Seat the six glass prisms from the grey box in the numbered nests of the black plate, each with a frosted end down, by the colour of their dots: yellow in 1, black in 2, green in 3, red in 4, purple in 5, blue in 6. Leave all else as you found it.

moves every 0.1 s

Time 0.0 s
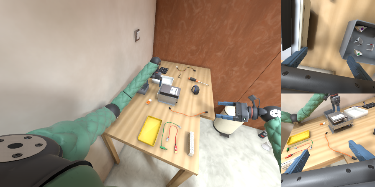C542 R615629354423539551556503583110e644658211 L529651446500600500409500541110e449643359 E524541

R499498499 L499499499
L499499499 E490502
E465506
E432511
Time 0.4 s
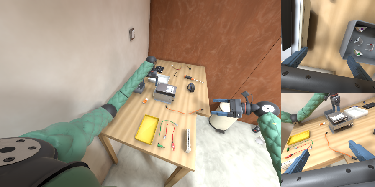C543 R606629362420539545550503586110e644658222 L513651447500600500406500534110e440642356 E519542

E402515
E385518
E389517
E412514
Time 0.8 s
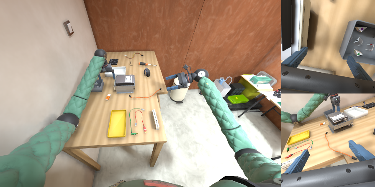C547 R545627394409539510513503599110e636657279 L427650437500600500400500495110e395641323 E497545

E447508
hold
hold
hold
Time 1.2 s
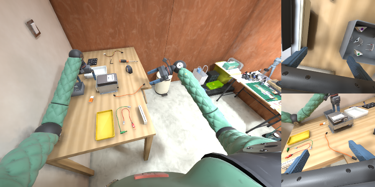C548 R514627400408539494495503600110e624656304 L391649420500600500403500477110e379640303 E486547

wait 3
R499498499 L499498499
R499494499e496496504 L499494499e502493504
R499487499e496489504 L499487499e502486504
R499479498e496482504 L500479499e502479504
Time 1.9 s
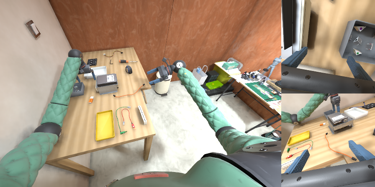C548 R514627400408539493494503600110e624655304 L390649420500600500403500477110e379639303 E486547

R500474498e497478505 L500474498e502476505
R500472499e497477506 L500472498e502475505
R500475499e496478505 L499475499e503476505
R499478499e495480504 L499478499e503477504
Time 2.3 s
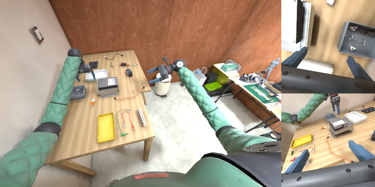C548 R514625400408539493494503600110e624655305 L390647420500600500403500477110e379640303 E486547

R499479499e495480504 L500479499e502477504
R499478499e496479504 L500478499e502476504
R499478498e496479503 L499478499e502476504
R500477498e496479504 L499478498e502476504
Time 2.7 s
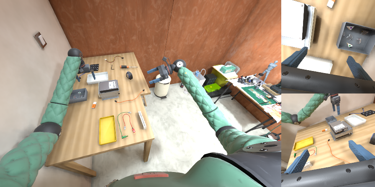C548 R514625400408539493494503600110e624654305 L390647420500600500403500477110e379639303 E486547

R500478499e496480504 L499479498e502477504
R499478499e496480504 L500478499e503477504
R499479499e495480504 L500478499e503476504
R499482498e495481502 L500482499e503478503
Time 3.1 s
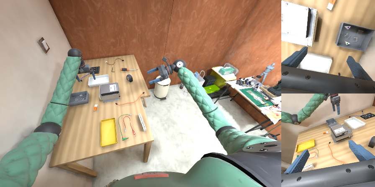C548 R514625400408539493494503600110e624656304 L390648420500600500403500477110e379640303 E486547

R500488499e495485502 L499488499e503483503
hold
hold
hold
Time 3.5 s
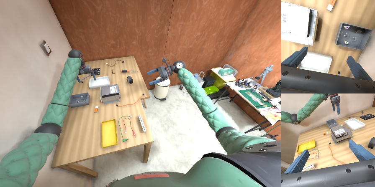C548 R514627400408539493494504600110e624656304 L390649420500600500403500477110e379641303 E486547

hold
R499497498
B500499500
B500495501
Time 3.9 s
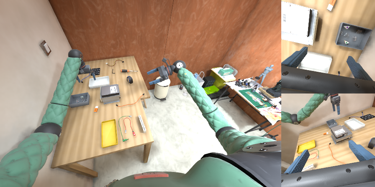C548 R514627400408539493494503600110e624656304 L390649420500600500403500477110e379641303 E486547

B501489503
L501499499 B502482504
B502475505
B503470507
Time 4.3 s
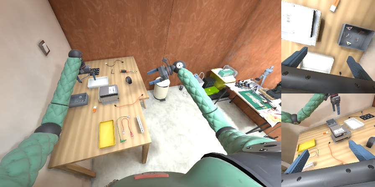C548 R514627400408539493494503600110e625656304 L391650420500600500403500477110e380641303 E486547

L502497499 B503464508
B504458509
B504453510
B505449511
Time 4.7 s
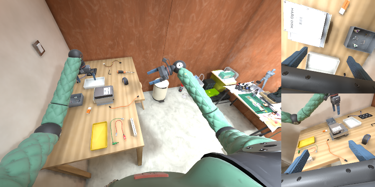C548 R514627400408539493494503600110e625656304 L390649420500600500403500477110e380641303 E486547

B505447511
B505442513
B506440513
B506438513
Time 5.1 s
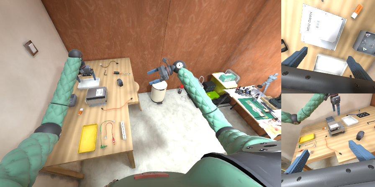C548 R514627400408539493494503600110e624656304 L390649420500600500403500477110e380641303 E486547

B506439513
B506438514
B505440513
B505441513
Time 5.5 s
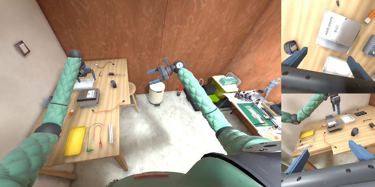C548 R514627400408539493494503600110e626656305 L390649420500600500403500477110e381641303 E486547

B505443512
B505446512
B505450511
B505454510
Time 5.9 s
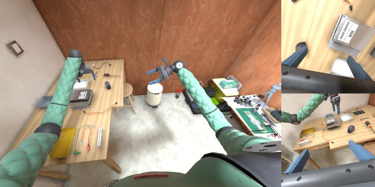C548 R514627400408539493494503600110e623656304 L390649420500600500403500477110e378641302 E486547

B504459509
B503463508
B502470506
B502476505
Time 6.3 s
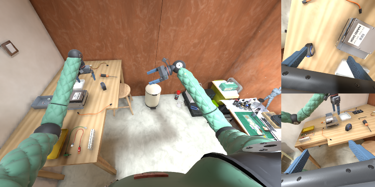C548 R513627399408539493494503600110e623656303 L389649420500600500403500477110e378641302 E486547

B502482504
B501489502
hold
B501498502
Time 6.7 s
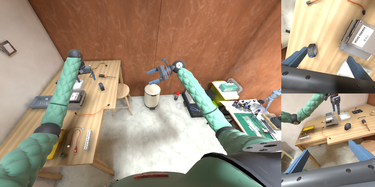C548 R513627399408539493494503600110e623656304 L389649420500600500403500477110e378641302 E486547

B503496504
B505494507
B507492509
B510489512
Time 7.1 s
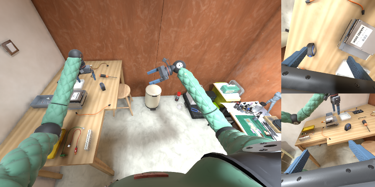C548 R514627400408539493494503600110e624656304 L390649420500600500403500477110e380641303 E486547

B512487514
B514485517
B516482519
B518480522
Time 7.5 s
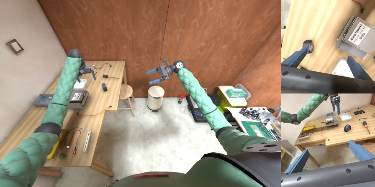C548 R514627400408539493494503600110e624656306 L390649420500600500403500477110e379641303 E486547

B520478524
B523475526
B524473528
B526471531
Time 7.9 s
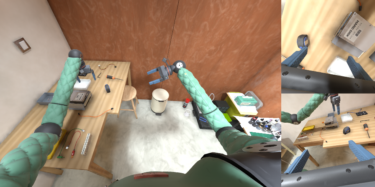C548 R514627400408539493494503600110e624656304 L390649420500600500403500477110e379641303 E486547

B528470533
B529468534
B530466536
B532465538
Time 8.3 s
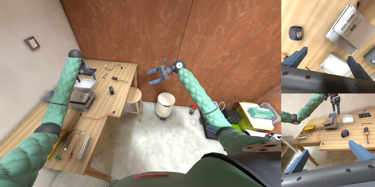C548 R514627400408539493494503600110e624656304 L390649420500600500403500477110e379641303 E486547

B533464539
B534463540
B535462541
B536462542
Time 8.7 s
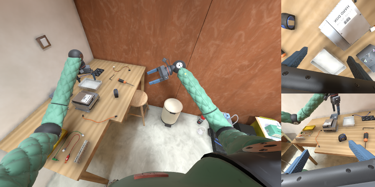C548 R514627400408539493494503600110e624656304 L390649420500600500403500477110e379641303 E486547

B537461543
B537460544
B538459544
B538459545
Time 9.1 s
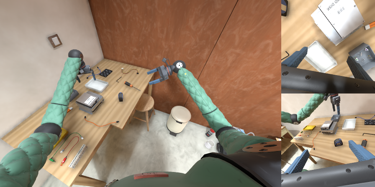C548 R514627400408539493494503600110e624656304 L390649420500600500403500477110e379641303 E486547

B537460544
B538459544
B539458545
B538459544
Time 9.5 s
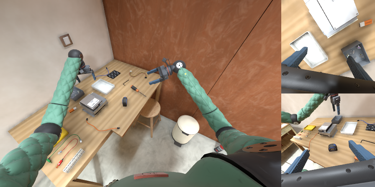C548 R514627400408539493494503600110e624656309 L390649420500600500403500477110e379641303 E486547

B536461543
B536461543
B535462541
B535462541
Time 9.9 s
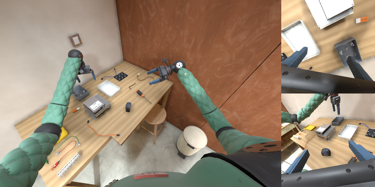C548 R514627399408539493494503600110e624656304 L390649420500600500403500477110e379641302 E486547

B534463540
B532465538
B532465538
B530468535
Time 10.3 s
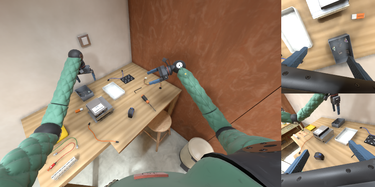C548 R514627399408539493494504600110e624656304 L390649420500600500403500477110e379641302 E486547

B529469533
B526471531
B525472530
B523475527
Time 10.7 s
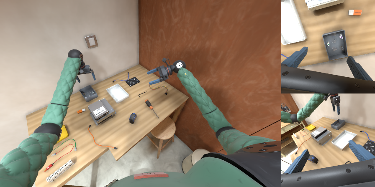C548 R514627399408539493494503600110e624656306 L390649420500600500403500477110e379641302 E486547

B521477525
B519479523
B517481520
B515483518
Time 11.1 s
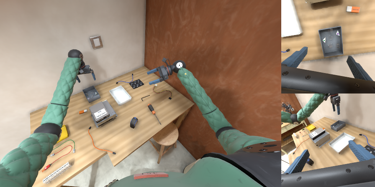C548 R514627399408539493494503600110e624656305 L390649420500600500403500477110e379641302 E486547

B513485516
B511488513
B508490510
B506493507
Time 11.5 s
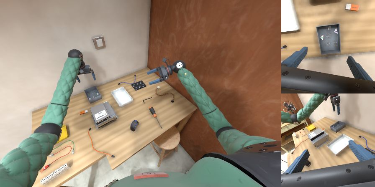C548 R514627399408539493494504600110e624656303 L390649420500600500403500477110e379641302 E486547

B504495505
hold
hold
hold
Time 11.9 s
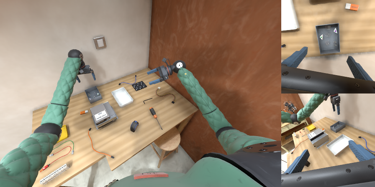C548 R514627399408539493494503600110e624656303 L390649420500600500403500477110e379641302 E486547

hold
hold
R503507508500504498460 L503509499502510496460e489495497
R507516517499509496460 L506520499505521492460e473491489
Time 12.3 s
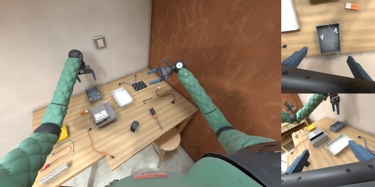C548 R514627400408539494495503600110e624656304 L390649420500600500402500478110e377640302 E486547

R511523524498516494460 L506525498508530489460e471493485
R514528530498522492460 L507526498511537487460e481500485
R516531534499527491462 L509525499514540486460
R517532536499531491500 L509524499516541487476
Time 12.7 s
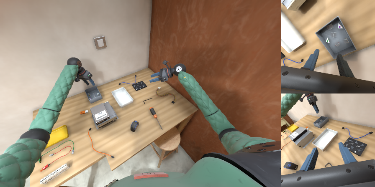C548 R520640414415549520526505596047e627656300 L395662420521597509407517533039e367640293 E486547

R517531535499531492500e490510492 L509523499519540488500
R517529534500530494500e482515493 L507523500521538489500
R516528532500527495500e477517494 L507525500523536490500
R515524527501522497500 L506524500522531492500
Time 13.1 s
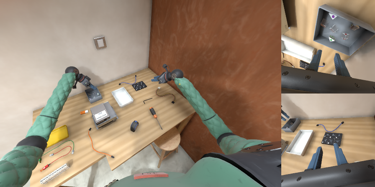C548 R528653428435557551563502578032e623661296 L398672421544588517442512581035e365645286 E486547

R512520521501516498500 L504522499517522494500
R508515515501511498500 L502517499511513497500
R505508509 L500511498505507498500
L500502499502502499500
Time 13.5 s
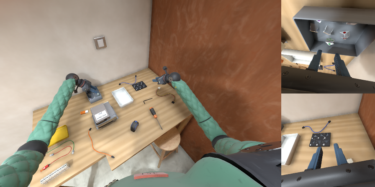C548 R532660435446558561575500566032e618665294 L399680421553582521463500593035e367648283 E486547

hold
hold
hold
hold
R499497499
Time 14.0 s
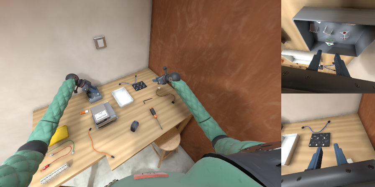C548 R532660436446558561575500566032e618665295 L399680421554582521463500593035e367649283 E486547

R499497498 L500497498
hold
hold
hold
L499499499
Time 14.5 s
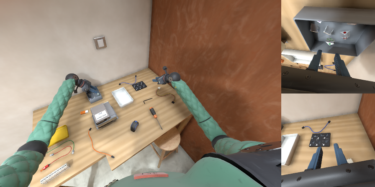C548 R532660435446558561575500566032e618665294 L399680420553582521463500593035e366649282 E486547

R500503499e495506504 L499504499e504504507
R500511499e495514504 L500511499e504512507
R499517499e496520505 L500517499e504518507
R499515500e497518505 L500516499e503516507
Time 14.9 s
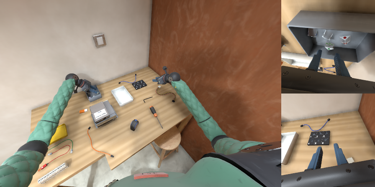C548 R532660436446558561575500566032e617664295 L399680421553582521463500593035e367648283 E486547

R500509499e497512504 L500510499e503510506
Re497504504
hold
hold
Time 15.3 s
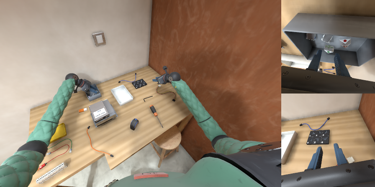C548 R532659435446558561575500566032e618665295 L399680420553582521463500593035e366649282 E486547

hold
hold
L500503500500502500500
L500508500500503500500
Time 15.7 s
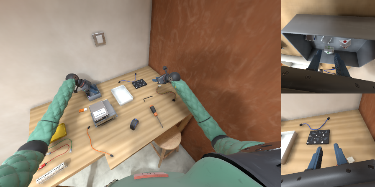C548 R532659436446558561575500566032e618665295 L399681421554582521464500593035e367648283 E486547

L500509500
L500507499
hold
hold
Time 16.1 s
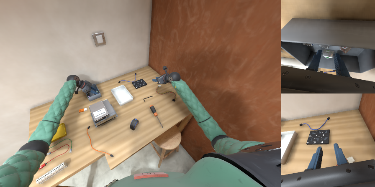C548 R532659435446558561575500566032e618665295 L399684421554582520466500594035e368649283 E486547

hold
L500499499500500500490
hold
hold
hold
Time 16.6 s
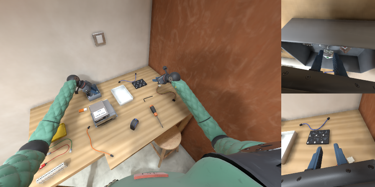C548 R532659436446558561575500566032e618665295 L399684421554582520466500594027e368649283 E486547

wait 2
L499492499
L499480499
L502467497
L507458493500501500500
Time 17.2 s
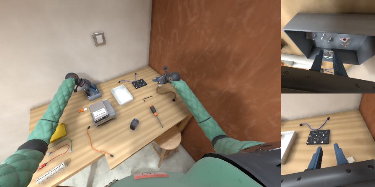C548 R532659435446558561575500566032e618665294 L400677420554582520465500594027e366647283 E486547

L520463494500502500500
L540474499500503500500
L557487506500504500500
L559493513500503500500
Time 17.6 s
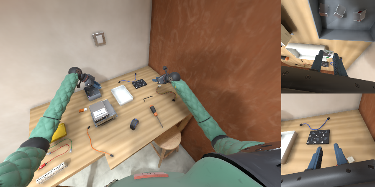C548 R532659436446558561575500566032e618665295 L411666420554582518468500595027e369647288 E486547

L559495517500503500500
L559497519500503500500
L558499519500503500500
L557499520
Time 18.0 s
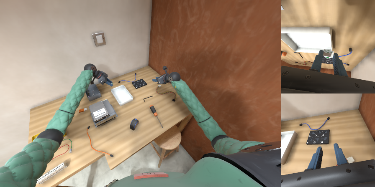C548 R532659435446558561575500566032e617665294 L436666427555582515473500596027e382647298 E486547

L557500522501502500500
L555502523501503500500
L557502524500503500500
L554503524500502500500
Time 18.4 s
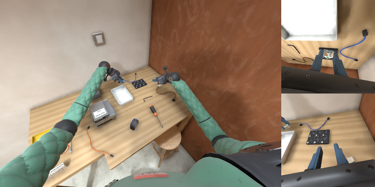C548 R531659435446558561575500566032e617665294 L463667438555582513477500597027e398643311 E486547

L555504526501502500500
L554506527501502500500
L552507528500502500500
L549507529500503500500
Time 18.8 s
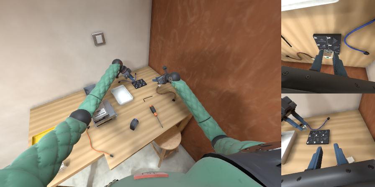C548 R531659435446558561575500566032e617665294 L483670448556582511480500598027e417636323 E486547

L541509528501502500500
L531510526501502500500
L520512521
L509513512
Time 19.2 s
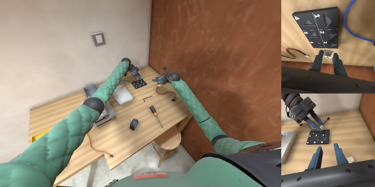C548 R531659435446558561575500566032e616665294 L501675461557582508484501599027e435622333 E486547

L500512504501500500500
L498504500
hold
hold
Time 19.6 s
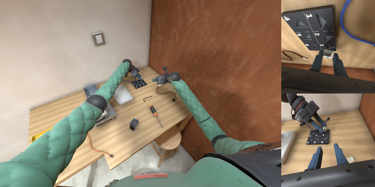C548 R531659435446558561575500566032e616665294 L501679462557582509484500599027e438621334 E486547

hold
L499502498
L498505498
L498506498
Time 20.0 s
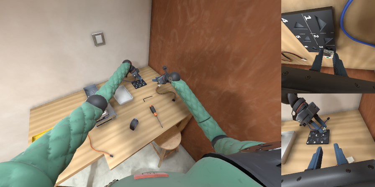C548 R531659435446558561575500566032e616665294 L501681462557582509484500599027e438621334 E486547

L498504498
L499502498
L499501497
L499501497
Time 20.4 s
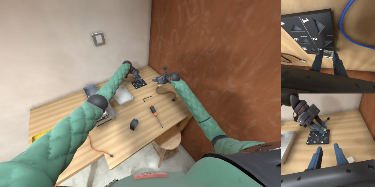C548 R531659435446558561575500566032e616665294 L501683462557582509484500599027e439620334 E486547

L498502497
hold
hold
L499498497500500500505
hold
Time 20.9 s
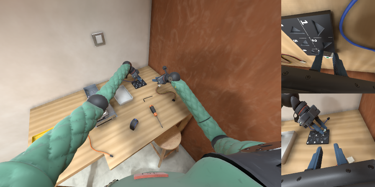C548 R531659435446558561575500566032e616665294 L501684462557582509484500599027e439620335 E486547

hold
hold
L499495498
L499485498501500501500
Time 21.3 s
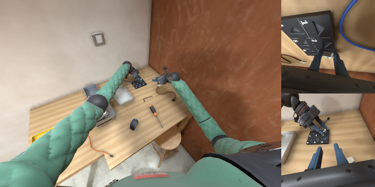C548 R531659435446558561575500566032e616665294 L501683462556582509484500599032e439620334 E486547

L495474497502502503500
L478472491504506507500
L459475485507509511500
L445483481507511513500
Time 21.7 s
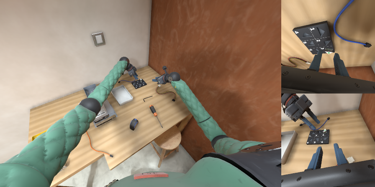C548 R531659435446558561575500566032e616665294 L489673459547588511494491599032e428624332 E486547

L440487479507511513500
L438489478506511512500e453502490
L436491477505511512500
L437492477504511512500
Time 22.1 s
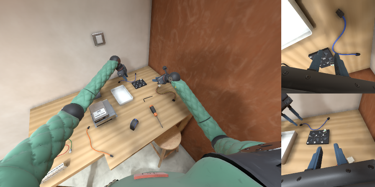C548 R531659435446558561575500566032e617665294 L464669450532594513512483598032e406629325 E486547

L437494477503511512500
L435494477503511511500
L437494478502511511500
L436496477502511512500
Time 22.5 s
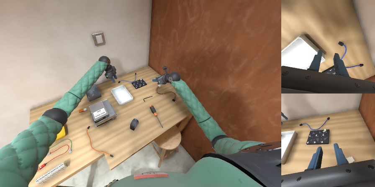C548 R531659435446558561575500566032e617665294 L438668441518598513530482594032e386628317 E486547

L436496477502511512500
L437497477501511512500
L437498478501512512500
L438500478500512512500
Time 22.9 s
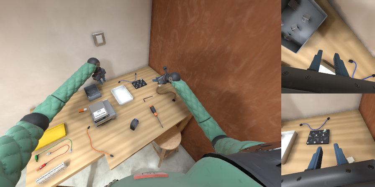C548 R532659435446558561575500566032e617665294 L411667433502599514548487586032e368625308 E486547

L440502478500512512500
L449503481500511512500
L457506484499510511500
L470511489499508509500
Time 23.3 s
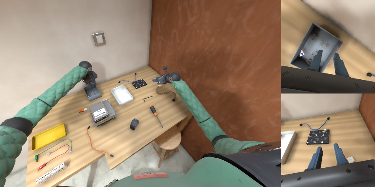C548 R532659435446558561575500566032e618665294 L391670426488598514563496578032e355621300 E486547

L482513494499506507500
L493509497499504504500
hold
hold
hold
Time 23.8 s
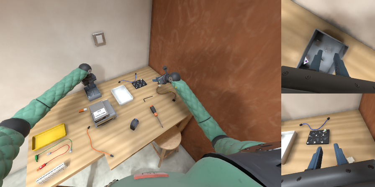C548 R532659435446558561575500566032e618665294 L388673425484598513566500575032e353621298 E486547

L500509499501499500495
L500519499
L500525499
L500522500
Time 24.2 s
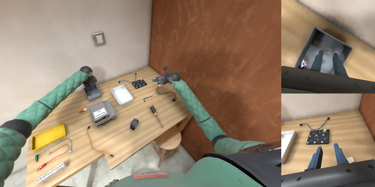C548 R532659435446558561575500566032e618665294 L388680425484598514566500575027e355623298 E486547

L501517499
L500510499
L500503499
hold
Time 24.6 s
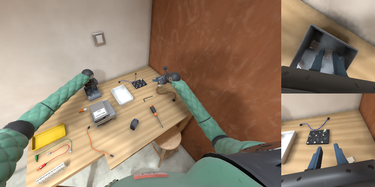C548 R532659435446558561575500566032e618665294 L388686425484598514566500575027e356625297 E486547

hold
hold
R499499499500501500504 L500499499500500500490
hold
hold
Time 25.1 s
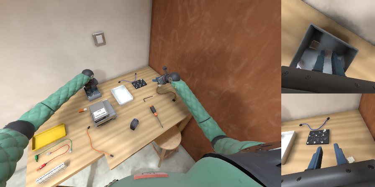C548 R532660435446558562576500565033e617665294 L389686425484598514566500575019e356625298 E486547

hold
R493497499501498500500 L499492499
R481495498501496499500 L499480499
R467492498502493497500 L501466499501502499500
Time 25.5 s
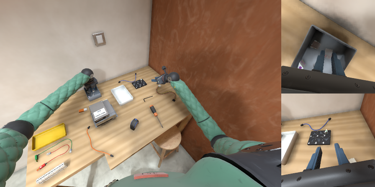C548 R528659435445557561574499567036e616665296 L388682425484598514566500575019e355624298 E486547

R454489497504490495500 L504457499502504497500
R446487497505486494500 L513456500506510493500
R440485496506483493500 L528460501511518488500
R437484495507481493500e472491538 L541466501515524485500
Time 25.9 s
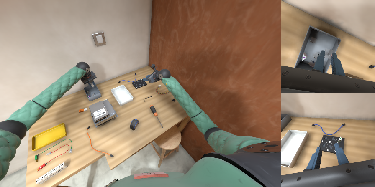C548 R510656435440558555562490578036e610662307 L393668426493597521573491568019e350621295 E486547

R436485494508480494500e469491538 L548471502517525485500
R438486495509479494500e470488538 L551475502518524486500
R439486496509478494500e469485538 L553477503520524487500
R439487496510477495500e466484537 L554480504522523488500
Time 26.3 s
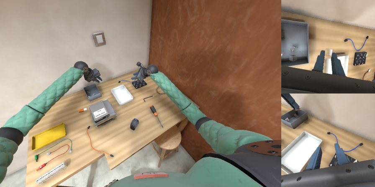C548 R484650434431559543535475590036e599658322 L413655427523588541586462533019e349625289 E486547

R441489496511477496500e465485534 L552483505522521489500
R445492496511477497500e465486531 L551487506522519490500
R454497498510480498500e467487526 L544493509522517491500
R464503500508485499500e471491518 L534500511517512493500
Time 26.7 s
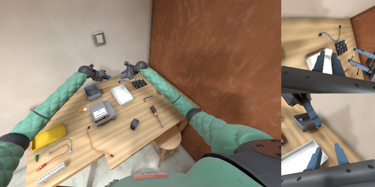C548 R458647433423558526500459591036e587652334 L436649430552565556582444488019e354633286 E486547

R474507502505491500500e474496512 L525506512510507496500
R486507502 L514507509504502498500
R495502501
R499499499500500500500 L502500500501500500500
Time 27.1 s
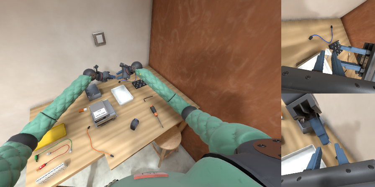C548 R450650433421557522492455589036e581651336 L443652433558558558579442479019e359637287 E486547

hold
hold
hold
hold
R502499500 L502499499
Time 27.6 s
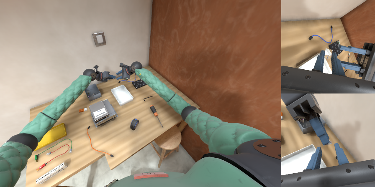C548 R449650434421557522492455589036e581651336 L443652434558557558579443478019e359637287 E486547

hold
hold
R501498499
hold
R500499499
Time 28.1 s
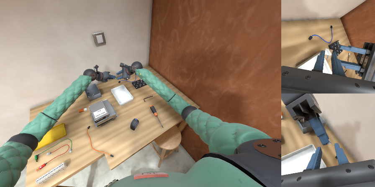C548 R450650434421557522492455589036e581651336 L443652434558557558579443478019e359637287 E486547

R497502500
R493505501
R490507501
R489506501
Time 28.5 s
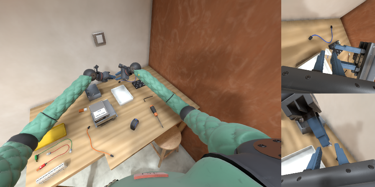C548 R447653434421557522492455589036e579652336 L443652434558557558579443478019e359637287 E486547

R492505501
R494503501
hold
hold
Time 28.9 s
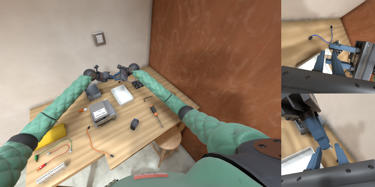C548 R444654435421557522492455589036e576652337 L443652433558557558579443478019e359637287 E486547

hold
hold
R501499499501500500489
hold
hold
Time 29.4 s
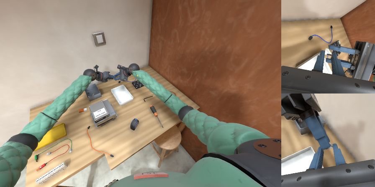C548 R444654435421557522492454589027e576652337 L443652434558557558579443478019e359637287 E486547

L501498499
hold
hold
L501498499500500500508
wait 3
R503500502500500499500 L497495495499499500500
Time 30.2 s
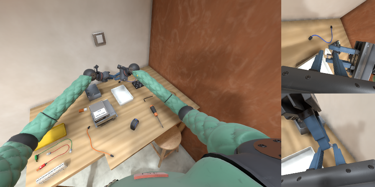C548 R444654435421557523492454589027e576652337 L443652434558557558579443478027e359637287 E486547

R508505506499500498500 L490489488498498500500
R515509509499499495500 L480487484490493498500
R521511509498499490500 L472492484477484496500
R528510509498499485500 L463498487469476495500
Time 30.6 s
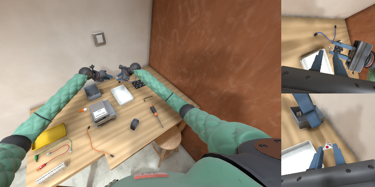C548 R450658438425563521488457589027e579649339 L435649428553565555579439497027e354634285 E486547

R535511508497499482500e506479518 L460504489467471496500
R539510507496498481500e507479518 L457509490467469498500
R540510505496498480500e506477518 L456510492469467499500
R540509505496498479500e505476518 L455511493472465501500
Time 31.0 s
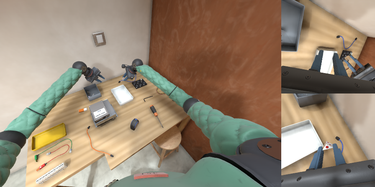C548 R464663441444582516476466591027e584641345 L417653425535585539564447556027e350628287 E486547

R541510504496498479500e503476518 L455513493473463503500
R541510503496498479500e501478517 L455515493475462505500
R540510502495498479500e498480516 L456515493477461507500
R536510501495498480500 L458515494480462509500
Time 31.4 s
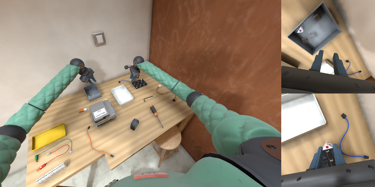C548 R481668443471595509465481592027e588632351 L399659422514597520524477594027e351624292 E486547

R532511501495498481500 L459517494482461511500
R526513500496498483500 L463518495485462513500
R521514500496498485500 L468518495488464514500
R514514499497498489500 L476519496491469513500
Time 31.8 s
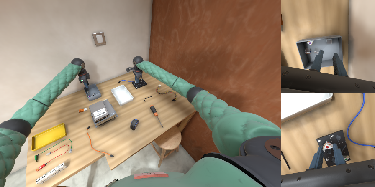C548 R492674443495600502459496591027e588626355 L382667420492600499472499596027e355622298 E486547

R506513499499499494500 L486519497494476511500
R501510498 L494514497496485508500
R500503498 L498505498
hold
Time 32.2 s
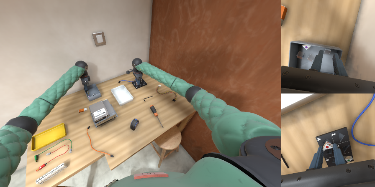C548 R494679443500600500458500591027e586626355 L378673419482598489450500586027e359623301 E486547

hold
L501499499
hold
hold
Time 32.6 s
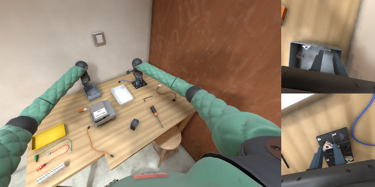C548 R494679443500600501458500591027e586626355 L378673420482598489450500587027e359623301 E486547

hold
R500498499
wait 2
R500504499 L501508499
R501509499 L501517500
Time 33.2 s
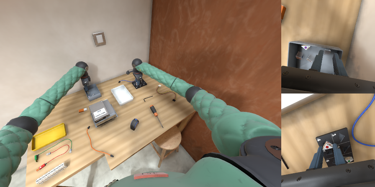C548 R494680443500600501458500591027e586626355 L378676420482598489450500587027e359623301 E486547

R501509498 L501522500
R501506499 L500520499
R501503499500501500500 L500515498
R501502499 L501509499501501500500
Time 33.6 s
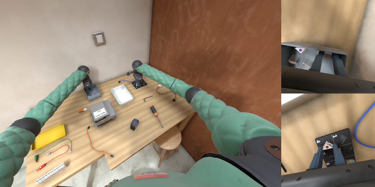C548 R494683443500600500459500591027e586627354 L378684420482598489450500587027e362626301 E486547

R500502499500500500500 L501503499
R500503499
hold
hold
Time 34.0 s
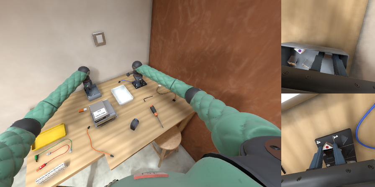C548 R494685443500600500459500591027e585628354 L378685420482598490451500587027e362626300 E486547

hold
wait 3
R501498499
R501497499 L500497499
hold
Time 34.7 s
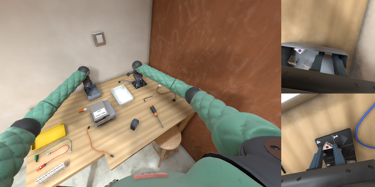C548 R494684443500600500459500591027e586628354 L378684420482598490451500587027e362626300 E486547

hold
hold
R501499499500500500505 L501499499500500500490
hold
hold
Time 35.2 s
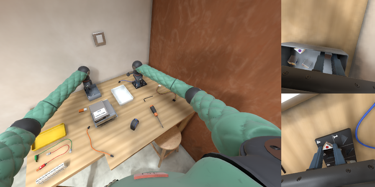C548 R494684443500600500459500591032e586628354 L378684420482598490451500587019e362626300 E486547

hold
R500497499 L500496499
R500491499e490500502 L500485499
R500484499e491499503 L501472499
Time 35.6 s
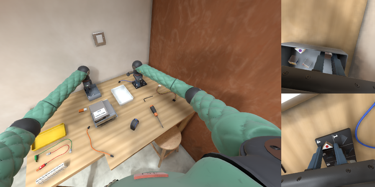C548 R494683443500600500459500591032e586628354 L378683420482598490451500587019e361626300 E486547

R498477498501500504500 L503461499501505497500
R495473497502501508500 L507459500503513494500
R488471495503502512500 L518463502507525490500
R482471493504502516500 L530471505510535486500
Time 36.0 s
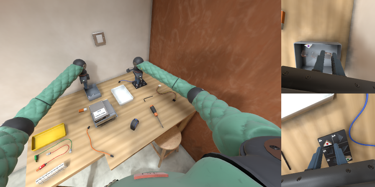C548 R491673442490599503460493592032e589627353 L382667420489599498468498595019e356622298 E486547

R478471491505502518500 L537478505513539486500e493499493
R475473490504502519500 L542480506515540487500
R471473489504502520500e496517488 L544482507518540489500
R471475489504502520500e494520487 L546484507520539491500
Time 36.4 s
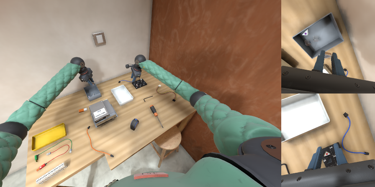C548 R482663439468594509466479592032e593633349 L396659423509598516516483597019e351623294 E486547

R471476490504502520500 L547484507522538494500
R471477490504502520500 L547484507524537496500
R470479490504502520500 L548486508527536497500
R470481491504502519500 L547488509529534498500
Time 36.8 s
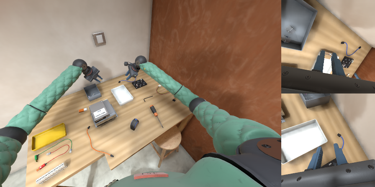C548 R468653435440579517478464591032e592641343 L418653426533586538564450559019e351627290 E486547

R471485493504501518500 L545490509530532501500
R471489494503501517500e479522486 L545491510531530502500
R477496498503501514500 L540495511531526503500
R480502500502501511500 L536499512530523504500
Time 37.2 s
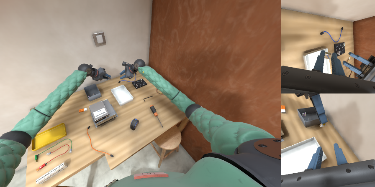C548 R456649433424562521489456589032e586649337 L435649431551568553579438503019e355632288 E486547

R485505501 L527504513522515503500
R488505501 L518508512511507501500
L510506507504502500500
R499500500
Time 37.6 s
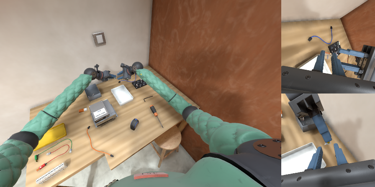C548 R451651434421558522492455589032e582651336 L444652436558558558579443478019e359636289 E486547

hold
hold
R499499499500499501495
R498501500 L500499499
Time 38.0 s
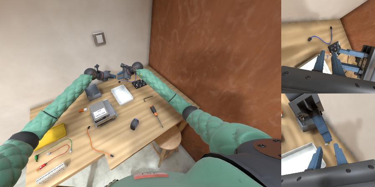C548 R451651434421557522492455589032e582651336 L443652436558557558579443478019e359636289 E486547

R496503501
R494503501
R491505501
R490506501
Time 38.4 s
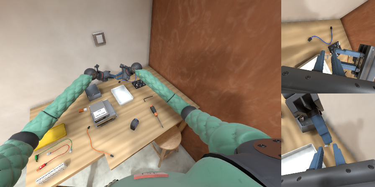C548 R448653435421557521491455589027e580651336 L443652436558557558579442479019e359636289 E486547

R491505501
R495502501
R498501500
hold
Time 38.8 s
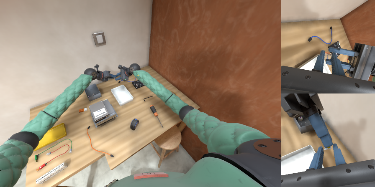C548 R446655436421557521491455589027e577651337 L443652436558557558579442479019e360636289 E486547

hold
hold
R500498499500500500490
hold
hold
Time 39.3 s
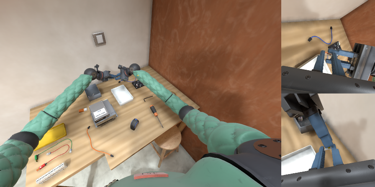C548 R445655436421557521491455589019e577651337 L443652436558557558579443479019e359636289 E486547

hold
hold
hold
L501498499500500500507
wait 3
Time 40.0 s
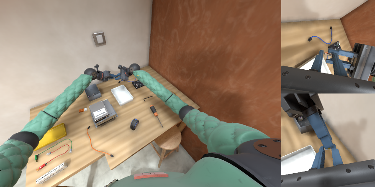C548 R445655436421557521491455589019e577651337 L443652436558557558579442479026e359636289 E486547

R505502503501499498500 L497495495
R512508509503497495500 L490489489499499500500
R521512514505494488500 L481487483491494499500
R529513516508489481500e504474523 L474492480479486497500
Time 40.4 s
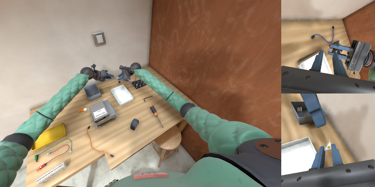C548 R451660440427566520480452585019e579648340 L438649431555562556579440489026e356635287 E486547

R536512518510484475500e505466529 L467500480470479496500
R539512516509481473500e503463531 L464507482468475496500
R542511517508479472500e501461531 L461512483468472497500
R542511516507478471500e496461529 L459514484468469499500
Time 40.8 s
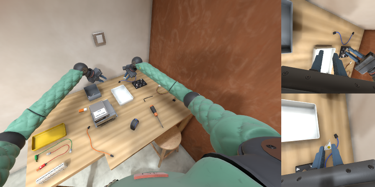C548 R465665446448585513445456571019e584634351 L424652425542579544572441537026e350629286 E486547

R540510514505477472500e490463527 L460517484470468501500
R538511512502476473500e485466525 L461518484472467503500
R534513510500476475500e480471522 L463520485475467505500
R531516509498477476500e474475519 L464521486476465507500
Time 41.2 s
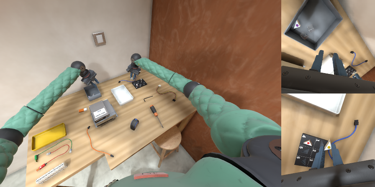C548 R483671452485599504410485540019e582620360 L406661418521595522538472588026e349625288 E486547

R522517506497481481500 L467522487479465509500
R511518502498489489500 L472522489482467510500
R504513499499495495500 L480522491486472509500
R502506498500498498500 L488521494490479507500
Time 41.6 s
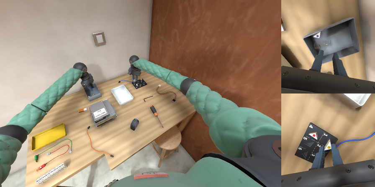C548 R487678453499600499404500527019e578616363 L396669414505600505502495600026e352625291 E486547

L495515496494488505500
R501499499 L500507498497495503500
hold
hold
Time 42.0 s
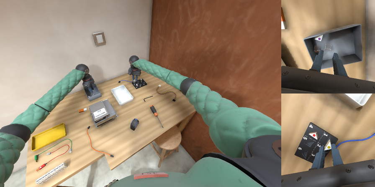C548 R487679453500600500403500526019e577616363 L394674414500600500491500600026e354626293 E486547

hold
R500504499 L500508499
R500509499500501500500 L500519499500499500500
R500509499 L501524499
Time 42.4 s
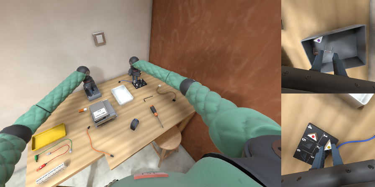C548 R487681453500600499404500527019e576617363 L394678414500600500490500600026e355627293 E486547

R500505499 L501522500
R500503499 L501516499
R501503499 L501510499
R501502499
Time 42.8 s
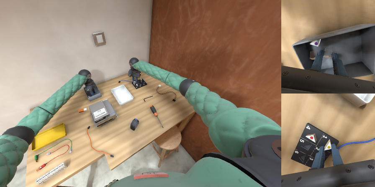C548 R487684453500600499404500527019e576618362 L394686414500600500490500599026e356630292 E486547

R501502499 L501500499
hold
hold
hold
R501498499500500500517 L500498499500500500491
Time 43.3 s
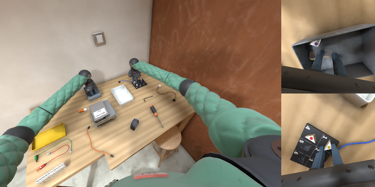C548 R487684453500600499404500527019e576618362 L394686414500600500490500600026e356630292 E486547

hold
hold
L501498500
R500494499 L501491500
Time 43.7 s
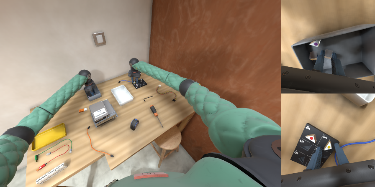C548 R487684453500600499404500527036e576618362 L394686414500600500490500600019e356630292 E486547

R500485499 L501480499
R499476497501503503500 L502467499502502499500
R495470494502507509500 L504459500503506497500
R489468490503511515500e511510493 L510457502507515495500
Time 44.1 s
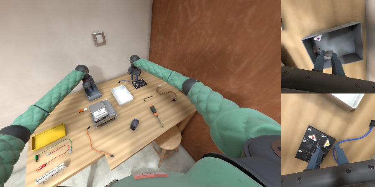C548 R485675452492600502406492533036e580617362 L395672414503600503496497600019e354627292 E486547

R484467486503514518500e513516489 L521463506513527492500
R479469481502516520500e511520487 L530470508518535490500
R476469479501516521500 L534475510520536491500
R474470478499516522500 L537477512523536493500
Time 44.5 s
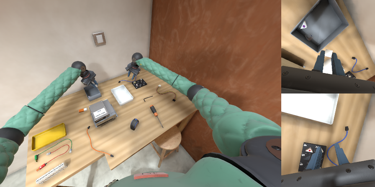C548 R476661445466593510422466552036e588624356 L407660418521595522541471586019e349625289 E486547

R473471478498515523500 L540479512525535495500
R473473477497515523500 L541480512527534496500
R472474477497514523500 L542482513528532498500
R471477479496513523500e491531479 L541484514530530500500
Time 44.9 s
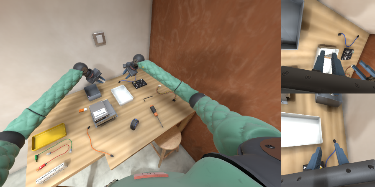C548 R464650436440578517449447568036e592634349 L424653424541581542571443541019e350628287 E486547

R471480482495512523500e486532478 L541486514531528502500
R472487486494511522500e483530479 L538491515532526503500
R473493490494509520500e479528481 L535496516532523504500
R477501496496506514500 L527502515524516503500
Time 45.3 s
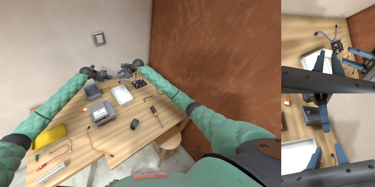C548 R454646432424562521474442577036e587646340 L437650430554564555579440492019e354634286 E486547

R482505500499503507500 L521507513514509502500
R489505502 L512506510
R495502500 L506503504
hold
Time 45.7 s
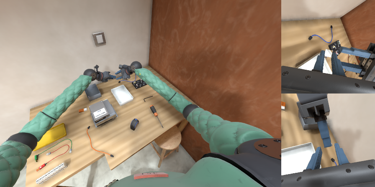C548 R449649432421557522479442578036e583649338 L443653434558558558579443478019e358636288 E486547

hold
hold
R496502501
R492505502
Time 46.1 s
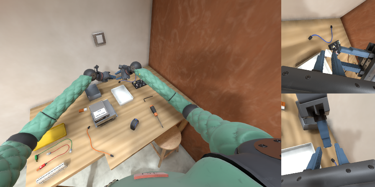C548 R448649432421557522479441578036e582649338 L443652434558558558579443478019e358636288 E486547

R489506502
R490506502
R492504501
R495503501 L501498499
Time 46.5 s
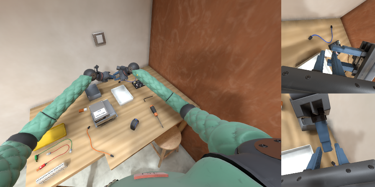C548 R444652433421557522479441578036e579649339 L443653434558558558579443478019e358636288 E486547

R498501500
hold
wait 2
R500498499500500500489
hold
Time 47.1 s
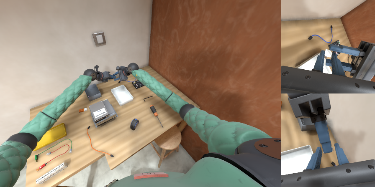C548 R443653434421557522479442578036e578649339 L443653434558558558579443478019e358636288 E486547

hold
R501499499
hold
hold
R501498500
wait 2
L501498498500500500506
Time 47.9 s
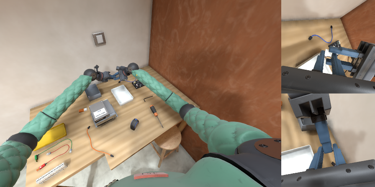C548 R443653434421558522479442578027e578649339 L443653434558558558579443478019e358636288 E486547

hold
R501498500500500501500
hold
R505502502501499498500 L497495496
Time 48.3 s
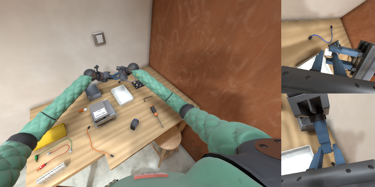C548 R443653434421557522479441578027e578650339 L443652433558558558579443478025e358636288 E486547

R513508508502498494500 L490489489
R524513515504495488500 L480488482494498502500
R534516519505491482500 L471493476484494506500
R543514523506488477500e506467527 L463501473477491509500
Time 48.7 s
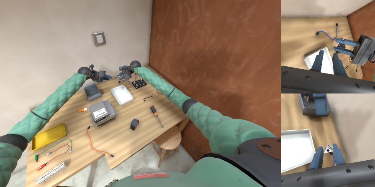C548 R452658439429568519465442573027e582643344 L436649427553565554582444487025e352632285 E486547

R549515524506485473500e504464528 L458510472474489510500
R551514523506483472500e502462528 L455517472473487511500
R553514523504482472500e499462527 L454521473473486513500
R551514521502481473500e493464525 L456523474475485514500
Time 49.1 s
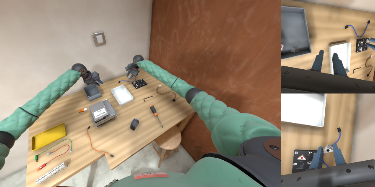C548 R475666450461591511425461554027e587628354 L415657415530590530589462525025e344622284 E486547

R548514519500481474500e487468523 L459524476477485515500
R543515517499482475500 L464525479479486515500
R538518514498482476500 L469526482481487515500
R527519509498485481500 L478524487485489512500
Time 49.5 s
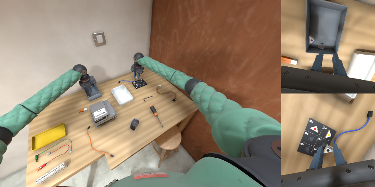C548 R492674457492600502405492532027e584616362 L400668407507600507587491549025e343618287 E486547

R514519503498491489500 L489521491490492509500
R506514500499496494500 L496515495495496506500
R503507498 L499506498498498503500
hold
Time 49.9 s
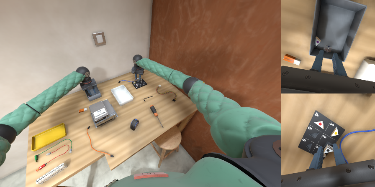C548 R495679457500600500403500526027e581614363 L398674406500600500584500555025e345618289 E486547

hold
hold
L501499499
R500499500
R500499500 L501499499
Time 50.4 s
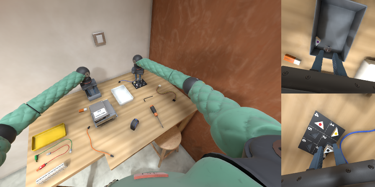C548 R495679458500600500403500526027e580615363 L398674406500600500584500555025e345618290 E486547

R500499499 L501499499
hold
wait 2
R500504499 L501499500500500500475
R500508499500501500500 L501500500
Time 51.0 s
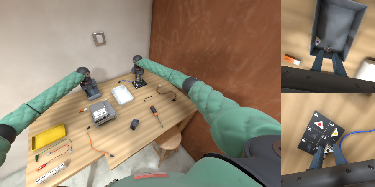C548 R494680458500600500403500526027e580615363 L398674406500600500584500555025e345618290 E486547

R501508498 L501501499500501500500
R501505499 L501502499
R501503499 L501507499
R500502499 L501513499
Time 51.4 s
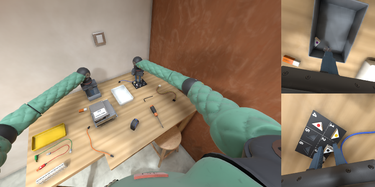C548 R494683458500600500404500527027e579616363 L398676406500600500584500554000e346619289 E486547

R501502499 L500516499
R501502499 L500516499
R501503499 L501513499
L502509499
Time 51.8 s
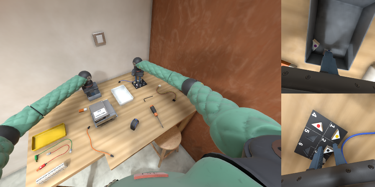C548 R495685458500600500404500527027e579616362 L398683406500600500584500554000e347622289 E486547

hold
L501501499
hold
hold
R500498499500500500505
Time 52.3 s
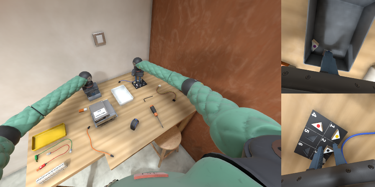C548 R494685458500600500404500527027e579616363 L398684406500600500584500554000e347622289 E486547

hold
hold
hold
R501492499
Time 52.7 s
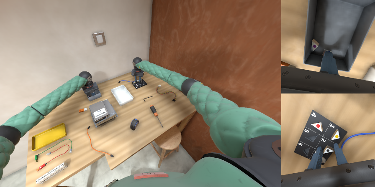C548 R494685458500600500404500527032e579616363 L398684406500600500584500554000e347622289 E486547

R501481499500501501500
R492474498501507505500e493500502
R476474495501516511500
R460479490500522515500
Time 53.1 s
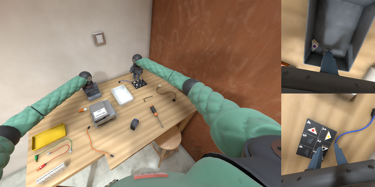C548 R488675457490599502409490541032e580617362 L398684406500600500584500554000e347622289 E486547

R449481489500524516500 L500501499
R442485487499524516500
R441488487497523516500e466519493
R441489487496522516500e463520492
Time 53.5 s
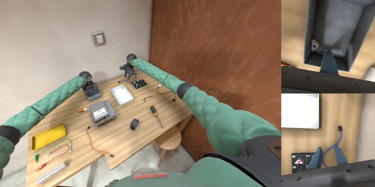C548 R464670452469595506433474569032e573623360 L398684406500600500584500554000e347622289 E486547

R441491487495521516500e462520491
R442491488494520516500
R442492487493520516500
R441492487493520517500
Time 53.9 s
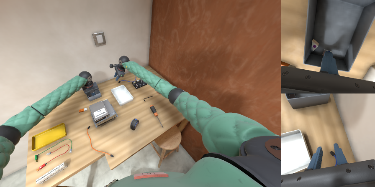C548 R442667448453588509459469586032e560631356 L398684406500600500584500554000e348622290 E486547

R442494487492519517500e458518486
R442495487490518517500e455517484 L501501499500500500500
R442496486489518518500e453516483
R445498488489517518500e455515482
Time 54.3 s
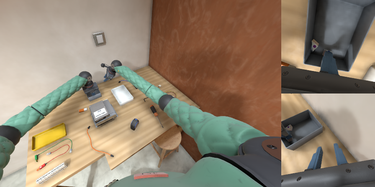C548 R414665443434574513495478597032e545639350 L399684406500600500584500554000e348622290 E486547

R449501488488516518500e456514480
R456506489487515518500
R469512492488513516500
R482518496491510512500
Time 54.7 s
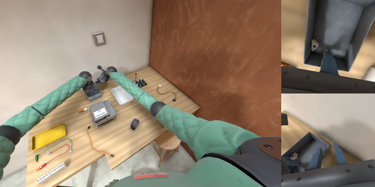C548 R399668440422561516516495599032e532646341 L399684406500600500584500554000e348622290 E486547

R493520498
R500514499
R502506499
R502502499500500500500
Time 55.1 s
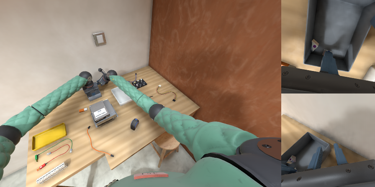C548 R397674439420557517521500598032e529648339 L399684407500600500584500554000e348622290 E486547

hold
hold
L496501502
L492501506
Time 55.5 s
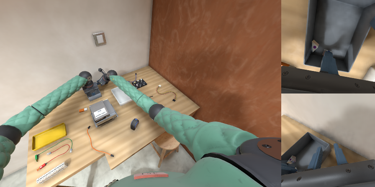C548 R397674440419557517521501598032e529648339 L398684407500600500584500554000e348622291 E486547

L489501508
L490501508
L490501509
L490501508
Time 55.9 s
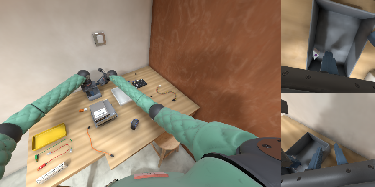C548 R396674440419557517521501598032e529648339 L393684411501600500584500554000e349621292 E486547

L490501508
L491501508
L495498505
L498495502
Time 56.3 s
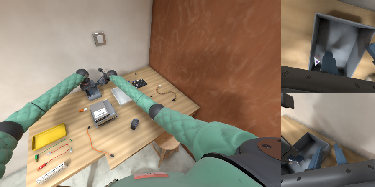C548 R396674440419557517521501598032e529648339 L390684414500600500584500554000e350620294 E486547

hold
R502502498 L502495499
hold
hold
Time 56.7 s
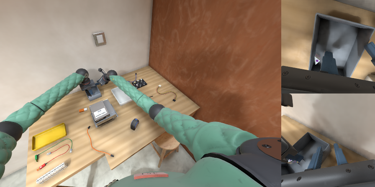C548 R397674439419557517521501598032e529648338 L390683414500600500584500554000e349619294 E486547

hold
hold
L501498500
L501497500
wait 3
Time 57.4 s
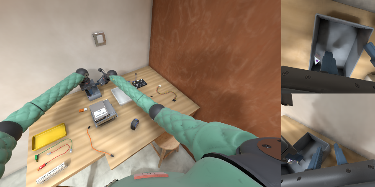C548 R397674439419557517521501598032e529648338 L390683414500600500584500554000e349619294 E486547

R502491499 L501487499500500500528
R503480499 L501477499500498500500
R511468497e503495506 L501474499500488500500
R523465494 L502479498500476500500
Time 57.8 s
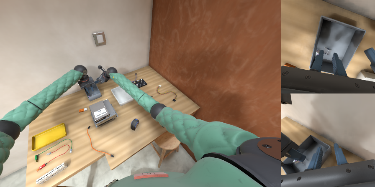C548 R400666438420557517521500598032e532648339 L391675413500600500577500563028e349617293 E486547

R536472492 L503486497500464500500
R543481492 L503493497500456500500
R544488492 L504497497499451500500
R536490493e522507496 L503497498499452500500
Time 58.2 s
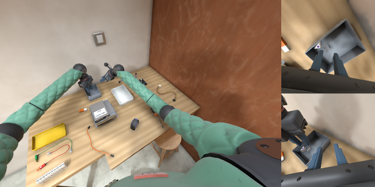C548 R416658435420557517521500598032e546652338 L391672413500600500524500597028e350621292 E486547

R529492494 L503498497500450500500
R520493495 L502498497500452500500
R512495497 L502501497500459500500
R504497498 L502504499500471501500
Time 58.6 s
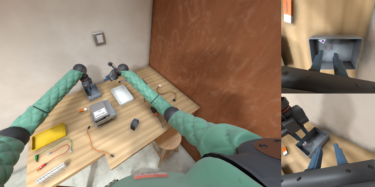C548 R422656434420557517521500598032e553654336 L391673412501600500462500592028e353628291 E486547

L502504499500484501500
L501501499500494500500
L501498499
hold
hold
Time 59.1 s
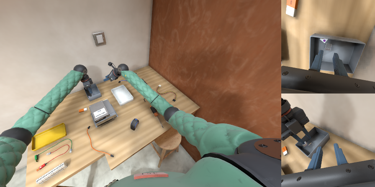C548 R423656434420557517521500598032e553654336 L392674412501600500453500588028e355630291 E486547

hold
R502498499
hold
R502498499
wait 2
L501509499
L500519499
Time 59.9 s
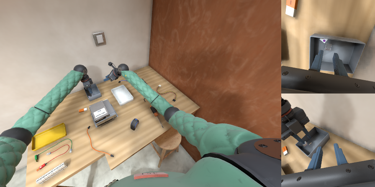C548 R423656434420557517521500598032e554654336 L392675412500600500453500588028e355630291 E486547

L500524499
L501522500
L501516499500500501500
L502509499
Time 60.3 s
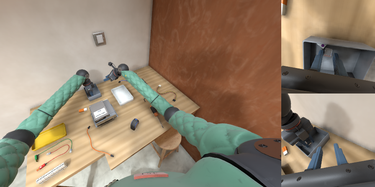C548 R423656433420557517521500598032e554654336 L391685412500600500453500588028e357633290 E486547

L501503499
hold
hold
hold
R501498500500500500504 L501498500500500500489
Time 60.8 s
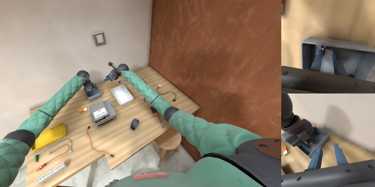C548 R423656434420557517521500598032e554654336 L391686412500600500453500588028e357633289 E486547

hold
hold
hold
R505495499497502501500 L501491499
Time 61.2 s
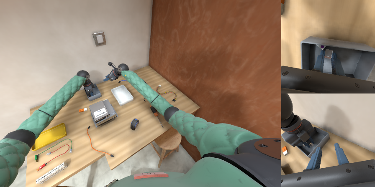C548 R423656434420557517521500598036e554654336 L391686412500600500453500588019e357633290 E486547

R510489499492505502500 L501480499
R516484500485508503500 L502468500501501500500
R521479501480511503500 L503459500502504499500
R524476502475513504500 L509457501506513498500
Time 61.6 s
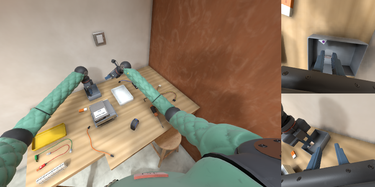C548 R429651434420558515531520593036e556654336 L392675412500600502456499590019e355630290 E486547

R524475501472515504500e495498502 L518458505513524496500
R525474501470517504500 L528459508518531496500
R524475500469518504500 L533461508519532498500
R525476501468518503500 L536462509519531500500
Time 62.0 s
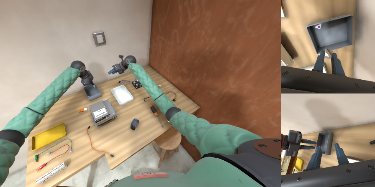C548 R439641435419558510548557567036e556654336 L402658415509597521493479598019e350627287 E486547

R524477501467518503500 L538462510520531501500
R523477502467518502500e490495504 L539465511521530503500
R521478501467518502500e488495504 L539466511523529505500
R520479500467518501500e489494505 L540466511524529507500
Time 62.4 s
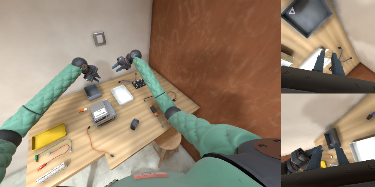C548 R448632435418557503557580519036e554654336 L417644420520588544535452581019e348625287 E486547

R518481500467518500500e489494506 L540467511524528509500
R515483500467518500500e487494506 L540468513525526510500
R512486500467518499500e486494506 L538472514525524511500
R507490499467518499500e484494505 L535478515526523512500
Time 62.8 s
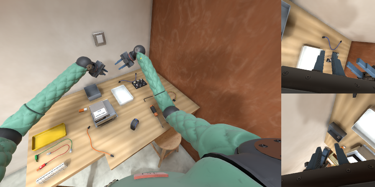C548 R453626436418557498555578472036e550653338 L431633424528574561564439546019e349623290 E486547

R499496498469517499500e481495503 L531485516525521513500
R493503498477513499500e482497501 L524494516520515511500
R490506498489506499500e487497501 L515502516511507506500
R492505498e491497502 L509506511504502502500
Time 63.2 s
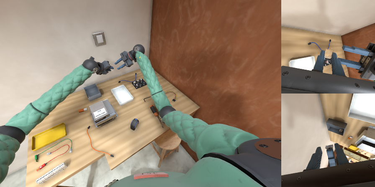C548 R452626436418557494546559434036e545653337 L442628431534559573581442508019e351624292 E486547

R497502499 L504503505
L502500500
hold
hold
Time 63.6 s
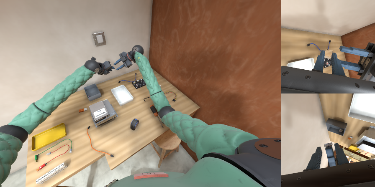C548 R450627435418557493546558433036e544653337 L444630434534558574582443507019e352624293 E486547

R501498499
R500499499
R496502499
R492505499
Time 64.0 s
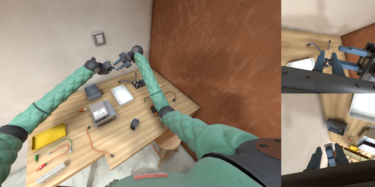C548 R449628435418557493546559433036e543653337 L444630434534558574582443507019e352624293 E486547

R490506498
R489506498
R491505498
R494503498
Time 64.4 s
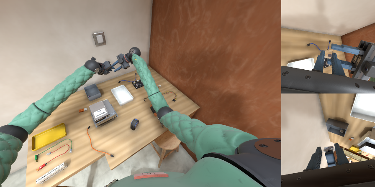C548 R445631435418557493546558433036e541653336 L444630434534558574582443507019e352624293 E486547

hold
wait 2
R501498499500500500489
hold
hold
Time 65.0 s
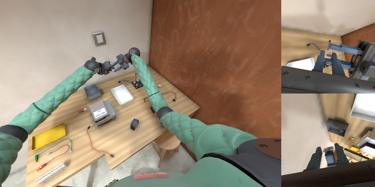C548 R444631435418557493546558433036e541653336 L444630434534558574582443507019e352624293 E486547

hold
hold
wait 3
L502498499500501500507
hold
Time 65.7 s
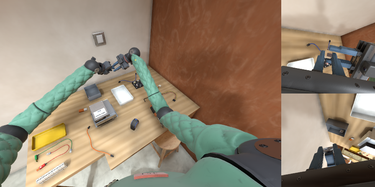C548 R444631435418557493546558433027e541653336 L444630434535557574582443506026e352624293 E486547

hold
hold
R504502503502499499500 L499495494500499500500
R509508510505496496500 L495489486499499499500
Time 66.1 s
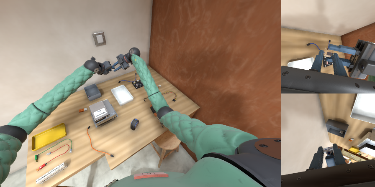C548 R444632435419558494547559434027e541653336 L444629433535558574582442507026e352624292 E486547

R518515515510493493500 L487490479492494495500
R528519516515489489500e520484518 L477499477482486489500
R538523516518485486500e527483519 L470511477475479486500
R544525515520481484500e531482520 L464520478472475485500
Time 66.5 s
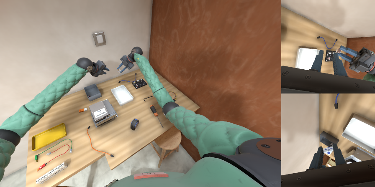C548 R457642443432573494568561459027e551648342 L433631423529571564567437540026e348624288 E486547

R547526514519480484500e533482518 L462525480473474486500
R549526513518479483500e533481517 L460528481474472488500
R549526511516478483500e531481515 L460531482474471490500
R548525510514477483500e528481513 L461533482475470492500
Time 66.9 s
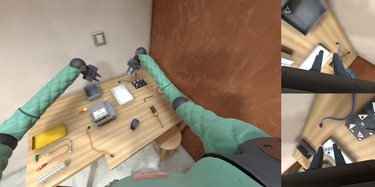C548 R477653448453588496588547498027e567642347 L415643416521587544531451582026e346625284 E486547

R549525511513477483500e525481513 L460533483477469494500
R549527510511476483500e523481511 L461534484478468496500
R546526509510475483500e520482511 L463534485479468498500
R544525508508475483500e516482510 L465533486480468500500
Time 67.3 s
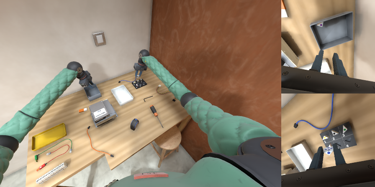C548 R494664452474597498591525532027e579635351 L401656410512596525492476597026e346628282 E486547

R539526506506476483500 L469533487482469502500
R531524505504478485500 L474530489484472503500
R522522503503483488500 L482527491487477504500
R512520501502489492500 L489522494491482504500
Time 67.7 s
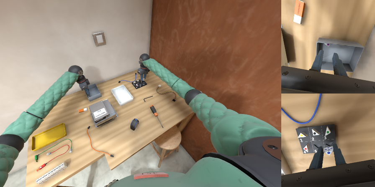C548 R507675454496600500580503560027e585631353 L389670406503600505454497589026e349630283 E486547

R505514499501494496500 L496515496495489503500
R501505499 L499506498
L501500499499499500500
hold
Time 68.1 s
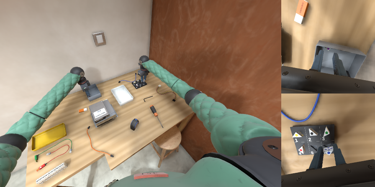C548 R508679454500600500577500564027e585630353 L388674405500600500446500584026e351632284 E486547

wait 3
L500498499
R499498499
hold
hold
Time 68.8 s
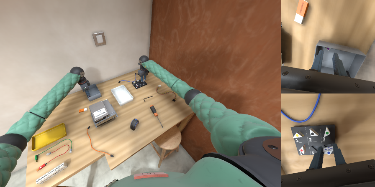C548 R508679454500600500577500564027e585630353 L388674405500600500446500584026e351632284 E486547

R501499499
R501500499 L501499499500500500474
R501504499500499500500 L501500499
R500509499 L501501499
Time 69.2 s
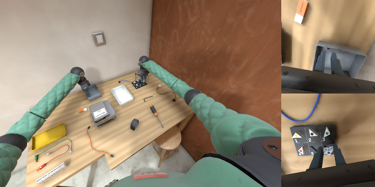C548 R508680454500600500576500565027e585631353 L388674405500600500446500584005e351632284 E486547

R500509499 L500501499
R500506499 L500502499
R501503499 L500506499
R501503498 L501510499
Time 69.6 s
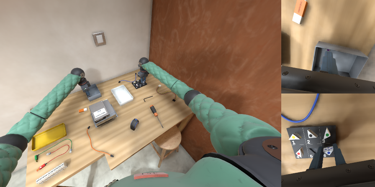C548 R508683454500600500576500565027e584631352 L388677405500600500446501584000e351632284 E486547

R501502499 L501512499
R500502499 L501512499
R500501499 L500510499
L500507499
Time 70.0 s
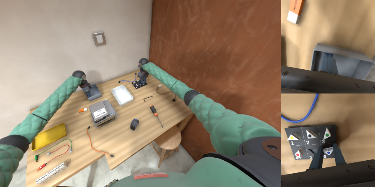C548 R508685454500600500576500565027e584632352 L388682405500600500446501584000e353634283 E486547

L500504499
hold
hold
hold
R500499500500500500505
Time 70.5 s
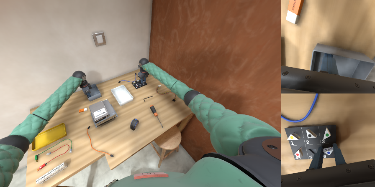C548 R508685454500600500576500565027e584632352 L388682405500600500446500584000e353634284 E486547

hold
R501498499
hold
R500496499
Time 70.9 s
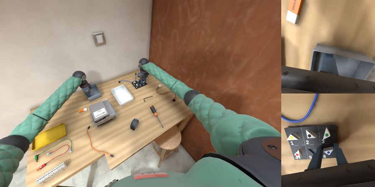C548 R508685454500600500576500565032e584632352 L388682405500600500446500584000e353634284 E486547

R500487499
R497476498501498502500e494497504
R482472494502494508500
R465476488503491513500 L501501499501500500500
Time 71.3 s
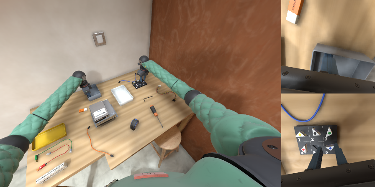C548 R505677454495600502573503568032e585632352 L388682405500600500446500584000e352634284 E486547

R452481484504490515500
R444484481505490515500e479513495
R441487480505490514500e475514495
R440488479505490514500e473514495
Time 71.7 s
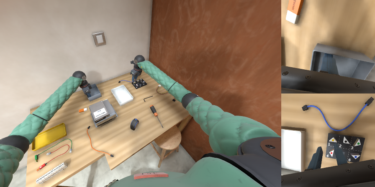C548 R482670447474596506561512578032e580637350 L388682406500600500446500584000e353634283 E486547

R441491479506491513500e473513494
R440491479506491514500e472513493
R441491480507491514500e471513493
R442493480507492513500e470513492
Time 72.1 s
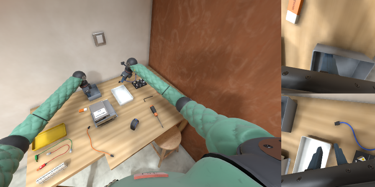C548 R457667439455589509547515587032e571643347 L388682406500600500446500584000e353634284 E486547

R442494479507492513500e469513492
R441494479508492513500e468513491
R442496480509492513500e468513489
R443497480509493514500e467512488
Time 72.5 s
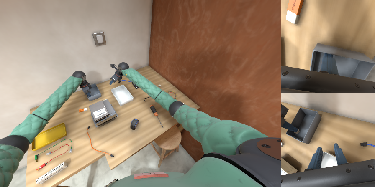C548 R435666432441580512536512592032e560648342 L388682406500600500446500584000e353634284 E486547

R445499480510493514500e468513486
R449503481511493514500e470513485
R461510486510494512500e476513485
R474516491509495511500
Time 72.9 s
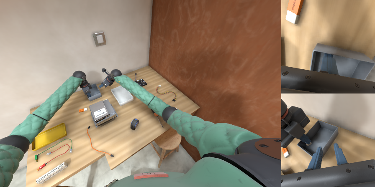C548 R411667424424563516523503597032e550654336 L389682406500600500446500584000e353634284 E486547

R488520495505497507500
R498518499
R501511499
hold
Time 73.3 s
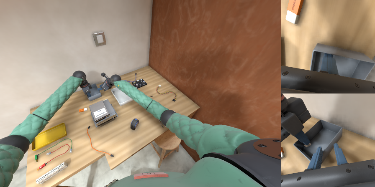C548 R407674423420558517521500598032e548657333 L389682406500600500446500584000e353634284 E486547

hold
hold
L503501503
L505501508
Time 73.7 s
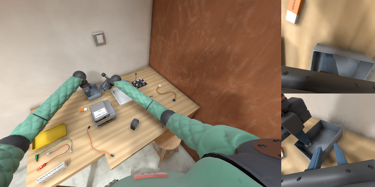C548 R407674423420557517521500598032e548657333 L389682407500600500446500584000e353634285 E486547

L507501511
L508501512
L508501512
L507500510
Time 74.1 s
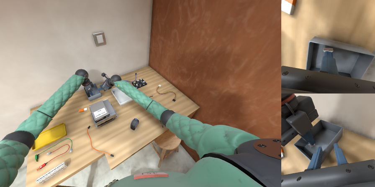C548 R407674423420557517521501598032e548657333 L391682411500600500446500584000e357634290 E486547

L505497506
L502495502
L501494500
hold
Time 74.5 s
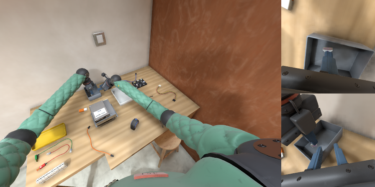C548 R407674423419557517521501598032e548657333 L392681413500600500446500584000e358633291 E486547

hold
hold
R502492499 L501492499500500500536
R502481499 L501486499
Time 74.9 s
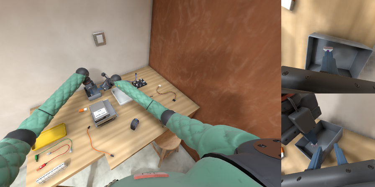C548 R407672423420557517521501598032e548657333 L392680413500600500446500584000e358633290 E486547

R507467498501500500500 L501480499
R514460496 L500479498500498500500
R524460495e514494506 L498482495500492500500
R530463493e518496504 L495488492500487501500
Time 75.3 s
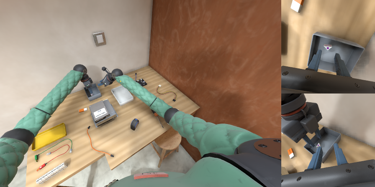C548 R413659421420557517521500598032e554655335 L392673412500600500442500581036e356631290 E486547

R531472493e520498503 L495498493500488501500
R527476495e517497504 L498503496500493500500
R521482496 L500504499
R515486496 L500501500500499500500
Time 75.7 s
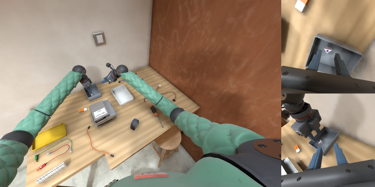C548 R424649419420557517521500598032e563655336 L390674410500600500433500574036e356633289 E486547

R509491497 L501499499
hold
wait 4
R502498499
hold
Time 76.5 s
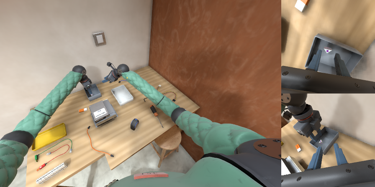C548 R425647419420557517521500598032e565654336 L390674410500600500432500574036e356633288 E486547

hold
hold
L501508499
L501517499
L501522499
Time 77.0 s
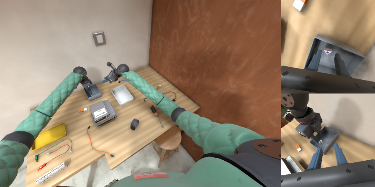C548 R425647419420557517521500598032e565654336 L390678410500600500432500574036e356634288 E486547

L501520499
L501515499
L501508500
L501503500
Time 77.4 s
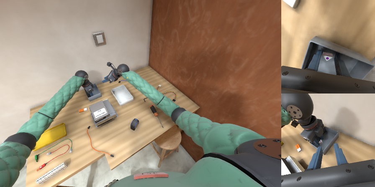C548 R425647419420557517521500598032e565654336 L390685410500600500432500574036e358636287 E486547

hold
L501498499
hold
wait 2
L501498499500500500489
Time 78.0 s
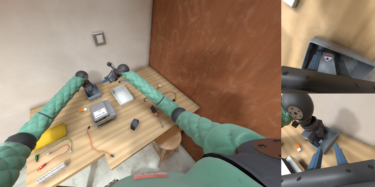C548 R425647419420557517521500598032e565654336 L390685410500600500432500574036e358636287 E486547

hold
hold
hold
R506499500 L501491499
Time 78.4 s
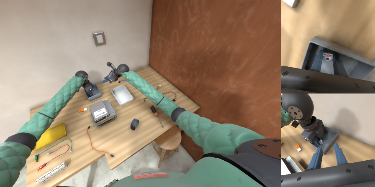C548 R425647419420557517521500598032e565654336 L390685410500600500432500574027e358636287 E486547

R514500501500501500500 L501479499
R524501501501502499500 L504467501500499500500e499488512
R531503502502502499500 L510458503500497500500
R537503503502503499500 L524461507500495500500
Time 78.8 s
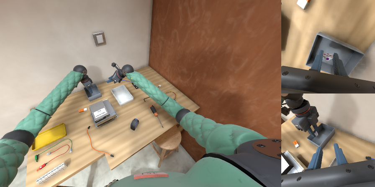C548 R436649420421558520523498597032e572655334 L392672411500600501430500572027e356632289 E486547

R542505503502504499500e527504491 L542474513499494500500
R546505503503504499500e530505488 L556486517499493500500
R549506505504505498500e532503487 L561493519500492500500
R549505505504506498500e532501487 L560495519500493500500
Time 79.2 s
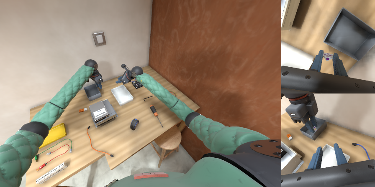C548 R454651421424559528530493595032e586657328 L414666418500600500423500564027e367633300 E486547

R547505504504506498500 L560497519500494500500
R548506503504506498500 L561498519500494500500
R547505503504506498500 L559499518500493500500
R549505504504507498500 L561500519501493500500
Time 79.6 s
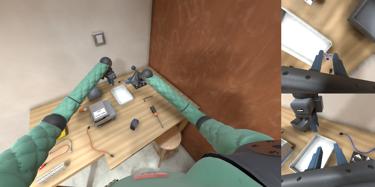C548 R474654423429559538538487592032e601657321 L439666426500600499417501556027e385634312 E486547

R549506504504507498500 L560501519501494500500
R548505505504506498500 L559502518501494500500
R547505504504506497500e526498483 L559502518500494500500
R546505503504506497500 L558503518500494500500
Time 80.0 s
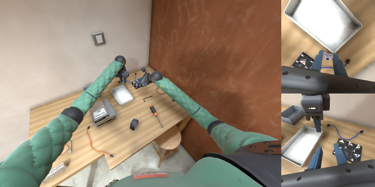C548 R492657425434559547545481587032e615656313 L461668433500600499413500550027e404632322 E486547

R545505503504505498500 L558504518501494500500
R544504504504505499500 L557506518501493500500
R538504502503504499500 L554507517501493500500
R534504502502504498500 L551509516501493500500
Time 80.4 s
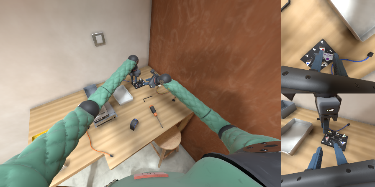C548 R510659426439558554550476583032e626654304 L485671442500600500409500541027e426628330 E486547

R528502502 L541511512500494500500
R523502501501502499500 L529513509501495500500
R518501501 L514515504501497500500
R511500499501501500500 L505513500501498499500
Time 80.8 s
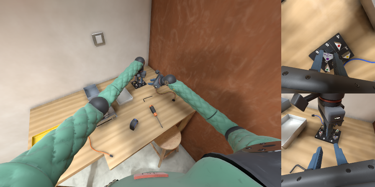C548 R520661427441558557552474581032e632651301 L498678446500600499406500534027e439624332 E486547

R505499499 L501505499
hold
hold
hold
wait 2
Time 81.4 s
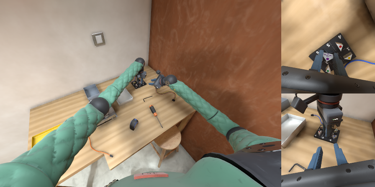C548 R521661427441557557553474581032e633651300 L498679446500600500406500533027e440624332 E486547

R498497498 L497498498
R497497498
hold
L500497498
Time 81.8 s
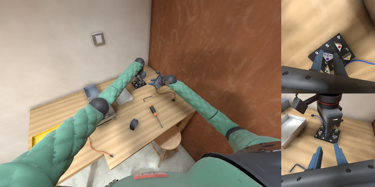C548 R521661427441557557553474581032e633651300 L498679446500600500406500533027e440625332 E486547

hold
hold
L498503499500499500500
L498508499
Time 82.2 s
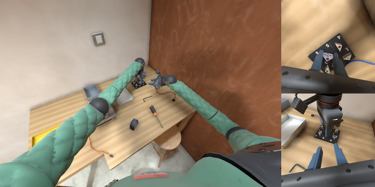C548 R521661427441557557553474581032e633651300 L498680446500600500406500533027e440625332 E486547

L498508498500499500500
L499505498
L499503499
L499502499
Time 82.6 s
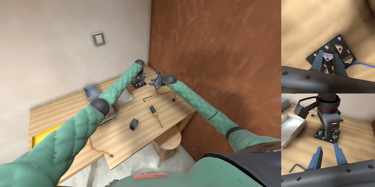C548 R521661427441557557553474581032e633651300 L497683446500600500405500532027e441625331 E486547

L499502498
L499502498
hold
L500499499
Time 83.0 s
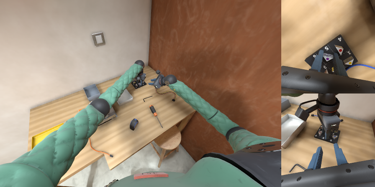C548 R521661427441557557553474581032e633651300 L497685446500600500405500532027e441626331 E486547

Le508489507
hold
hold
L499498498500500500500
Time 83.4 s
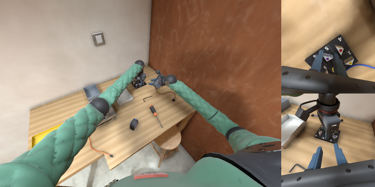C548 R521661427441557557553474581032e633651300 L497685446500600500405500532027e440625332 E486547

L499498498500500500505
hold
hold
hold
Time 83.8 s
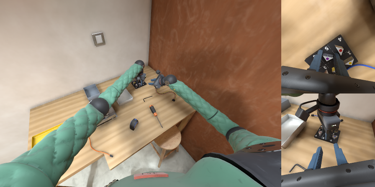C548 R521661427441557557553474581032e633651300 L497685446500600500405500532032e440625332 E486547

L500496498
L500486498501501500500
L499475498502504499500
L495469493508514497500
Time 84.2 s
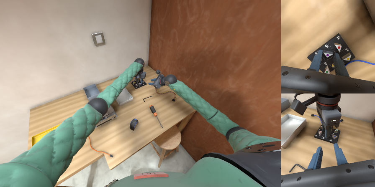C548 R521661427441557557553474581032e633651300 L497678445501600502407500536032e438625332 E486547

L490469486515526494500
L484472478520532494500
L482474473521534496500
L481476469522533499500
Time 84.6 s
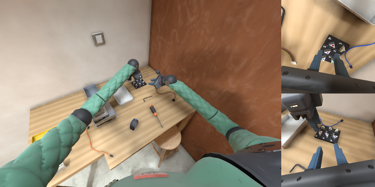C548 R521661427441557557553474581032e633651300 L491667437514595527432489573032e415636322 E486547

L479476467524532501500
L479477466524530502500
L477477464524529504500e438504466
L476476462525527506500
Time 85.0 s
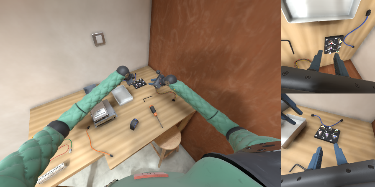C548 R521661427441557557553474581032e633651300 L483658424525584548464462585032e387641307 E486547

L476477461524525507500
L475477461524523508500
L476476462523520508500
L478478465520516508500
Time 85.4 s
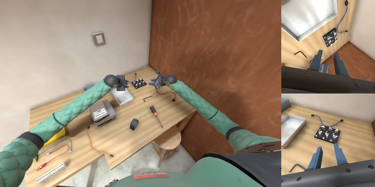C548 R522661428441557557553474581032e634651300 L474649409535568565496432573032e363639291 E486547

L482481470516512507500
L485484476512509505500
L489488482508506503500
L494492490
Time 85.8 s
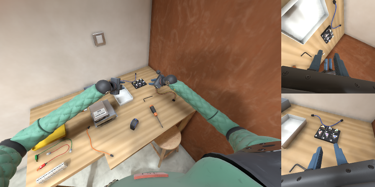C548 R522661428441557557553474581032e634651301 L467642399539558571512420559032e351636282 E486547

L498497496502501501500
L499498499501500500500
L499499499
hold
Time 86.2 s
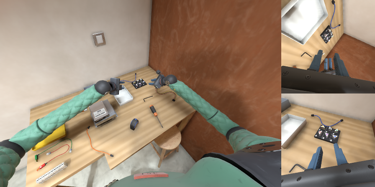C548 R522661428441557557553474581032e634651301 L467642399539557572512419558032e350636280 E486547

hold
hold
hold
hold
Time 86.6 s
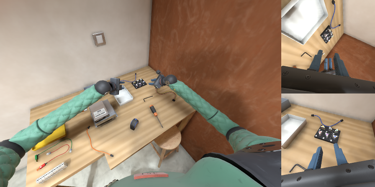C548 R522661428441557557553474581032e634651301 L467642399539557572512419558032e350636280 E486547

hold
hold
hold
hold
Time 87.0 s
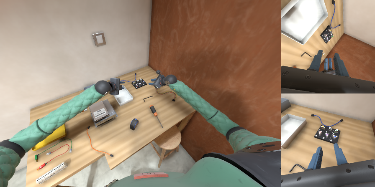C548 R522661428441557557553474581032e634651301 L467642399539557572512419558032e350636280 E486547

done
